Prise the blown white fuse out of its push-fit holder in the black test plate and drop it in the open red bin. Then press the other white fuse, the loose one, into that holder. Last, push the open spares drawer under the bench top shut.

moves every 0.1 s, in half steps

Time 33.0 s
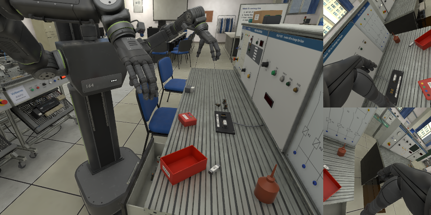C527 R485534349500600500562500422081t513490603i518589604m503590605r489590602l476588586e394489364 L551537457500600500438500578081t513510603i518411604m503410605r489410602l476412586e511515543

R497498501 L497498501
hold
Li501500500r500509501l500502501
Lm501500500r500536496l502520506
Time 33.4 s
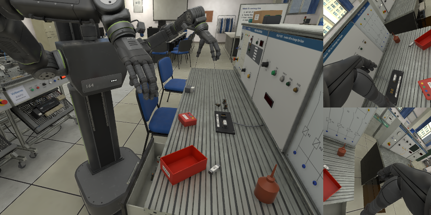C527 R485534349500600500562500422081t513490603i518589604m503590605r489590602l476588586e394489365 L551537457500600500438500578081t513510603i518411604m503410605r489412602l476413586e511515543

Li502500500m502500500r502554473l505545497
Lr502545457l506552473
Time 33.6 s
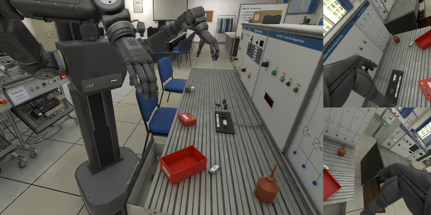C527 R485534349500600500562500422081t513490603i518589604m503590605r489590602l476588586e394489365 L551537457500600500438500578081t513510603i519411604m504410605r489446597l478434591e511515543

Lr502521461l504534460
hold
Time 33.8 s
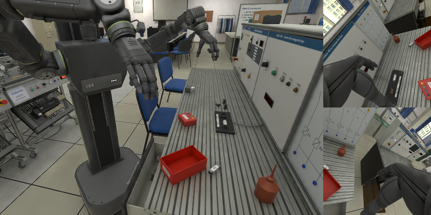C527 R485534349500600500562500422081t513490603i518589604m503590605r489590602l476588586e394489365 L551537457500600500438500578081t513510603i520411604m505410605r491467564l482468565e511516543

Ll500500488
Li500501500r500499496l500499495
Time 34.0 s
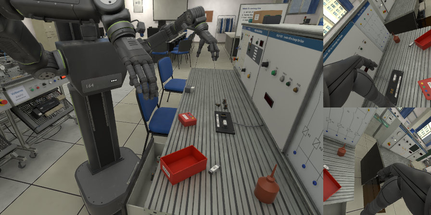C527 R485534349500600500562500422081t513490603i518589604m503590605r489590602l476588586e394489365 L551537457500600500438500578081t513511603i520411604m505410605r491467558l482468553e511516543

L502506496t500494501i500509501m500506500e501496498
L507520490500498500500t500489501i500514501m500512500r500500498e498484495
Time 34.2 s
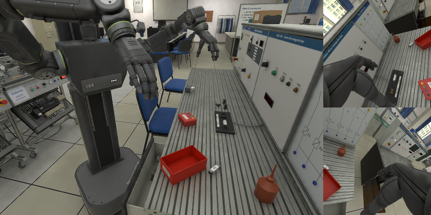C527 R485534349500600500562500422081t513490603i518589604m503590605r489590602l476588586e394489365 L551537457500600500438500578081t513509604i520414605m505412605r491466556l482467550e511515543

L520540481500492500500t500488501i500514501m500512500e506482487
L531562470500482500500t500487500i500512500m500512500e521494479
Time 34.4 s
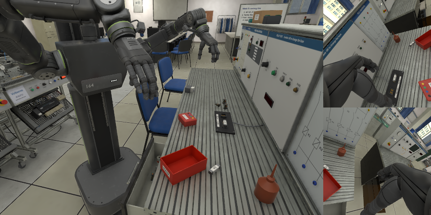C527 R485534349500600500562500422081t513490603i518589604m503590605r489590602l476588586e394489365 L552540456499600500437500577066t513501605i520424606m505421605r491466556l482467550e511514542

L542582460501472498500t500488500i500511500m500512500
L550598453499464497500t500488500i500504500m500512500
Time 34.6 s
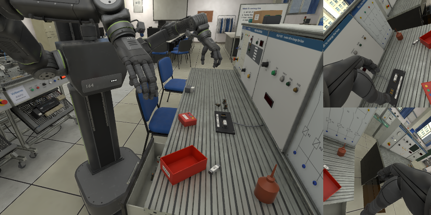C527 R485534349500600500562500422081t513490603i518589604m503590605r489590602l476588586e394489365 L556546453499600501432499573052t513494605i520431606m505427605r491466556l482467550e513514539

L551602451499462497500t500494500i500504500m500505500
L551598455498462499500t500496500m500504500e559556448
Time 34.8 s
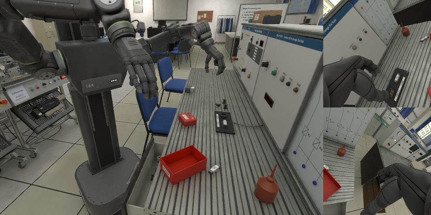C527 R485534349500600500562500422081t513490603i518589604m503590605r489590602l476588586e394489365 L560555449500600501424499565042t513488605i520433606m505434605r491466556l482467550e518518535

L550594459498462499500t500492499i500506499m500504499r500500499e546514442
L552598458499460497500t500499500i500501500m500502500r500499500e538464427
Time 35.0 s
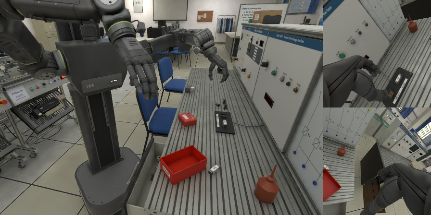C527 R486534349500600500562500422081t513490603i518589604m503590605r489590602l476588586e394489365 L565563445499600500418499557038t513486604i520435605m505435605r491466556l482467550e523521531

L553604452499460497500t500494499i500504499m500504499r500500499
L553610447499460497500t500503500i500498500m500499500r500500501
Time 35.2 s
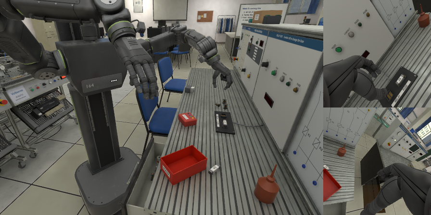C527 R485534349500600500562500422081t513490603i518589604m503590605r489590602l476588586e394489365 L569571442500600501411499546035t513484604i520437605m505436605r492466555l482467550e525515524

L548614447498462499500
L540612457498466499500
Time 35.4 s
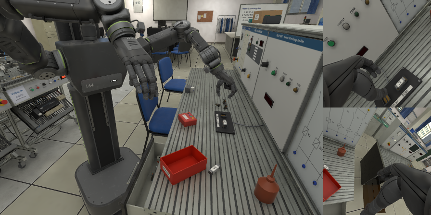C527 R485534349500600500562500422081t513490603i518589604m503590605r489590602l476588586e394489365 L574581437499600501407499536036t513485604i520436605m505436605r492466556l482467550e529512514

L527604470498474499500
L514582484497484497500
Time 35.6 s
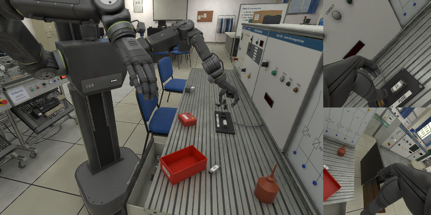C527 R485534349500600500562500422081t513490603i518589604m503590605r489590602l476588586e394489365 L577590434499600501404499528038t513486604i520435605m505435605r492466556l482467550e532512505

L505558494r500500499
L499530497
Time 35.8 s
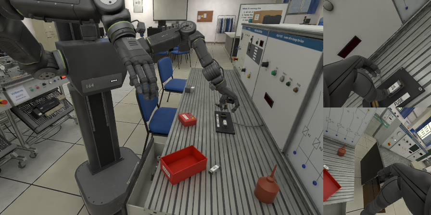C527 R485534349500600500562500422081t513490603i518589604m503590605r489590602l476588586e394488365 L578596433500600500403500525038t513486604i520435605m505435605r492466556l482467550e533514502

L498512499
L498502499500500500500
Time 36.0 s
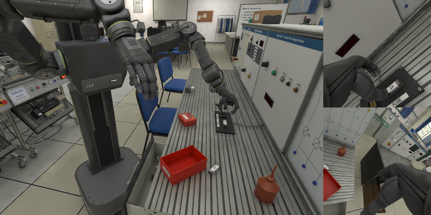C527 R485534349500600500562500422081t513490603i518589604m503590605r489590602l476588586e394488365 L578598433500600500403500525038t513486604i520435605m505435605r492466555l482467550e533514501

hold
hold
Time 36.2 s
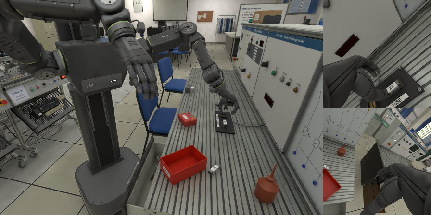C527 R485534349500600500562500422081t513490603i518589604m503590605r489590602l476588586e394488365 L578598433500600500403500525038t513486604i520435605m505435605r492466555l482467550e533514501

L497500501
L497510501t500495500i500504500m500504500
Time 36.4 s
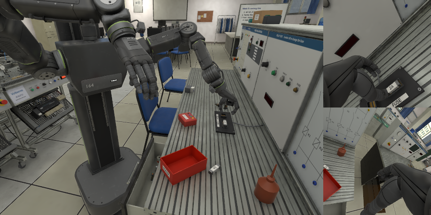C527 R485534349500600500562500422081t513490603i518589604m503590605r489590602l476588586e394488365 L578598433500600500403500525038t513486604i520435605m505435605r492466555l482467550e533514501

L497524501
L497544501i500504500m500504500
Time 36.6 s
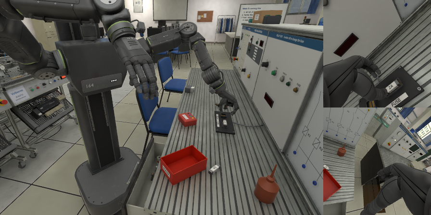C527 R485534349500600500562500422081t513490603i518589604m503590605r489590602l476588586e394488365 L578600433500600500403500525033t513483604i520438605m505438605r492466555l482467550e534515500

L497556501t500496500i500504500m500504500
L497558501i500501500m500501500
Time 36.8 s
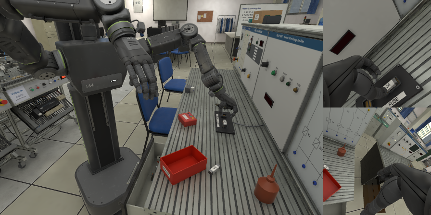C527 R485534349500600500562500422081t513490603i518589604m503590605r489590602l476588586e394489365 L578604433500600500403500525029t513481604i520440605m505440605r492466555l482467550e535517498

L497550501t501485497i499507499m500507498r500500498l501500499
L497538501t500501500i500499500m500500501r500500501l501500500
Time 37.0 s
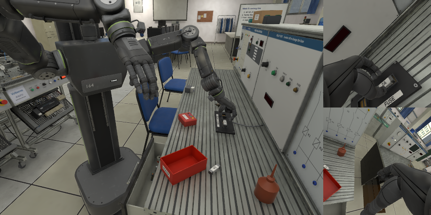C527 R485534349500600500562500422081t513490603i518589604m503590605r489590602l476588586e394488365 L578609433500600500403500524023t513478604i520441605m505442604r492466555l482467549e535519496

L497530501t501490498i500506499m500506499r500500499l500500499
L497518501500498500500t499506501i501499500m500498501r500500501l500500501
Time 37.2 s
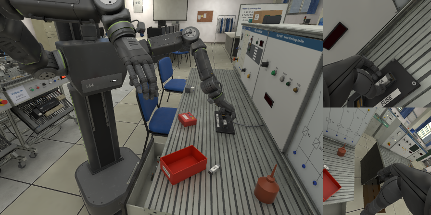C527 R485534349500600500562500422081t513490603i518589604m503590605r489590602l476588586e394488365 L578612433500600500403500525020t513475603i519443605m505443605r492466555l482467549e536520495

L497508501
Lt499507502i500498501
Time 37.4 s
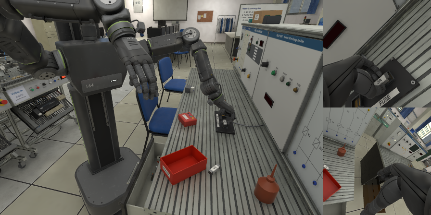C527 R485534349500600500562500422081t513490603i518589604m503590605r489590602l476588586e394488365 L578613433500600500403500524021t513477604i520443605m505443605r492466555l482467550e536521495

Lt500503501i500499501
hold
hold
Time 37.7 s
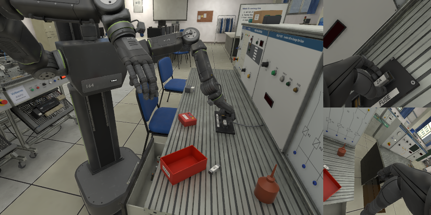C527 R485534349500600500562500422081t513490603i518589604m503590605r489590602l476588586e394488365 L578613433500600500403500524025t513480605i520442606m505442605r492466555l482467550e536521495

hold
hold
L496496500
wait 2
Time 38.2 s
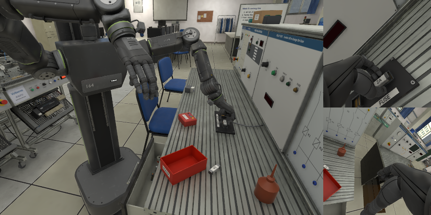C527 R485534349500600500562500422081t513490603i518589604m503590605r489590602l476588586e394488365 L577613433500600500403500524025t513480605i520442606m505442605r492466555l482467550e536521495

L497496501
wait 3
L498498499500502500500t500494500i500506500m500504500
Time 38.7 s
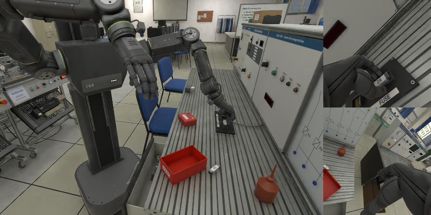C527 R485534349500600500562500422081t513490603i518589604m503590605r489590602l476588586e394488365 L577613433500600500403500524025t513480605i520442606m505442605r492466555l482467550e536521495

Le499492488
Lt500494500i500506500m500505500
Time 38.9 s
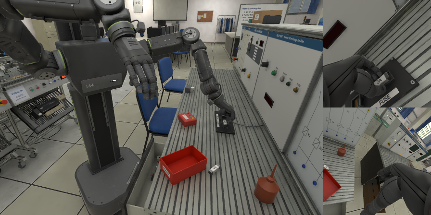C527 R485534349500600500562500422081t513490603i518589604m503590605r489590602l476588586e394489365 L577613433500600500403500524018t513476605i520446606m505445605r492466555l482467550e536521495

Lt500495500i500506500m500505500
Lt500495500i500502500m501500500
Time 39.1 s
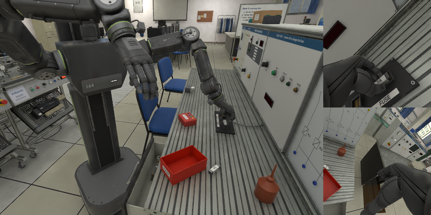C527 R485534349500600500562500422081t513490603i518589604m503590605r489590602l476588586e394489365 L578613433500600500403500525014t513474605i520448606m505446606r492466555l482467550e536520494

L497500501t500496499i499504499m500502499
Lt501489496i499507497m500506497r500500498l500500499
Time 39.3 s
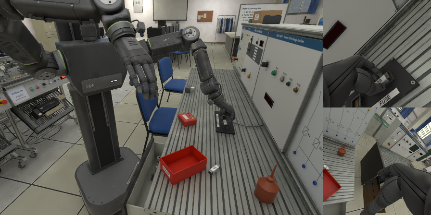C527 R485534349500600500562500422081t513490603i518589604m503590605r489590602l476588586e394489365 L578613433500600500403500525014t513473605i520448606m506445605r492466555l482467550e536520494

Lt502482493i498512496m499510496l500500498
Lt502480491i498513495m499511495r500500497l501500498
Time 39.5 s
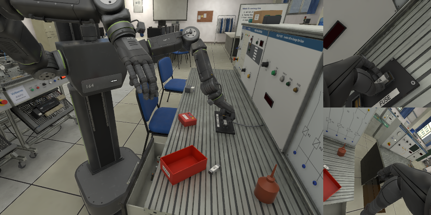C527 R485534349500600500562500422081t513490603i518589604m503590605r489590602l476588586e394489365 L578613433500600500403500524011t513471604i520448606m505448605r492466554l482467549e536520494

L497498501t502480492l501500498
L497492501i497514495m499508497r500500498l501499498e499492493
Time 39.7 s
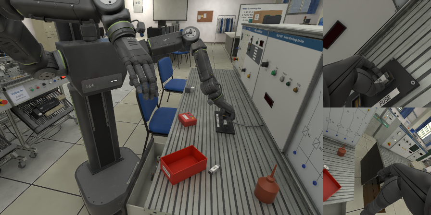C527 R485534349500600500562500422081t513490603i518589604m503590605r489590602l476588586e394489365 L578613433500600500403500524010t513471604i521448606m505448604r492467553l483467548e536520494

L497482501t502481493r500500498e496482494
L497472501r500500498l500500498e495478498
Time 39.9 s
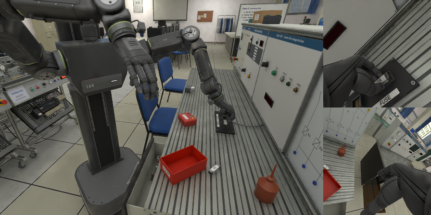C527 R486535349500600500562500422081t513490603i518589604m503590605r489590602l476588586e394489365 L578612433499600500403499525010t512471604i519449606m505448605r492466551l483466546e536519493

L497462503499502497500e494478508
L492448503498506495500r500500498l500500498
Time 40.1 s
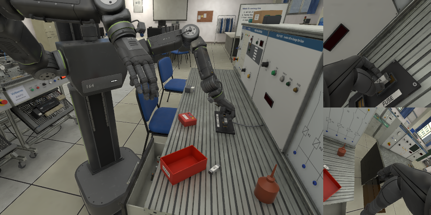C527 R485534349500600500562500422081t513490603i518589604m503590605r489590602l476588586e394489365 L578609433500600500403500525010t512471604i519449606m504448605r492467551l482467545e535517494

L487442509495512491500
L484444515493522486500
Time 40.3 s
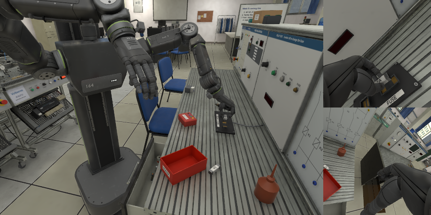C527 R485534349500600500562500422081t513490603i518589604m503590605r489590602l476588586e394488365 L577604434503600498404503529010t512471604i519449606m504448605r492467549l482466544e534515497

L480452519489530480500i499513495r500499498l500499499
L477464522487534476500
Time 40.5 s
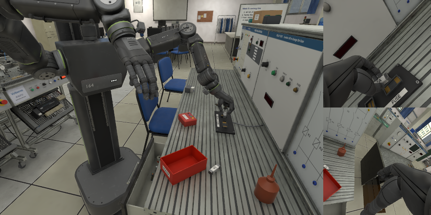C527 R485534349500600500562500422081t513490603i518589604m503590605r489590602l476588586e394488365 L576600436508600495408510537010t512471604i520449606m504448605r492466548l482466544e533515505

L471474524487536476500
L471480529487536474500e471564607
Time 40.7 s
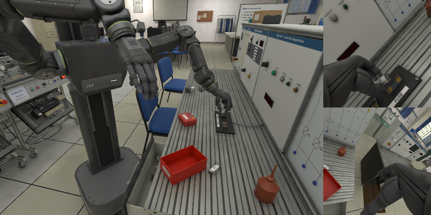C527 R485534349500600500562500422081t513490603i518589604m503590605r489590602l476588586e394489365 L574598438515598490413518546010t512471604i521450606m504448605r492466548l482466544e531519514

L469486530487538474500e463570604
L462490526486538474500
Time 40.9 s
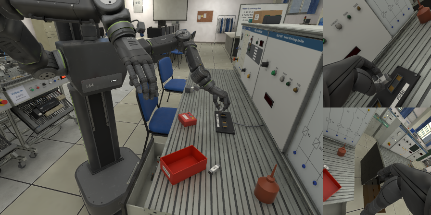C527 R485534349500600500562500422081t513490603i518589604m503590605r489590602l476588586e394489365 L572597440521597484420526554010t512471604i521450606m504448605r492466548l482466544e528524523

L451494521487536476500
L440492512489528482500t503480492r500499499l500499499
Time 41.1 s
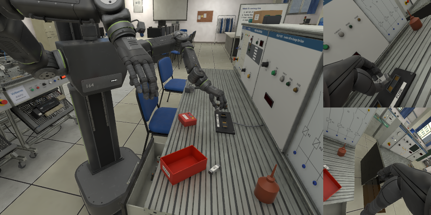C527 R485534349500600500562500422081t513490603i518589604m503590605r489590602l476588586e394489364 L568596441526594478428534561010t512471604i521450606m504448605r492466548l482465544e525526529

R496500498 L433490498493518490500
L430488466
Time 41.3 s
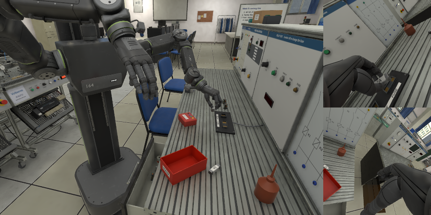C527 R485534349500600500562500422081t513490603i518589604m503590605r489590602l476588586e394489364 L563596441527593475432537563010t512471604i521450606m504448605r492465547l482465543e524524530

L432486433501502503500
L434486408504498506500e506698492
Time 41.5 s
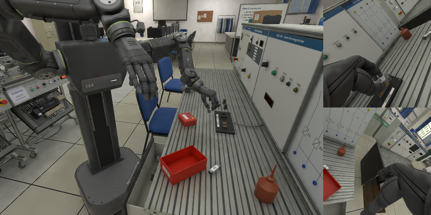C527 R485534349500600500562500422081t513490603i518589604m503590605r489590602l476588586e394489364 L557594435527593475432537564010t512471604i521450606m504448605r492465547l482465543e525529530

L434486395506496511500e498752455
L430486384506498516500
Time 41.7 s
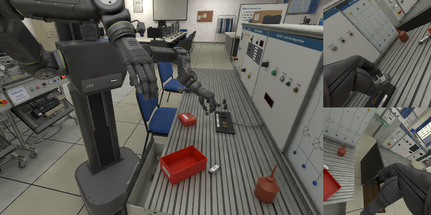C527 R485534349500600500562500422081t513490603i518589604m503590605r489590602l476588586e394489365 L554594429525594476430535562010t512471604i521450606m504448605r492465547l482465543e525549529

L424484377507500519500
L426484378509500519500e516614345
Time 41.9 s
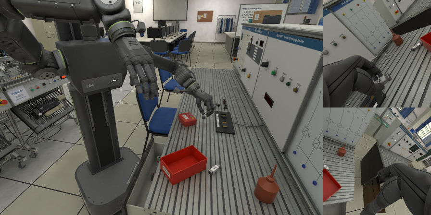C527 R485534349500600500562500422081t513490603i518589604m503590605r489590602l476588586e394489365 L546593417519596479428528563010t512471604i521450606m504448605r492465547l482465543e525567519

L430482384510498518500e535532351
L434482390508498517500e557446366
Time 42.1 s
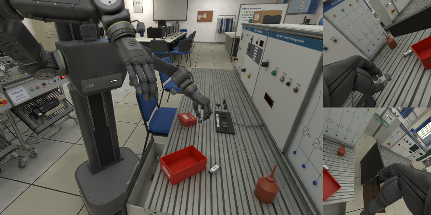C527 R485535349500600500562500422081t513490603i518589604m503590605r489590602l476588586e394489365 L540592407513597482426522563010t512471604i521450606m504448605r492465547l482465543e527573506

L439482397508496517500e564392375
L445484400508494517500e554376377
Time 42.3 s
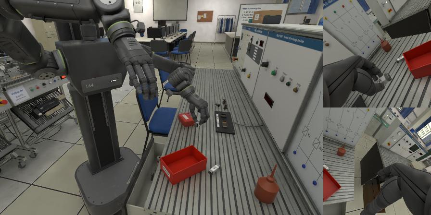C527 R485534349500600500562500422081t513490603i518589604m503590605r489590602l476588586e394488365 L534591398509598484424517563010t512471604i521450606m504448605r492465547l482465543e532566495

L446484398507494519500e533384370
L443484395508494517500e512406367
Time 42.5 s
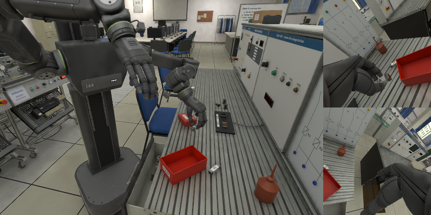C527 R485534349500600500562500422081t513490603i518589604m503590605r489590602l476588586e394488365 L530590389504599487423511562010t512471604i521450606m504448605r492465547l482465543e536556484

L442488396506494516500e496424370
L445496404505496513500e483442382
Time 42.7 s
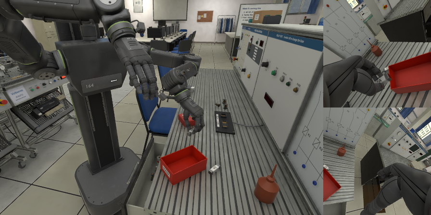C527 R485535349500600500562500422081t513490603i518589604m503590605r489590602l476588586e394488365 L525589381500599489421506561010t512471604i521450606m504448605r492465547l482465543e536549473

L452510417504496511500e477452397
L458524428503498508500e476458414
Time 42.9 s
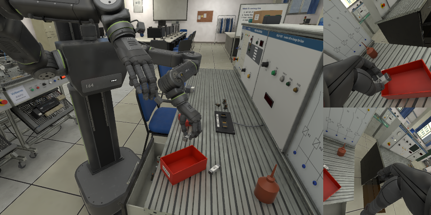C527 R485534349500600500562500422081t513490603i518589604m503590605r489590602l476588586e394488365 L521590374497600491420503560010t512471604i521450606m504448605r492465547l482465543e534544464

L467542443501498507500e474472427
L474558455e477484443
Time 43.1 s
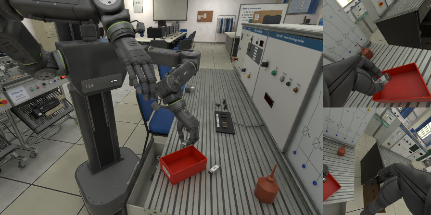C527 R485534349500600500562500422081t513490603i518589604m503590605r489590602l476588586e394489365 L518594369495600491420501560010t512471604i521450606m504448605r492465547l482465543e532541458

L481572469e479508455
L489578482499500502500e482528468
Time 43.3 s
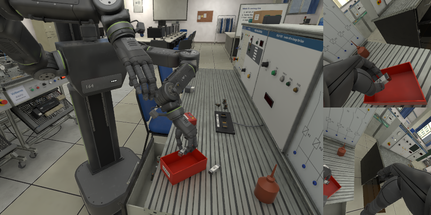C527 R485534349500600500562500422081t513490603i518589604m503590605r489590602l476588586e394489365 L516600366494599491420501560010t512471604i521450606m504448605r492465547l482465543e530541454

L493568492e487534481
L496552498500500500500e492528490
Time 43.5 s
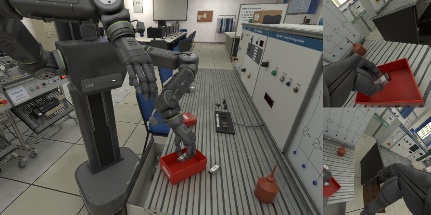C527 R485534349500600500562500422081t513490603i518589604m503590605r489590602l476588586e394488365 L516606365494599491420500560010t512471604i521450606m504448605r492465547l482465543e529544452

L497530501
hold
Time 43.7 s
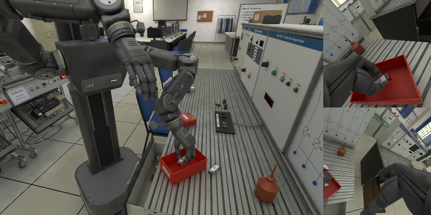C527 R485535349500600500562500422081t513490603i518589604m503590605r489590602l476588586e394488365 L516609365494599492420500560010t512471604i521450606m504448605r492465547l482465543e528545451

hold
hold
hold
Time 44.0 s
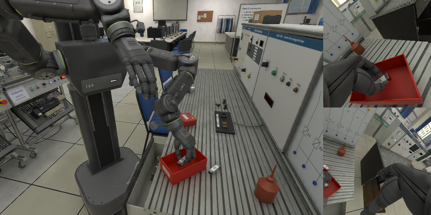C527 R485534349500600500562500422081t513490603i518589604m503590605r489590602l476588586e394488365 L516609365494599491420500560010t512471604i521450606m504448605r492465547l482465543e528546451

hold
Lt503487495i498509497m500505498r500499500
Lt501497499i499502499m500501499r500499500
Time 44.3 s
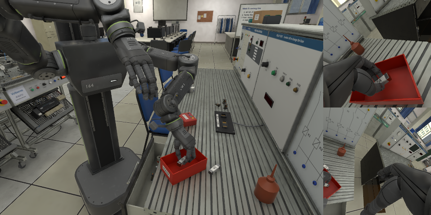C527 R485534349500600500562500422081t513490603i518589604m503590605r489590602l476588586e394488365 L516609365494599491420500560010t512472604i521450606m505448605r492464547l482465543e528546451

Lt500501500i500499500m500499500r500501500
Lt500501500i500498500m500498500r500501500
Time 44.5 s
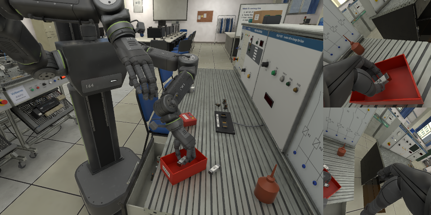C527 R485534349500600500562500422081t513490603i518589604m503590605r489590602l476588586e394488365 L516609365494599491420500560013t512473604i521448606m505447605r492465547l482465543e528546451

Lt500501500i500498500m500498500
Lt500502500i500498500m500497500
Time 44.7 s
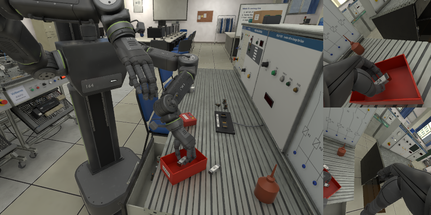C527 R485534349500600500562500422081t513490603i518589604m503590605r489590602l476588586e394488365 L516609365494599491420500560015t512474604i521447606m505446605r492465547l482465543e528546451

Lt500507500i500493500m500494500r500500502l500500501
Lt500512500i500488500m500488500r500501503l501503503
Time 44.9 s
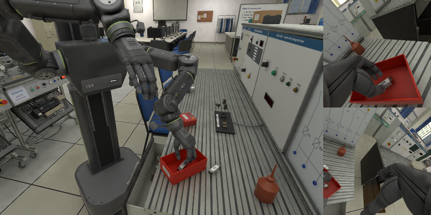C527 R485534349500600500562500422081t513490603i518589604m503590605r489590602l476588586e394488365 L516609365494599491420500560022t512477605i521443606m505442605r492465548l482465543e528546451

Lm500491500r500501506l500501503
Ll500502505
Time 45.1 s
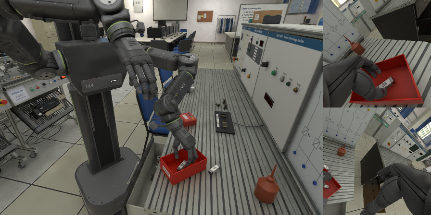C527 R485534349500600500562500422081t513490603i518589604m503590605r489590602l476588586e394488365 L516609365494599491420500560036t512484604i521436606m505435605r492466551l482466545e528546451

Lt501503500i499498500m501499500
Lr500500502l501501503
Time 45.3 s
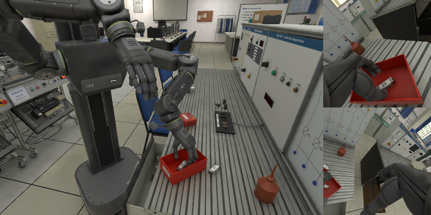C527 R485534349500600500562500422081t513490603i518589604m503590605r489590602l476588586e394488365 L516609365494599491420500560038t513486604i520435606m505435605r492466553l482467549e528546451

hold
Lr500500502l500500501
L497494501l500500501
L499478502
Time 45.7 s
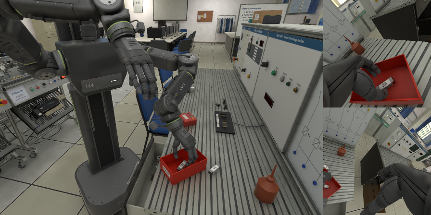C527 R485534349500600500562500422081t513490603i518589604m503590605r489590602l476588586e394488365 L516609365494599491420500560039t513486604i520435606m506435605r492466555l482467549e528546451

L504458500500502500500
L524436500500508500500
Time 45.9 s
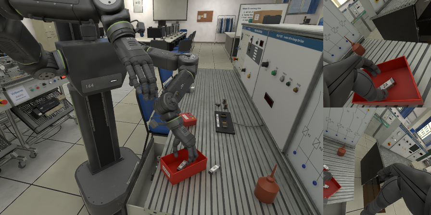C527 R485534349500600500562500422081t513490603i518589604m503590605r489590602l476588586e394488365 L516607365494599491420500560039t513486605i520435606m506435605r492466555l482467550e529545452

L551430499499514502500
L588452496498524504500
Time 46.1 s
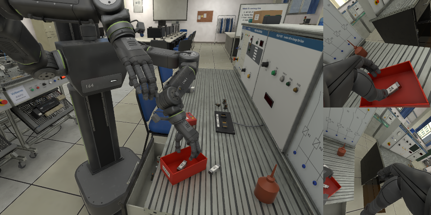C527 R485534349500600500562500422081t513490603i518589604m503590605r489590602l476588586e394488365 L519601365494599492422500563039t513486605i520435606m506435605r492466555l482467550e530542454

L614484495498530504500e517490539
L626506494497534503500e513502530
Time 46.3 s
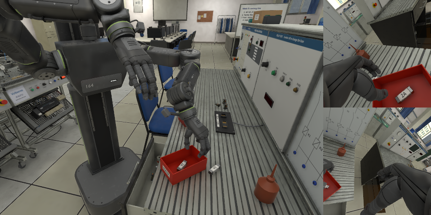C527 R485534349500600500562500422081t513490603i518589604m503590605r489590602l476588586e394489365 L528598364491599492428499569039t513486605i520435606m506435605r492466555l482467550e532541457

L617514494495530502500
L592512496495522502500
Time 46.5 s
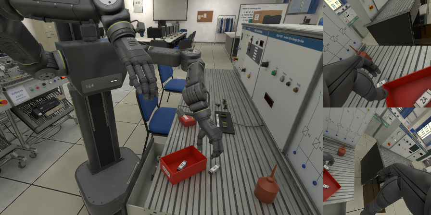C527 R485534349500600500562500422081t513490603i518589604m503590605r489590602l476588586e394489365 L538600364490599492435499576039t513486605i520435606m506435605r492466555l482467550e532541459

L562510500497512501500
L533504500
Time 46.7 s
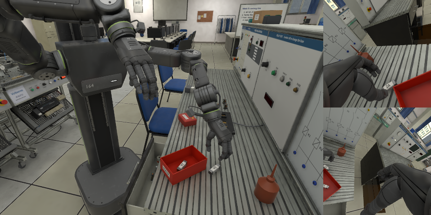C527 R485534349500600500562500422081t513490603i518589604m503590605r489590602l476588586e394489365 L544600363488599492438499579039t513486605i520435606m506435605r492466555l482467550e533542460

L513502501
hold
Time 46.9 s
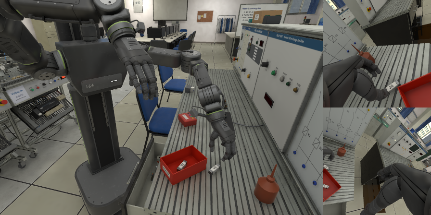C527 R485534349500600500562500422081t513490603i518589604m503590605r489590602l476588586e394489365 L546601363488599492439499579039t513486605i520435606m506435605r492466555l482467550e532542460

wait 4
L497500501
hold
hold
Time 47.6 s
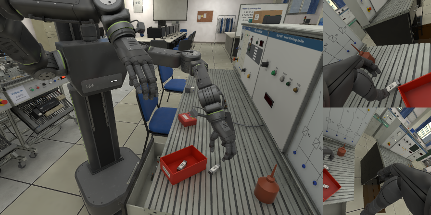C527 R485534349500600500562500422081t513490603i518589604m503590605r489590602l476588586e394489365 L546601363489599492439499579039t513486605i520435606m506435605r492466555l482467550e532543460

hold
L497510501t500496500i500505500m500504500
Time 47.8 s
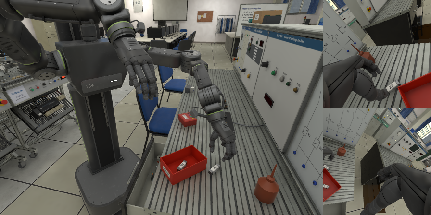C527 R485534349500600500562500422081t513490603i518589604m503590605r489590602l476588586e394489365 L546601363489599492439499579039t513486605i520435606m506435605r492466555l482467550e532543460

L496524498t500495500i500506500m500505500
L493544497498502499500t500495500i500506500
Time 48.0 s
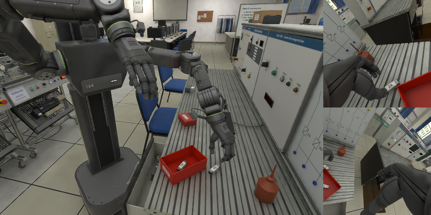C527 R485534349500600500562500422081t513490603i518589604m503590605r489590602l476588586e394489365 L546604363489599492439499579031t513483605i520440606m506439605r492466555l482467550e532543459

L492558494t500495500m500504500
L491560496t500495499i500504499
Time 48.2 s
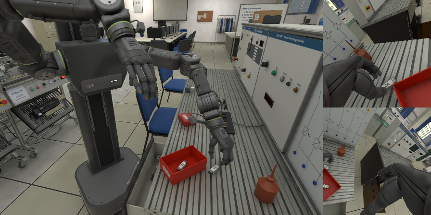C527 R485534349500600500562500422081t513490603i518589604m503590605r489590602l476588586e394489365 L546609362489599491439500579027t513480605i520442606m506441605r492466555l482467550e532546459

L493550497t500499500i500501500
L495538498t500496499i500503499m500502499
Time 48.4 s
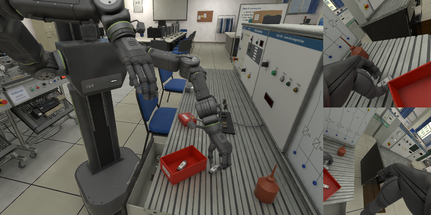C527 R485534349500600500562500422081t513490603i518589604m503590605r489590602l476588586e394489365 L545613362489599491439500579024t513479604i520443605m506442605r492466555l482467550e531548458

L496530500t500501500i500499500m500501500
L496518500
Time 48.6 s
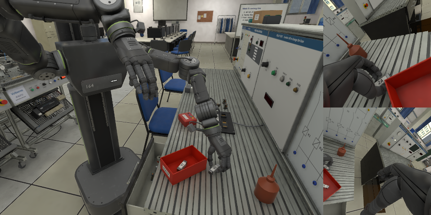C527 R485534349500600500562500422081t513490603i518589604m503590605r489590602l476588586e394489365 L545616362489599491439500579022t513478604i520443605m506443605r492466555l482467550e530550457

Lm500499501
L497502501
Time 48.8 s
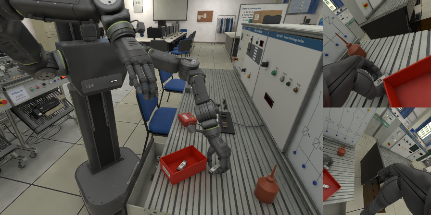C527 R485534349500600500562500422081t513490603i518589604m503590605r489590602l476588586e394489365 L545616362489599491439500579024t513479604i520442605m506442605r492466555l482467550e530551457

hold
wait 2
Lt500496500i500504500m500505500
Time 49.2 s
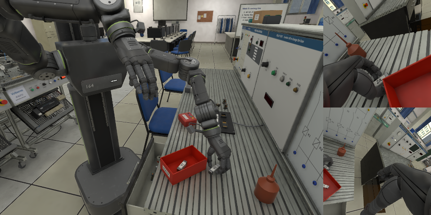C527 R485534349500600500562500422081t513490603i518589604m503590605r489590602l476588586e394489365 L545616362489599491439500579025t513479604i520442605m506442605r492466555l482467550e530551457

L497498501501498498500
Li500505500m500506500
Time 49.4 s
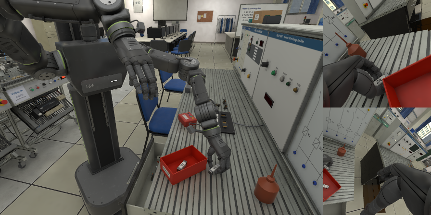C527 R485534349500600500562500422081t513490603i518589604m503590605r489590602l476588586e394489365 L545616362489599491439500579018t513476604i520446605m506446605r492466555l482467550e530551457

Lt500497500i500505500m500506500
Lt500497500i500505500m500506500
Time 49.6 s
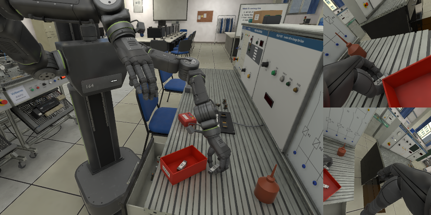C527 R485534349500600500562500422081t513490603i518589604m503590605r489590602l476588586e394489365 L545616362490599492439500579014t513475604i520448605m506449606r492466555l482467550e530551457

Li500505500m500506499
Lt500502500i500505500m500501499
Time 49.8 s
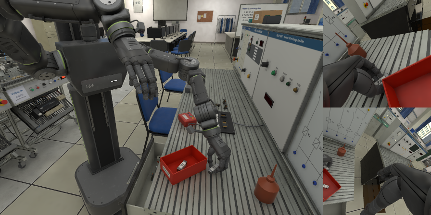C527 R485534349500600500562500422081t513490603i518589604m503590605r489590602l476588586e394489365 L545616362490599492439500579013t513476605i520450606m506451606r492466555l482467550e530551457

L499496502t500495498i500502499m499503498
L499486502t501488497i499503498m499505498r499500498l500500498e501488494
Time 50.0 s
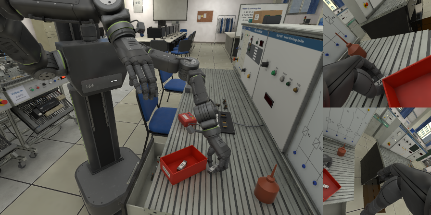C527 R485534349500600500562500422081t513490603i518589604m503590605r489590602l476588586e394489365 L545616362490599492439500579012t513476604i520451605m505451605r492466555l482467550e530551457

L499470502t501482495i499504498m499507497l501500498
L502448510t501484496i499505498r500500497
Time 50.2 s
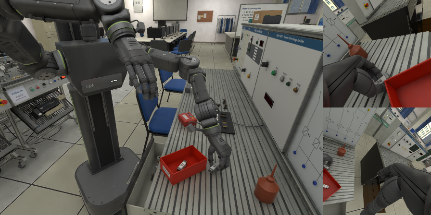C527 R485534349500600500562500422081t513490603i518589604m503590605r489590602l476588586e394489365 L545614362490599491439500579011t513474604i520450605m505451605r491466554l482467548e530549457

L507432523500496500500i499507498m500508497l501500498
L523434557500486500500r500500498
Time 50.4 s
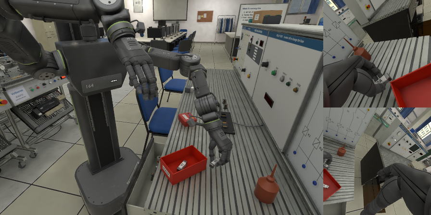C527 R485534349500600500562500422081t513490603i518589604m503590605r489590602l476588586e394489365 L546608364490599491438501578010t513474604i520450605m505451606r492466552l483467547e532546459

L536446589500476500500i499508497r500500498l500500498
L547464614500470500500e528476601
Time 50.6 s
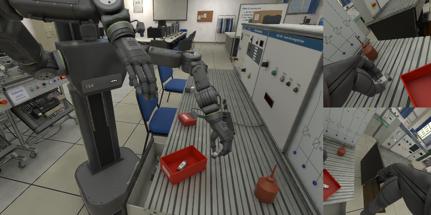C527 R485534349500600500562500422081t513490603i518589604m503590605r489590602l476588586e394489365 L549604371491599490432501573010t513474604i520451605m506451606r492466551l483467546e534544465

L553478625500466500500m499508496r500500498l500500498e523480607
L555486629502466501500e516486604
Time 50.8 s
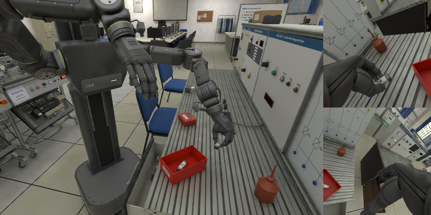C527 R485534349500600500562500422081t513490603i518589604m503590605r489590602l476588586e394488365 L554602382492599489425501567010t513474604i520451605m505451606r492467550l482467545e537542474

L555490629502464501500i498506498r500500498l500499498e510490603
L555490629502464501500e503494605
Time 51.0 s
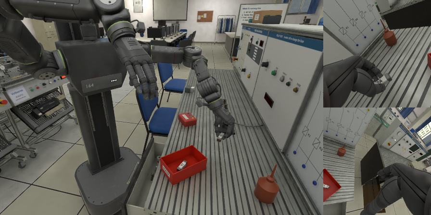C527 R485534349500600500562500422081t513490603i518589604m503590605r489590602l476588586e394488365 L559601392493599489419501559010t513474604i520451605m505452606r492467549l482467544e538541483

L555490631500464500500e498490600
L555488631500464500500r500499499l500499499e492492600
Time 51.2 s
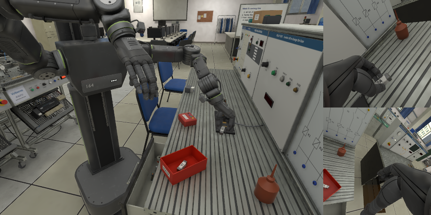C527 R485534349500600500562500422081t513490603i518589604m503590605r489590602l476588586e394488365 L564601403494599488413501550010t513474604i519451605m505452605r492467549l482466544e538540492

L555490631500464500500
L555488629502464501500
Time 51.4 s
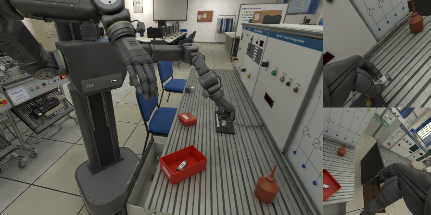C527 R485534349500600500562500422081t513490603i518589604m503590605r489590602l476588586e394489365 L568600413495599487409501541010t513474604i519451605m505452605r492466548l482466543e537540500

L553494625502464501500
L546510611502470501500r499499499l500499500
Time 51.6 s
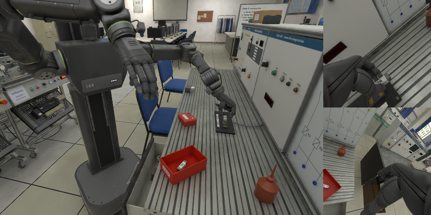C527 R485534349500600500562500422081t513490603i518589604m503590605r489590602l476588586e394489365 L573599424496599487405500531010t513474604i519451605m505452605r492466548l482466543e535540508

L536530589500478500500
L523542557
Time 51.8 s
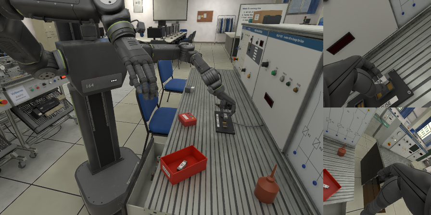C527 R485534349500600500562500422081t513490603i518589604m503590605r489590602l476588586e394489365 L576602431497599486403500525010t513474604i519451605m505452605r491465547l482465543e534540513

L513542530
L503528512
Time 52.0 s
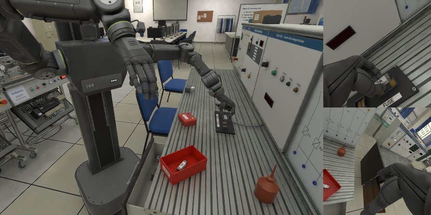C527 R485534349500600500562500422081t513490603i518589604m503590605r489590602l476588586e394489365 L578606433497599486403500524010t513474604i519451605m505452605r491465547l482465543e533541515

hold
hold
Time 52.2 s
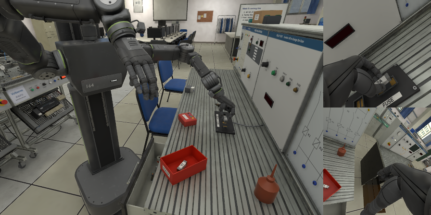C527 R485534349500600500562500422081t513490603i518589604m503590605r489590602l476588586e394489365 L578607433497599486403500524010t513474604i519451605m505452605r491465547l482465543e533541515

hold
hold
L498508499503504499500
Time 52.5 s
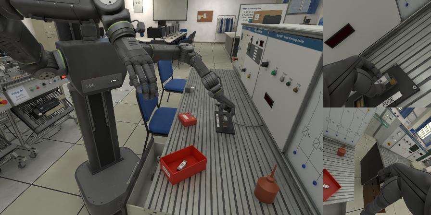C527 R485534349500600500562500422081t513490603i518589604m503590605r489590602l476588586e394489365 L578607433497599486403500524010t513474604i519451605m505452605r491465547l482465543e533541515

L501516498503510497500
L501522498506510496500
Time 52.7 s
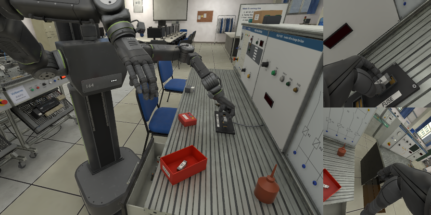C527 R485534349500600500562500422081t513490603i518589604m503590605r489590602l476588586e394489365 L578609433497599488404501527010t513474604i519451605m505452605r491465547l482465543e533542514

L501522498503508497500
L499518497t500485495m500507497r500499499
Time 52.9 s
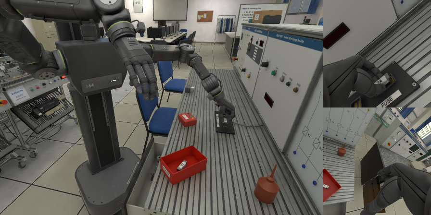C527 R485534349500600500562500422081t513490603i518589604m503590605r489590602l476588586e394489365 L578611433498599489404501529010t513474604i519451605m505452605r491465547l482465543e533542513

L498516499
hold
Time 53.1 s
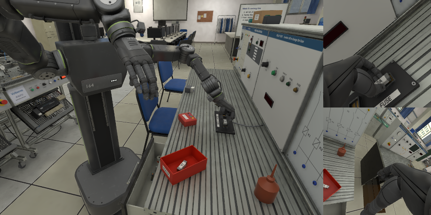C527 R485534349500600500562500422081t513490603i518589604m503590605r489590602l476588586e394489365 L578612433498599489405501530010t513474604i519451605m506451606r491464547l482465543e534543513

hold
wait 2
L497500501t500493498i500503499m499504499
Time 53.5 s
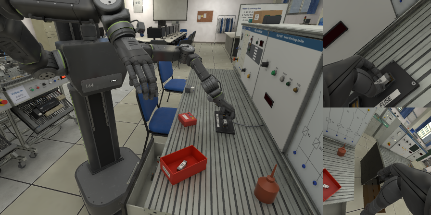C527 R485534349500600500562500422081t513490603i518589604m503590605r489590602l476588586e394489365 L578612433498599489405501530011t513474604i519450605m505451606r491464547l482465543e534543513

L497498501t500499500i500500501m500501500
Lt500501500i500499500m500499500
L498496499t500502500i500499500m500498500
L498488499503500499500i500498499m500498499
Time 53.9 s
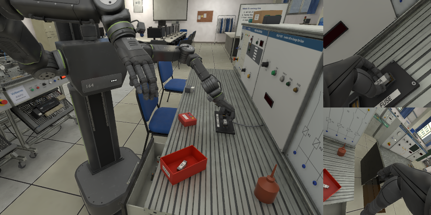C527 R485534349500600500562500422081t513490603i518589604m503590605r489590602l476588586e394489365 L578612433498599489405501530014t513476605i519449606m506450606r491464547l482465543e534543513

L494476499505498498500t500503500i500497500m500497500
L483472503512494497500t500506500i500493500m500492500r500501503l500502502
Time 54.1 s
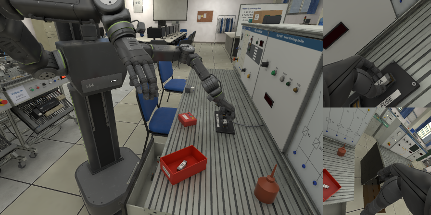C527 R485534349500600500562500422081t513490603i518589604m503590605r489590602l476588586e394489365 L578611433498600490404501530016t513477604i519448605m506448606r491464547l482465543e534542513

L472476509517490497500t500504500m500493500l500501502
L470490508517490497500t500501500r500501506l501502504
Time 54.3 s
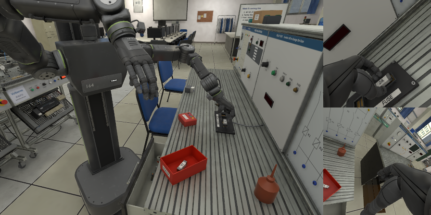C527 R485534349500600500562500422081t513490603i518589604m503590605r489590602l476588586e394489365 L576609434499600494404501527025t513480605i519443605m506443606r491465549l481466544e534542513

L475504506514492498500r500501504
L485514504r500500503l500500502e506500483
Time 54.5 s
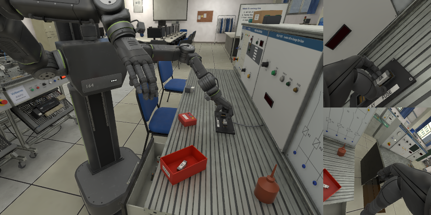C527 R485534349500600500562500422081t513490603i518589604m503590605r489590602l476588586e394489365 L574609434500600499403500525026t513480605i520442605m506442606r491466552l482467547e534542512

L492518503r500500502l500500501e504500486
L495520502l500500501e503502488
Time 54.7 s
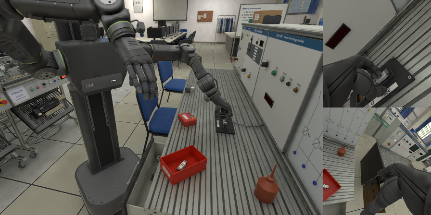C527 R485534349500600500562500422081t513490603i518589604m503590605r489590602l476588586e394488365 L574609435501600500403501524026t513480605i520442605m506441605r491466553l482467547e534542511

L497526503r500500502l500500501e503506488
L497530503i501500500l500500501
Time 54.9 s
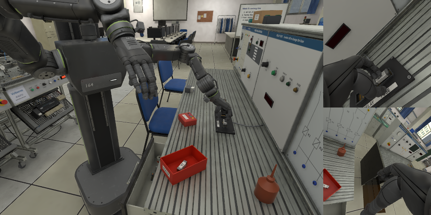C527 R485534349500600500562500422081t513490603i518589604m503590605r489590602l476588586e394488364 L574610435502600500403502524026t513479605i520441605m506441605r491466554l482467548e534542511

L497536503m499501500l500500501
L495538502r500501501
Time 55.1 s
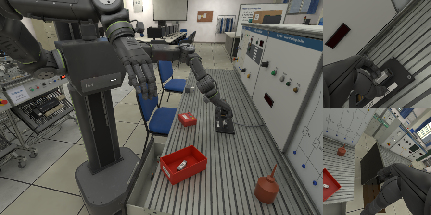C527 R485534349500600500562500422081t513490603i518589604m503590605r489590602l476588586e394488364 L574610434503600500403503524027t513479605i520441605m506440604r491466555l481467549e534542510

L494538504i501502500m499502501l501500501
Li501502501
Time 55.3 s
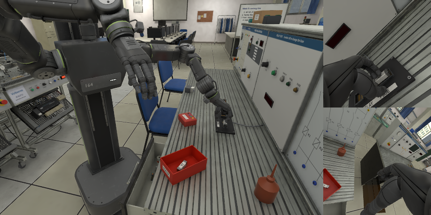C527 R485534349500600500562500422081t513490603i518589604m503590605r489590602l476588586e394488364 L574611434503600499403504523027t513479605i519441604m505440604r491466555l482467549e534542510

L494536504m499503502
L494526504
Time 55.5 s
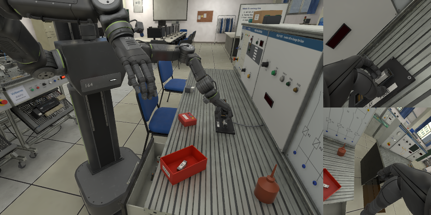C527 R484534349500600500562500422081t513490603i518589604m503590605r489590602l476588586e394488364 L574611434504600499403504523026t513479605i519441605m505441604r492467556l482467550e534542510

L494516504
L494504504i501502501
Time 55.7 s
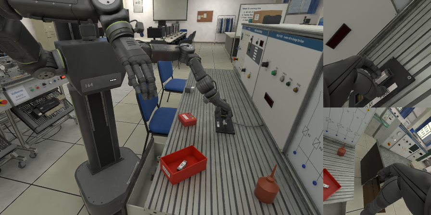C527 R485534349500600500562500422081t513490603i518589604m503590605r489590602l476588586e394488364 L574610434503600499403504524026t513479605i520441605m505441605r492467556l482467550e534542510

L494492504m500503502
L494478504
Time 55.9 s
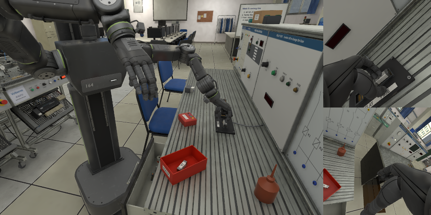C527 R485535349500600500562500422081t513490603i518589604m503590605r489590602l476588586e394489364 L574610434502600500403502524026t513479605i520441606m505441606r492467556l482467550e534542511

L495466502
L495466502i500499500
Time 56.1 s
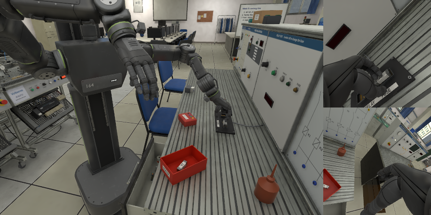C527 R486535349500600500562500422081t513490603i518589604m503590605r489590602l476588586e394488365 L574608435501600501403501524024t513479605i520443606m505443607r492467556l482467550e534541511

Lm500499499
hold
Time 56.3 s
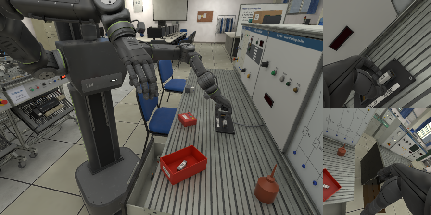C527 R485534349500600500562500422081t513490603i518589604m503590605r489590602l476588586e394488365 L573606435500600501403500524024t513479605i520442606m505443606r492467556l482467550e534541512

Lm500498499
hold
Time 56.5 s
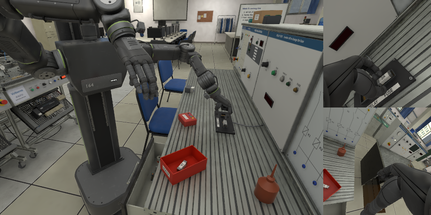C527 R485534349500600500562500422081t513490603i518589604m503590605r489590602l476588586e394488365 L573606435500600501403500524025t513479605i520442606m505442606r492467556l482467550e534541512

hold
L497506501
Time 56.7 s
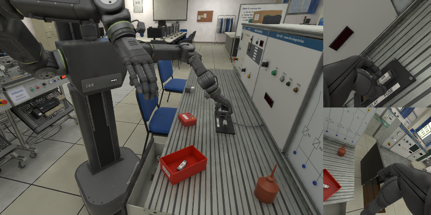C527 R485534349500600500562500422081t513490603i518589604m503590605r489590602l476588586e394488365 L573605435500600501403500524025t513479605i520442606m505441605r492467556l482467550e534541512

L497514501
L497522501
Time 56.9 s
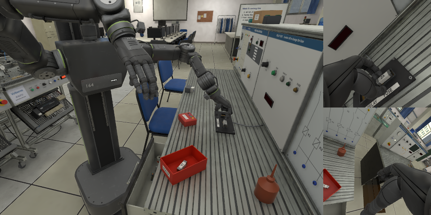C527 R485534349500600500562500422081t513490603i518589604m503590605r489590602l476588586e394488364 L573607435500600501403500524025t513479605i520442606m505441605r492467556l482467550e534541512

L497522501
L497520501
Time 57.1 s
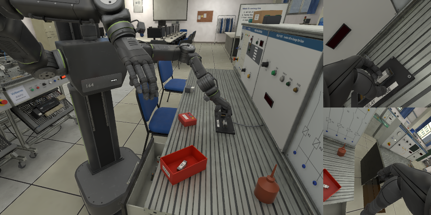C527 R485534349500600500562500422081t513490603i518589604m503590605r489590602l476588586e394488364 L573609435500600501403500524025t513479605i520442606m505441605r492467556l482467550e534541512

L497518501
L497518501
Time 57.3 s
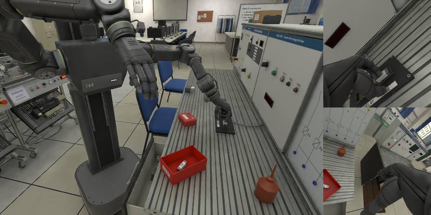C527 R485534349500600500562500422081t513490603i518589604m503590605r489590602l476588586e394488364 L573610435501600500403500524025t513479605i520442606m505442605r492467556l482467550e534542511

L496522500
L496530500i499500499
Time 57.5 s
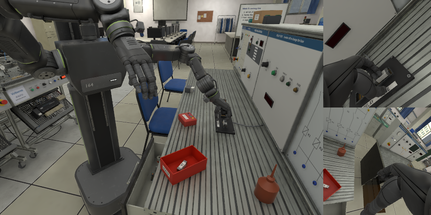C527 R485534349500600500562500422081t513490603i518589604m503590605r489590602l476588586e394488364 L573610435502600500403502524025t513479605i520442605m505442605r492467556l482467550e534542511

L497538501
L497540501
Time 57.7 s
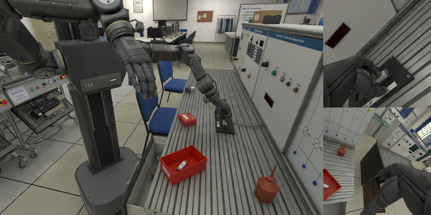C527 R485534349500600500562500422081t513490603i518589604m503590605r489590602l476588586e394488364 L573611435502600499403502524023t513479605i519444603m505444604r492467556l482467550e534542511

L497542503i500498501m501498502
hold
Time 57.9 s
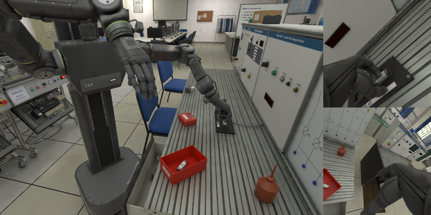C527 R484534349500600500562500422081t513490603i518589604m503590605r489590602l476588586e394488364 L574611435503600499403503524022t513479605i519445603m505445603r492467556l482467550e534543510

L494536504i501495503m501496503
L494526504i501495504m501495504
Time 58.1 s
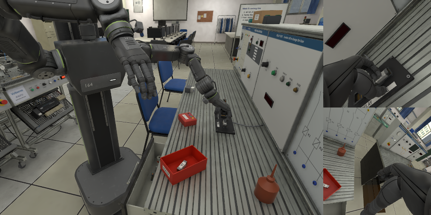C527 R484534349500600500562500422081t513490603i518589604m503590605r489590602l476588586e394488364 L574611435503600499403503524023t513479605i519444603m505444603r492467556l482467550e534543510

L494514504i501494504m501494504
L497502503
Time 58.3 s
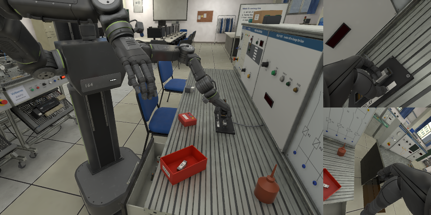C527 R485534349500600500562500422081t513490603i518589604m503590605r489590602l476588586e394488364 L573611435503600499403503524024t513479605i519443605m505443605r492467556l482467550e534543511

L499490502i501494503m501494503
L499476502i501494502
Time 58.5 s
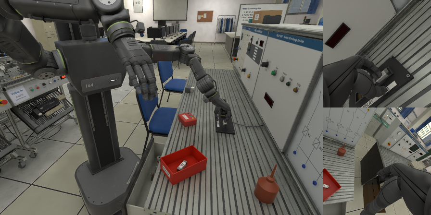C527 R485535349500600500562500422081t513490603i518589604m503590605r489590602l476588586e394489364 L573610435501600500403501524026t513479605i520441607m506440607r492467556l482467550e534542511

L499464502
L495466502i500501499m500501499
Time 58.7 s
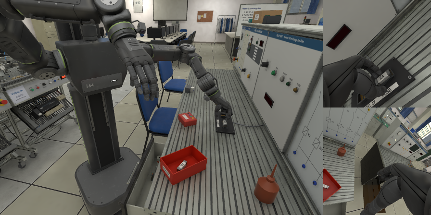C527 R486535349500600500562500422081t513490603i518589604m503590605r489590602l476588586e394488364 L573607435500600501403500524029t513479605i520438607m506438607r492467556l482467550e534542512

Li500503498m499503498
L496490500i500503498m499503498
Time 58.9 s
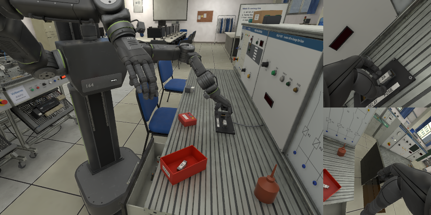C527 R485534349500600500562500422081t513490603i518589604m503590605r489590602l476588586e394488365 L573606435500600501403500524027t513479605i520440606m506440606r492467556l482467550e534541512

Li500502499
Lm500501500
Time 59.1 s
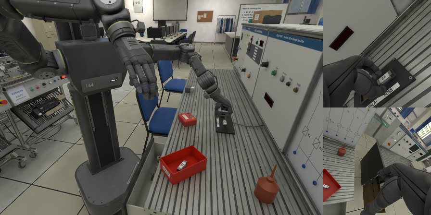C527 R485534349500600500562500422081t513490603i518589604m503590605r489590602l476588586e394488364 L573606435500600501403500524026t513479605i520441605m505441605r492467556l482467550e534541512

Lm500501500
R492506503t500505501i500495501m500495500r500495500l500497502 L497490501
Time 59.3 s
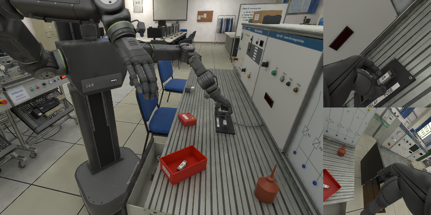C527 R485534349500600500562500422081t513490603i518589604m503590605r489590602l476588586e394488364 L573605435500600501403500524025t513479605i520442605m505441605r492467556l482467550e534541512

R487520509 L497478501
R476544518500496500500i500494501m500495500r500495500l500497502 L498456499
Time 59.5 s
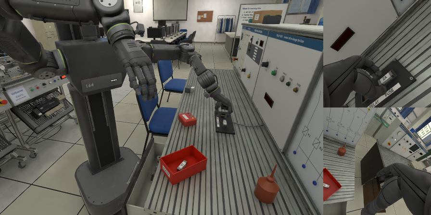C527 R485536350500600500562500422078t513494604i518584605m503585605r490585602l476585587e394488364 L573604435500600501403500524025t513479605i520442605m505441605r492467556l482467550e534541513

R466568531500492500500t500506500i500495500m500495500r500495500l500496502 L498432499e498480508
R456590539500486500500t500506500i500495500m500495500r500495500 L498414499e500478509
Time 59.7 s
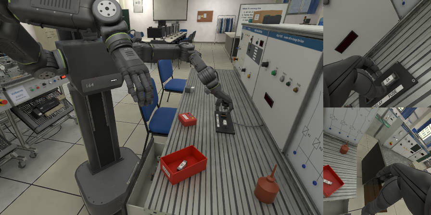C527 R482542352500600500564500423072t513497604i518581606m503583605r490583602l476583588e392489363 L573598435500600501403500524025t513479605i520442605m505442605r492467556l482467550e533540513

R448606547500480500500t500505500i500496500m500495500r500495500l500497502 L497406501e498476508
R444616549500476500500t500505500i500496500m500495500r500495500 L497416501
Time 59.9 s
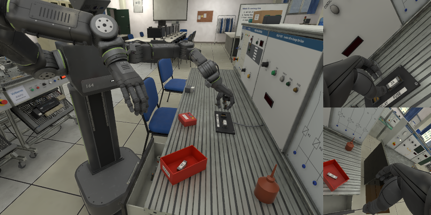C527 R478551356500600499568499427066t513500604i518578605m503580605r490580602l476582589e389491361 L573590435500600501403500524025t513479605i520442605m505442605r492467556l482467550e533538514

R443620553502474501500t500506500i500496500m500495500r500495500l500497501 L497434501
R443620553503474499500t500506500i500496500m500495500r500495500l500495502 L498456499
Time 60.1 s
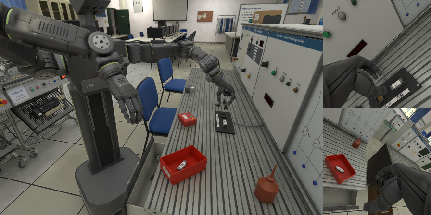C527 R473561361500600499574500433060t513504604i518576605m503576605r490576602l477578591e386494359 L573585435500600501403500524025t513479605i520442605m505442605r492467556l482467550e533536515

R443622553503474499500t500505500i500496500m500495500r500495500l500494502e483546470 L498476499
R443620553500474500500t500505500i500496500m500495500r500495500l500495501
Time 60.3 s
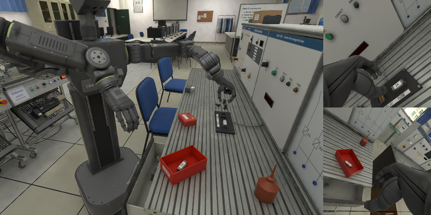C527 R469572365500600500579499438054t513507604i518573605m503573605r490573602l477573592e384498356 L573583435500600501403500524025t513479605i520442605m505442605r492467556l482467550e533536515

R441620552500474500500t500505500i500496500m500495500r500495500l500496500
R443620553502474501500t500505500i500495500m500495500r500495500l500499499e492584461 L497498501
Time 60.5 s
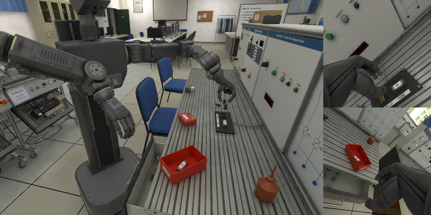C527 R464582369500600499583499444049t513510604i518571605m503570605r490570602l477569593e383502354 L573583435500600501403500524025t513479605i520442605m505442605r492467556l482467550e533536515

R444620551502474501500t500504500i500495500m500495500r500495500l499501499e481616454
R446622550502474501500t500504500i500495500m500495500r500495500l499502498e478634457
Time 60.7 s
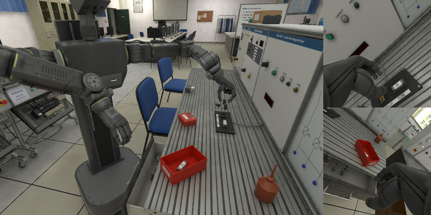C527 R460592374500600500587500451043t513512604i517568605m504567605r490567602l477568593e382511350 L573583435500600501403500524025t513479605i520442605m505442605r492467556l482467550e533536515

R448624547500474500500t500504500i500495500m500495500r500495500e470646464
R452628542500474500500t500504500i500495500m500495500r500495500e464654477
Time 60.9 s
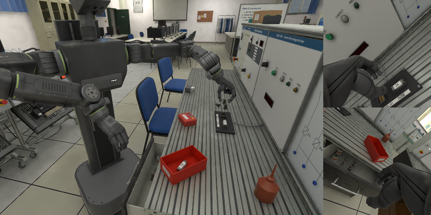C527 R456602377500600500591500458038t513514604i517565605m504564605r490564602l477570592e380523347 L573583435500600501403500524025t513479605i520442605m505442605r492467556l482467550e533536515

R458630538501474498500t500504500i500495500m500495500r500495500l500498499e454656490
R466628531501476498500t500504500i500494500m500495500r500495500l500495500e456648504
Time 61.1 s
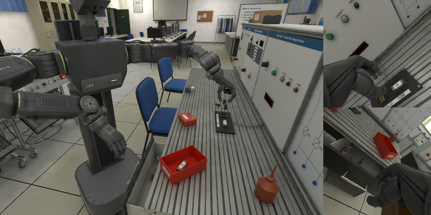C527 R453613381500600500594500465033t513516604i517562605m504561605r490561602l477569591e377536345 L573583435500600501403500524025t513479605i520442605m505442605r492467556l482467550e533536515

R475618521500478500500t500504500i500495500m500495500r500495500l500494500e466620511
R482608516500482500500t500504500i500494500m500495500r500495500l500494500e461618522
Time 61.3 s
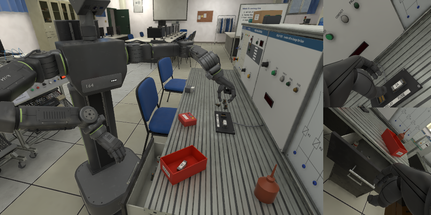C527 R451623382500600500596500471027t513519604i517558605m504558605r490558602l477565592e374547346 L573583435500600501403500524025t513479605i520442605m505442605r492467556l482467550e533536515

R490598513501486498500t500504500i500494500m500495500r500495500l500494500e436644543
R494594508501490498500t500504500i500494500m500495500r500495500l500494500e412676576
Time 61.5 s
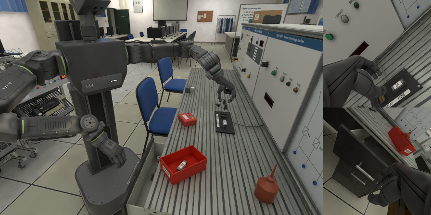C527 R451631384500600501597500475021t513521604i517554606m504555605r490555602l477561592e370557349 L573583435500600501403500524025t513479605i520442605m505442605r492467556l482467550e533536515

R495590502t500504500i500494500m500495500r500495500l500495500e404686608
R498594495498498499500t500504500i500494500m500495500r500495500l500495500e416684640
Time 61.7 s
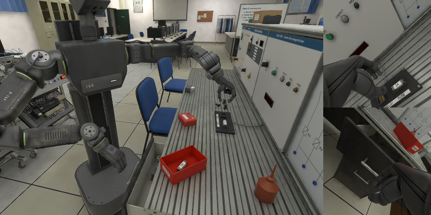C527 R451639384500600501597500477016t513523605i517551606m504552605r490552602l477558592e363573356 L573583435500600501403500524025t513479605i520442605m505442605r492467556l482467550e533536515

R507604490t500504500i500494500m500495500r500495500l500495500e441674667
R522596486498502499500t500505500i500494500m500495500r500495500l500495500e482638646
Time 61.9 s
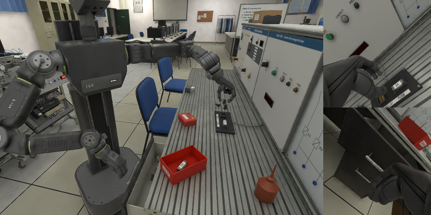C527 R452647383500600500597500477010t513525605i517547606m504549605r490549602l477555592e357588368 L573583435500600501403500524025t513479605i520442605m505442605r492467556l482467550e533536515

R541568483t500505500i500494500m500495500r500495500l500495500e523588594
R561534482t500505500m500495500r500495500l500495500
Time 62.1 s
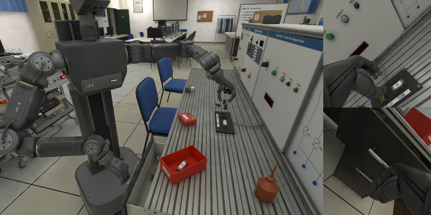C527 R455653382500600500597500477004t513528605i518544606m504546606r490546602l477552592e357597379 L573583435500600501403500524025t513479605i520442605m505442605r492467556l482467550e533536515

R576510482t500505500i500497499m500495500r500495500l500495500
R583500481t500505500l500495500e583506483
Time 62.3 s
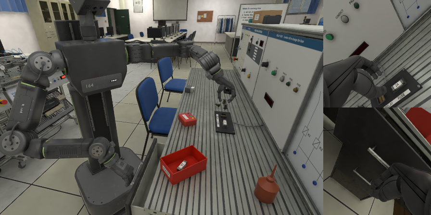C527 R461654380500600500597500476000t513531605i517542605m504542605r490543602l476549592e363599380 L573583435500600501403500524025t513479605i520442605m505442605r492467556l482467550e533536515

R583498483t500505500i500499500l500495500e585494473
R574496483e579484466
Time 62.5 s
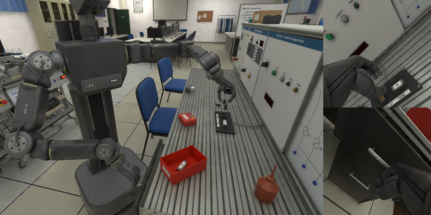C527 R468654379500600500597500476000t513533605i518543606m504541605r490542602l476546592e370599378 L573583435500600501403500524025t513479605i520442605m505442605r492467556l482467550e533536515

R562496484t501510496i499493498m500498499e567484474
R544496490t502522490i499487495m500495497l501499500
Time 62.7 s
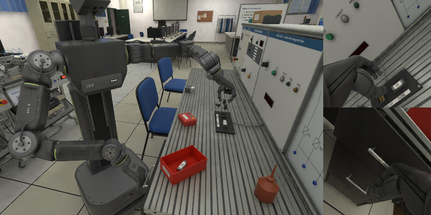C527 R473654377500600500597500476000t513535604i517542606m504541605r490542602l476544592e376598375 L573583435500600501403500524025t513479605i520442605m505442605r492467556l482467550e533536515

Rt503524488i499486494m500494497
Rt502516493i498490496m500497498
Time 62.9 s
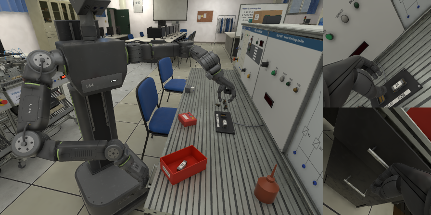C527 R475654377500600500597500476000t511539603i518541605m503540605r490542602l477544592e379597375 L573583435500600501403500524025t513479605i520442605m505442605r492467556l482467550e533536515

R501498498t501502500i498498499m501500500
Rt501499500i501498499m500501500
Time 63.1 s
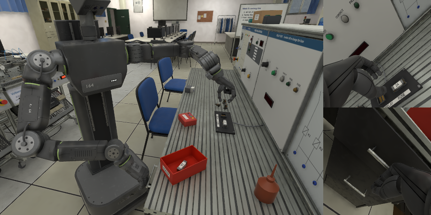C527 R476654377500600500597500476000t511537604i517542605m503541605r490542602l477544592e379597375 L573583435500600501403500524025t513479605i520442605m505442605r492467556l482467550e533536515

Ri501498499
Rt501501499i501499500
hold
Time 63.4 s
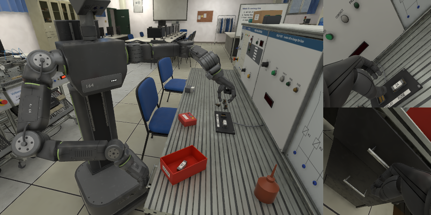C527 R476654377500600500597500476000t511535604i518541605m503541605r490542602l477544592e379597374 L573583435500600501403500524025t513479605i520442605m505442605r492467556l482467550e533536515

R497498501t501502499
Rt500502499
hold
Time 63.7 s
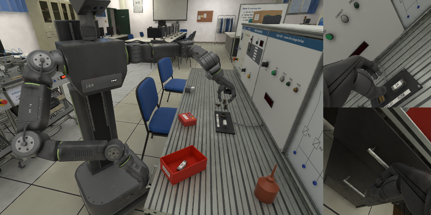C527 R476654377500600500597500476000t512536603i519542606m503541605r490542602l477544592e379597374 L573583435500600501403500524025t513479605i520442605m505442605r492467556l482467550e533536515

Rm501499500
hold
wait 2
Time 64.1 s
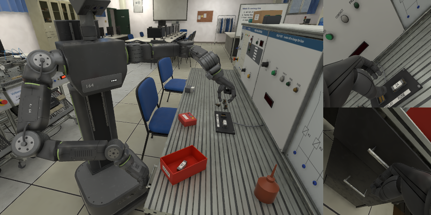C527 R476654377500600500597500476000t512536603i519542606m504541605r490542602l477544592e379597374 L573583435500600501403500524025t513479605i520442605m505442605r492467556l482467550e533536515

R501498498
R503498499
R505498498
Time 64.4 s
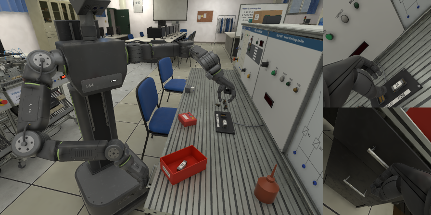C527 R476653377500600500597500476000t512536603i519542606m504541605r490542602l477544592e379597374 L573583435500600501403500524025t513479605i520442605m505442605r492467556l482467550e533536515

R507498499
R507498499i499498499
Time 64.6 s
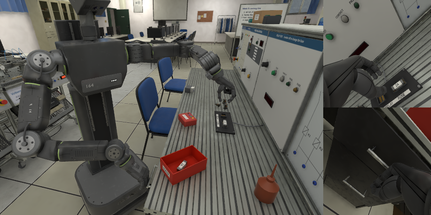C527 R476653377500600500597500476000t512536603i519542606m504540605r490542602l477544592e380597374 L573583435500600501403500524025t513479605i520442605m505442605r492467556l482467550e533536515

R507498499
R505500498e512494492
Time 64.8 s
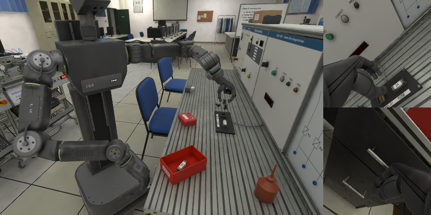C527 R477653376500600500597500476000t512535603i518542605m504540605r490542602l477544592e380597374 L573583435500600501403500524025t513479605i520442605m505442605r492467556l482467550e533536515

R505500498e512490488
R505500498e513488486
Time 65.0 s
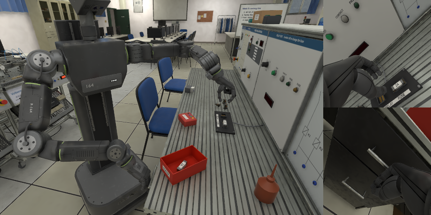C527 R478654376501600500597499476000t512535603i518542605m504540605r490542602l477544592e381596374 L573583435500600501403500524025t513479605i520442605m505442605r492467556l482467550e533536515

R505498498e512490488
R508498497
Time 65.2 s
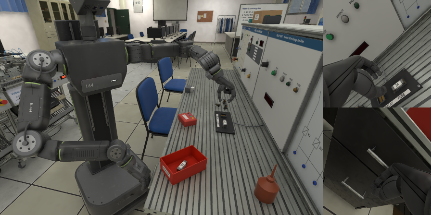C527 R478654376501600500597499476000t512535603i518542605m504539605r490542602l477544592e381596373 L573583435500600501403500524025t513479605i520442605m505442605r492467556l482467550e533536515

R498500499
hold
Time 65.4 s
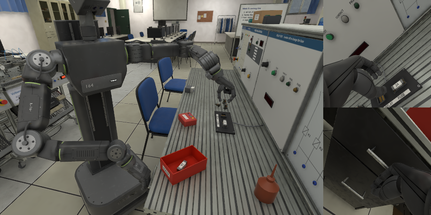C527 R478654376501600500597499476000t512535603i518542605m504539604r490542602l477544592e381595372 L573583435500600501403500524025t513479605i520442605m505442605r492467556l482467550e533536515

hold
Rm499501500
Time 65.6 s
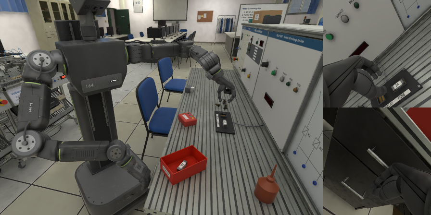C527 R478654376501600500597499476000t512535603i518542605m504540605r490542602l477544592e381595372 L573583435500600501403500524025t513479605i520442605m505442605r492467556l482467550e533536515

R500498500
Rt500502499
R497498501m500501500r500501500
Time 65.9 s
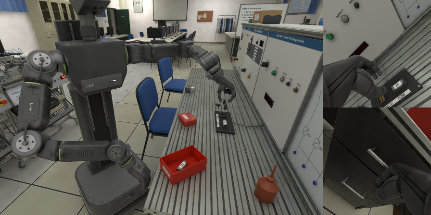C527 R478654376501600500597499476000t512535603i518542605m503540605r490542602l477544592e381595372 L573583435500600501403500524025t513479605i520442605m505442605r492467556l482467550e533536515

R486498502t500493501i501507502m499510502r499509502l498508502
R466496507t500475502i501525503m498527503r499523502l496520502
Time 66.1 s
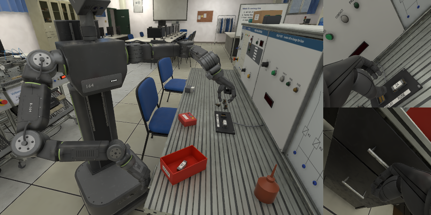C527 R477654376501600500597499476000t512535603i518543606m503542605r489544603l477545592e381595372 L573583435500600501403500524025t513479605i520442605m505442605r492467556l482467550e533536515

R439488514t500465501i500532501m500537501r499531500l499531499
R418476520t500470500i499530498m501526499r501524499e424492498
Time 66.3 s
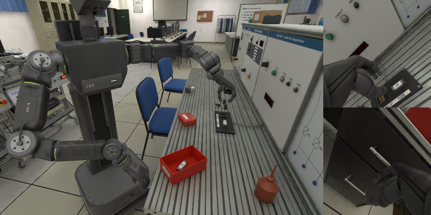C527 R472653378501600500597499476046t512510605i519568608m502569607r488567604l474568593e377595372 L573583435500600501403500524025t513479605i520442605m505442605r492467556l482467550e533536515

R416454521i499517497m502514498
R425438519m501506498r501509498l502508497
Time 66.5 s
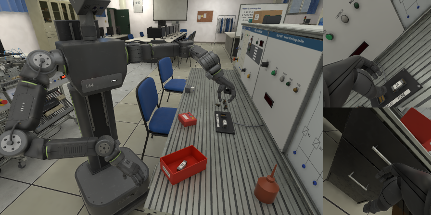C527 R465649380501600500597499476065t512500605i518578606m503576606r490574603l476576591e370594372 L573583435500600501403500524025t513479605i520442605m505442605r492467556l482467550e533536515

R443438514r500506499
R461450508t501500500
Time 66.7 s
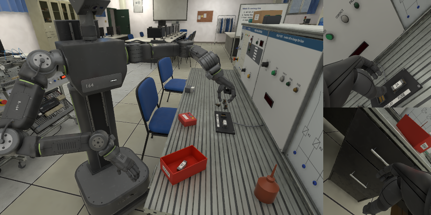C527 R460643381501600500597499476068t512498604i518579605m503579605r490579602l477580590e365592370 L573583435500600501403500524025t513479605i520442605m505442605r492467556l482467550e533536515

R479470503i499500500m500501500
hold
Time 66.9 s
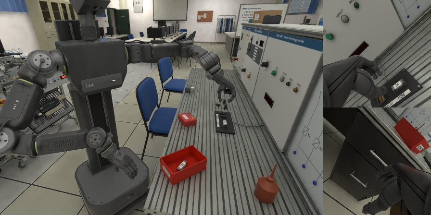C527 R459641381501600500597499476068t513499604i518579605m503579605r489580602l477580589e362590369 L573583435500600501403500524025t513479605i520442605m505442605r492467556l482467550e533536515

R497494501l500499500
hold
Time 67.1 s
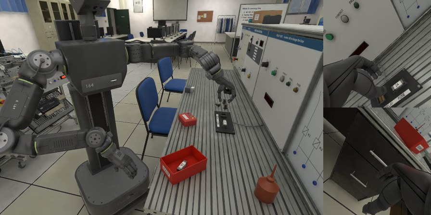C527 R459641381500600500597500476068t513499604i517579605m503579605r489580602l477580590e362590369 L573583435500600501403500524025t513479605i520442605m505442605r492467556l482467550e533536515

Rl500501500
Rl500501500
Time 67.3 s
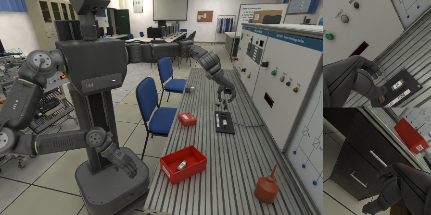C527 R459641381500600500597500476068t513499604i517579605m503579605r489580602l477581589e362590369 L573583435500600501403500524025t513479605i520442605m505442605r492467556l482467550e533536515

hold
hold
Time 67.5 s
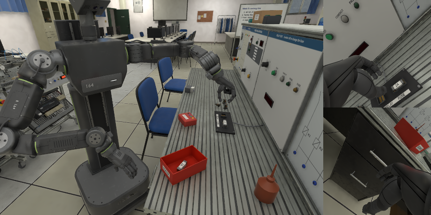C527 R459641381500600500597500476068t513499604i517579605m503579605r489580602l477580590e362590369 L573583435500600501403500524025t513479605i520442605m505442605r492467556l482467550e533536515

hold
hold
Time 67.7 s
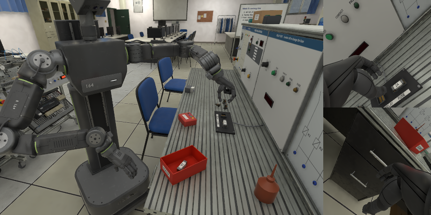C527 R459641381500600500597500476068t513499604i517579605m503579605r489580602l477580590e362590369 L573583435500600501403500524025t513479605i520442605m505442605r492467556l482467550e533536515

done
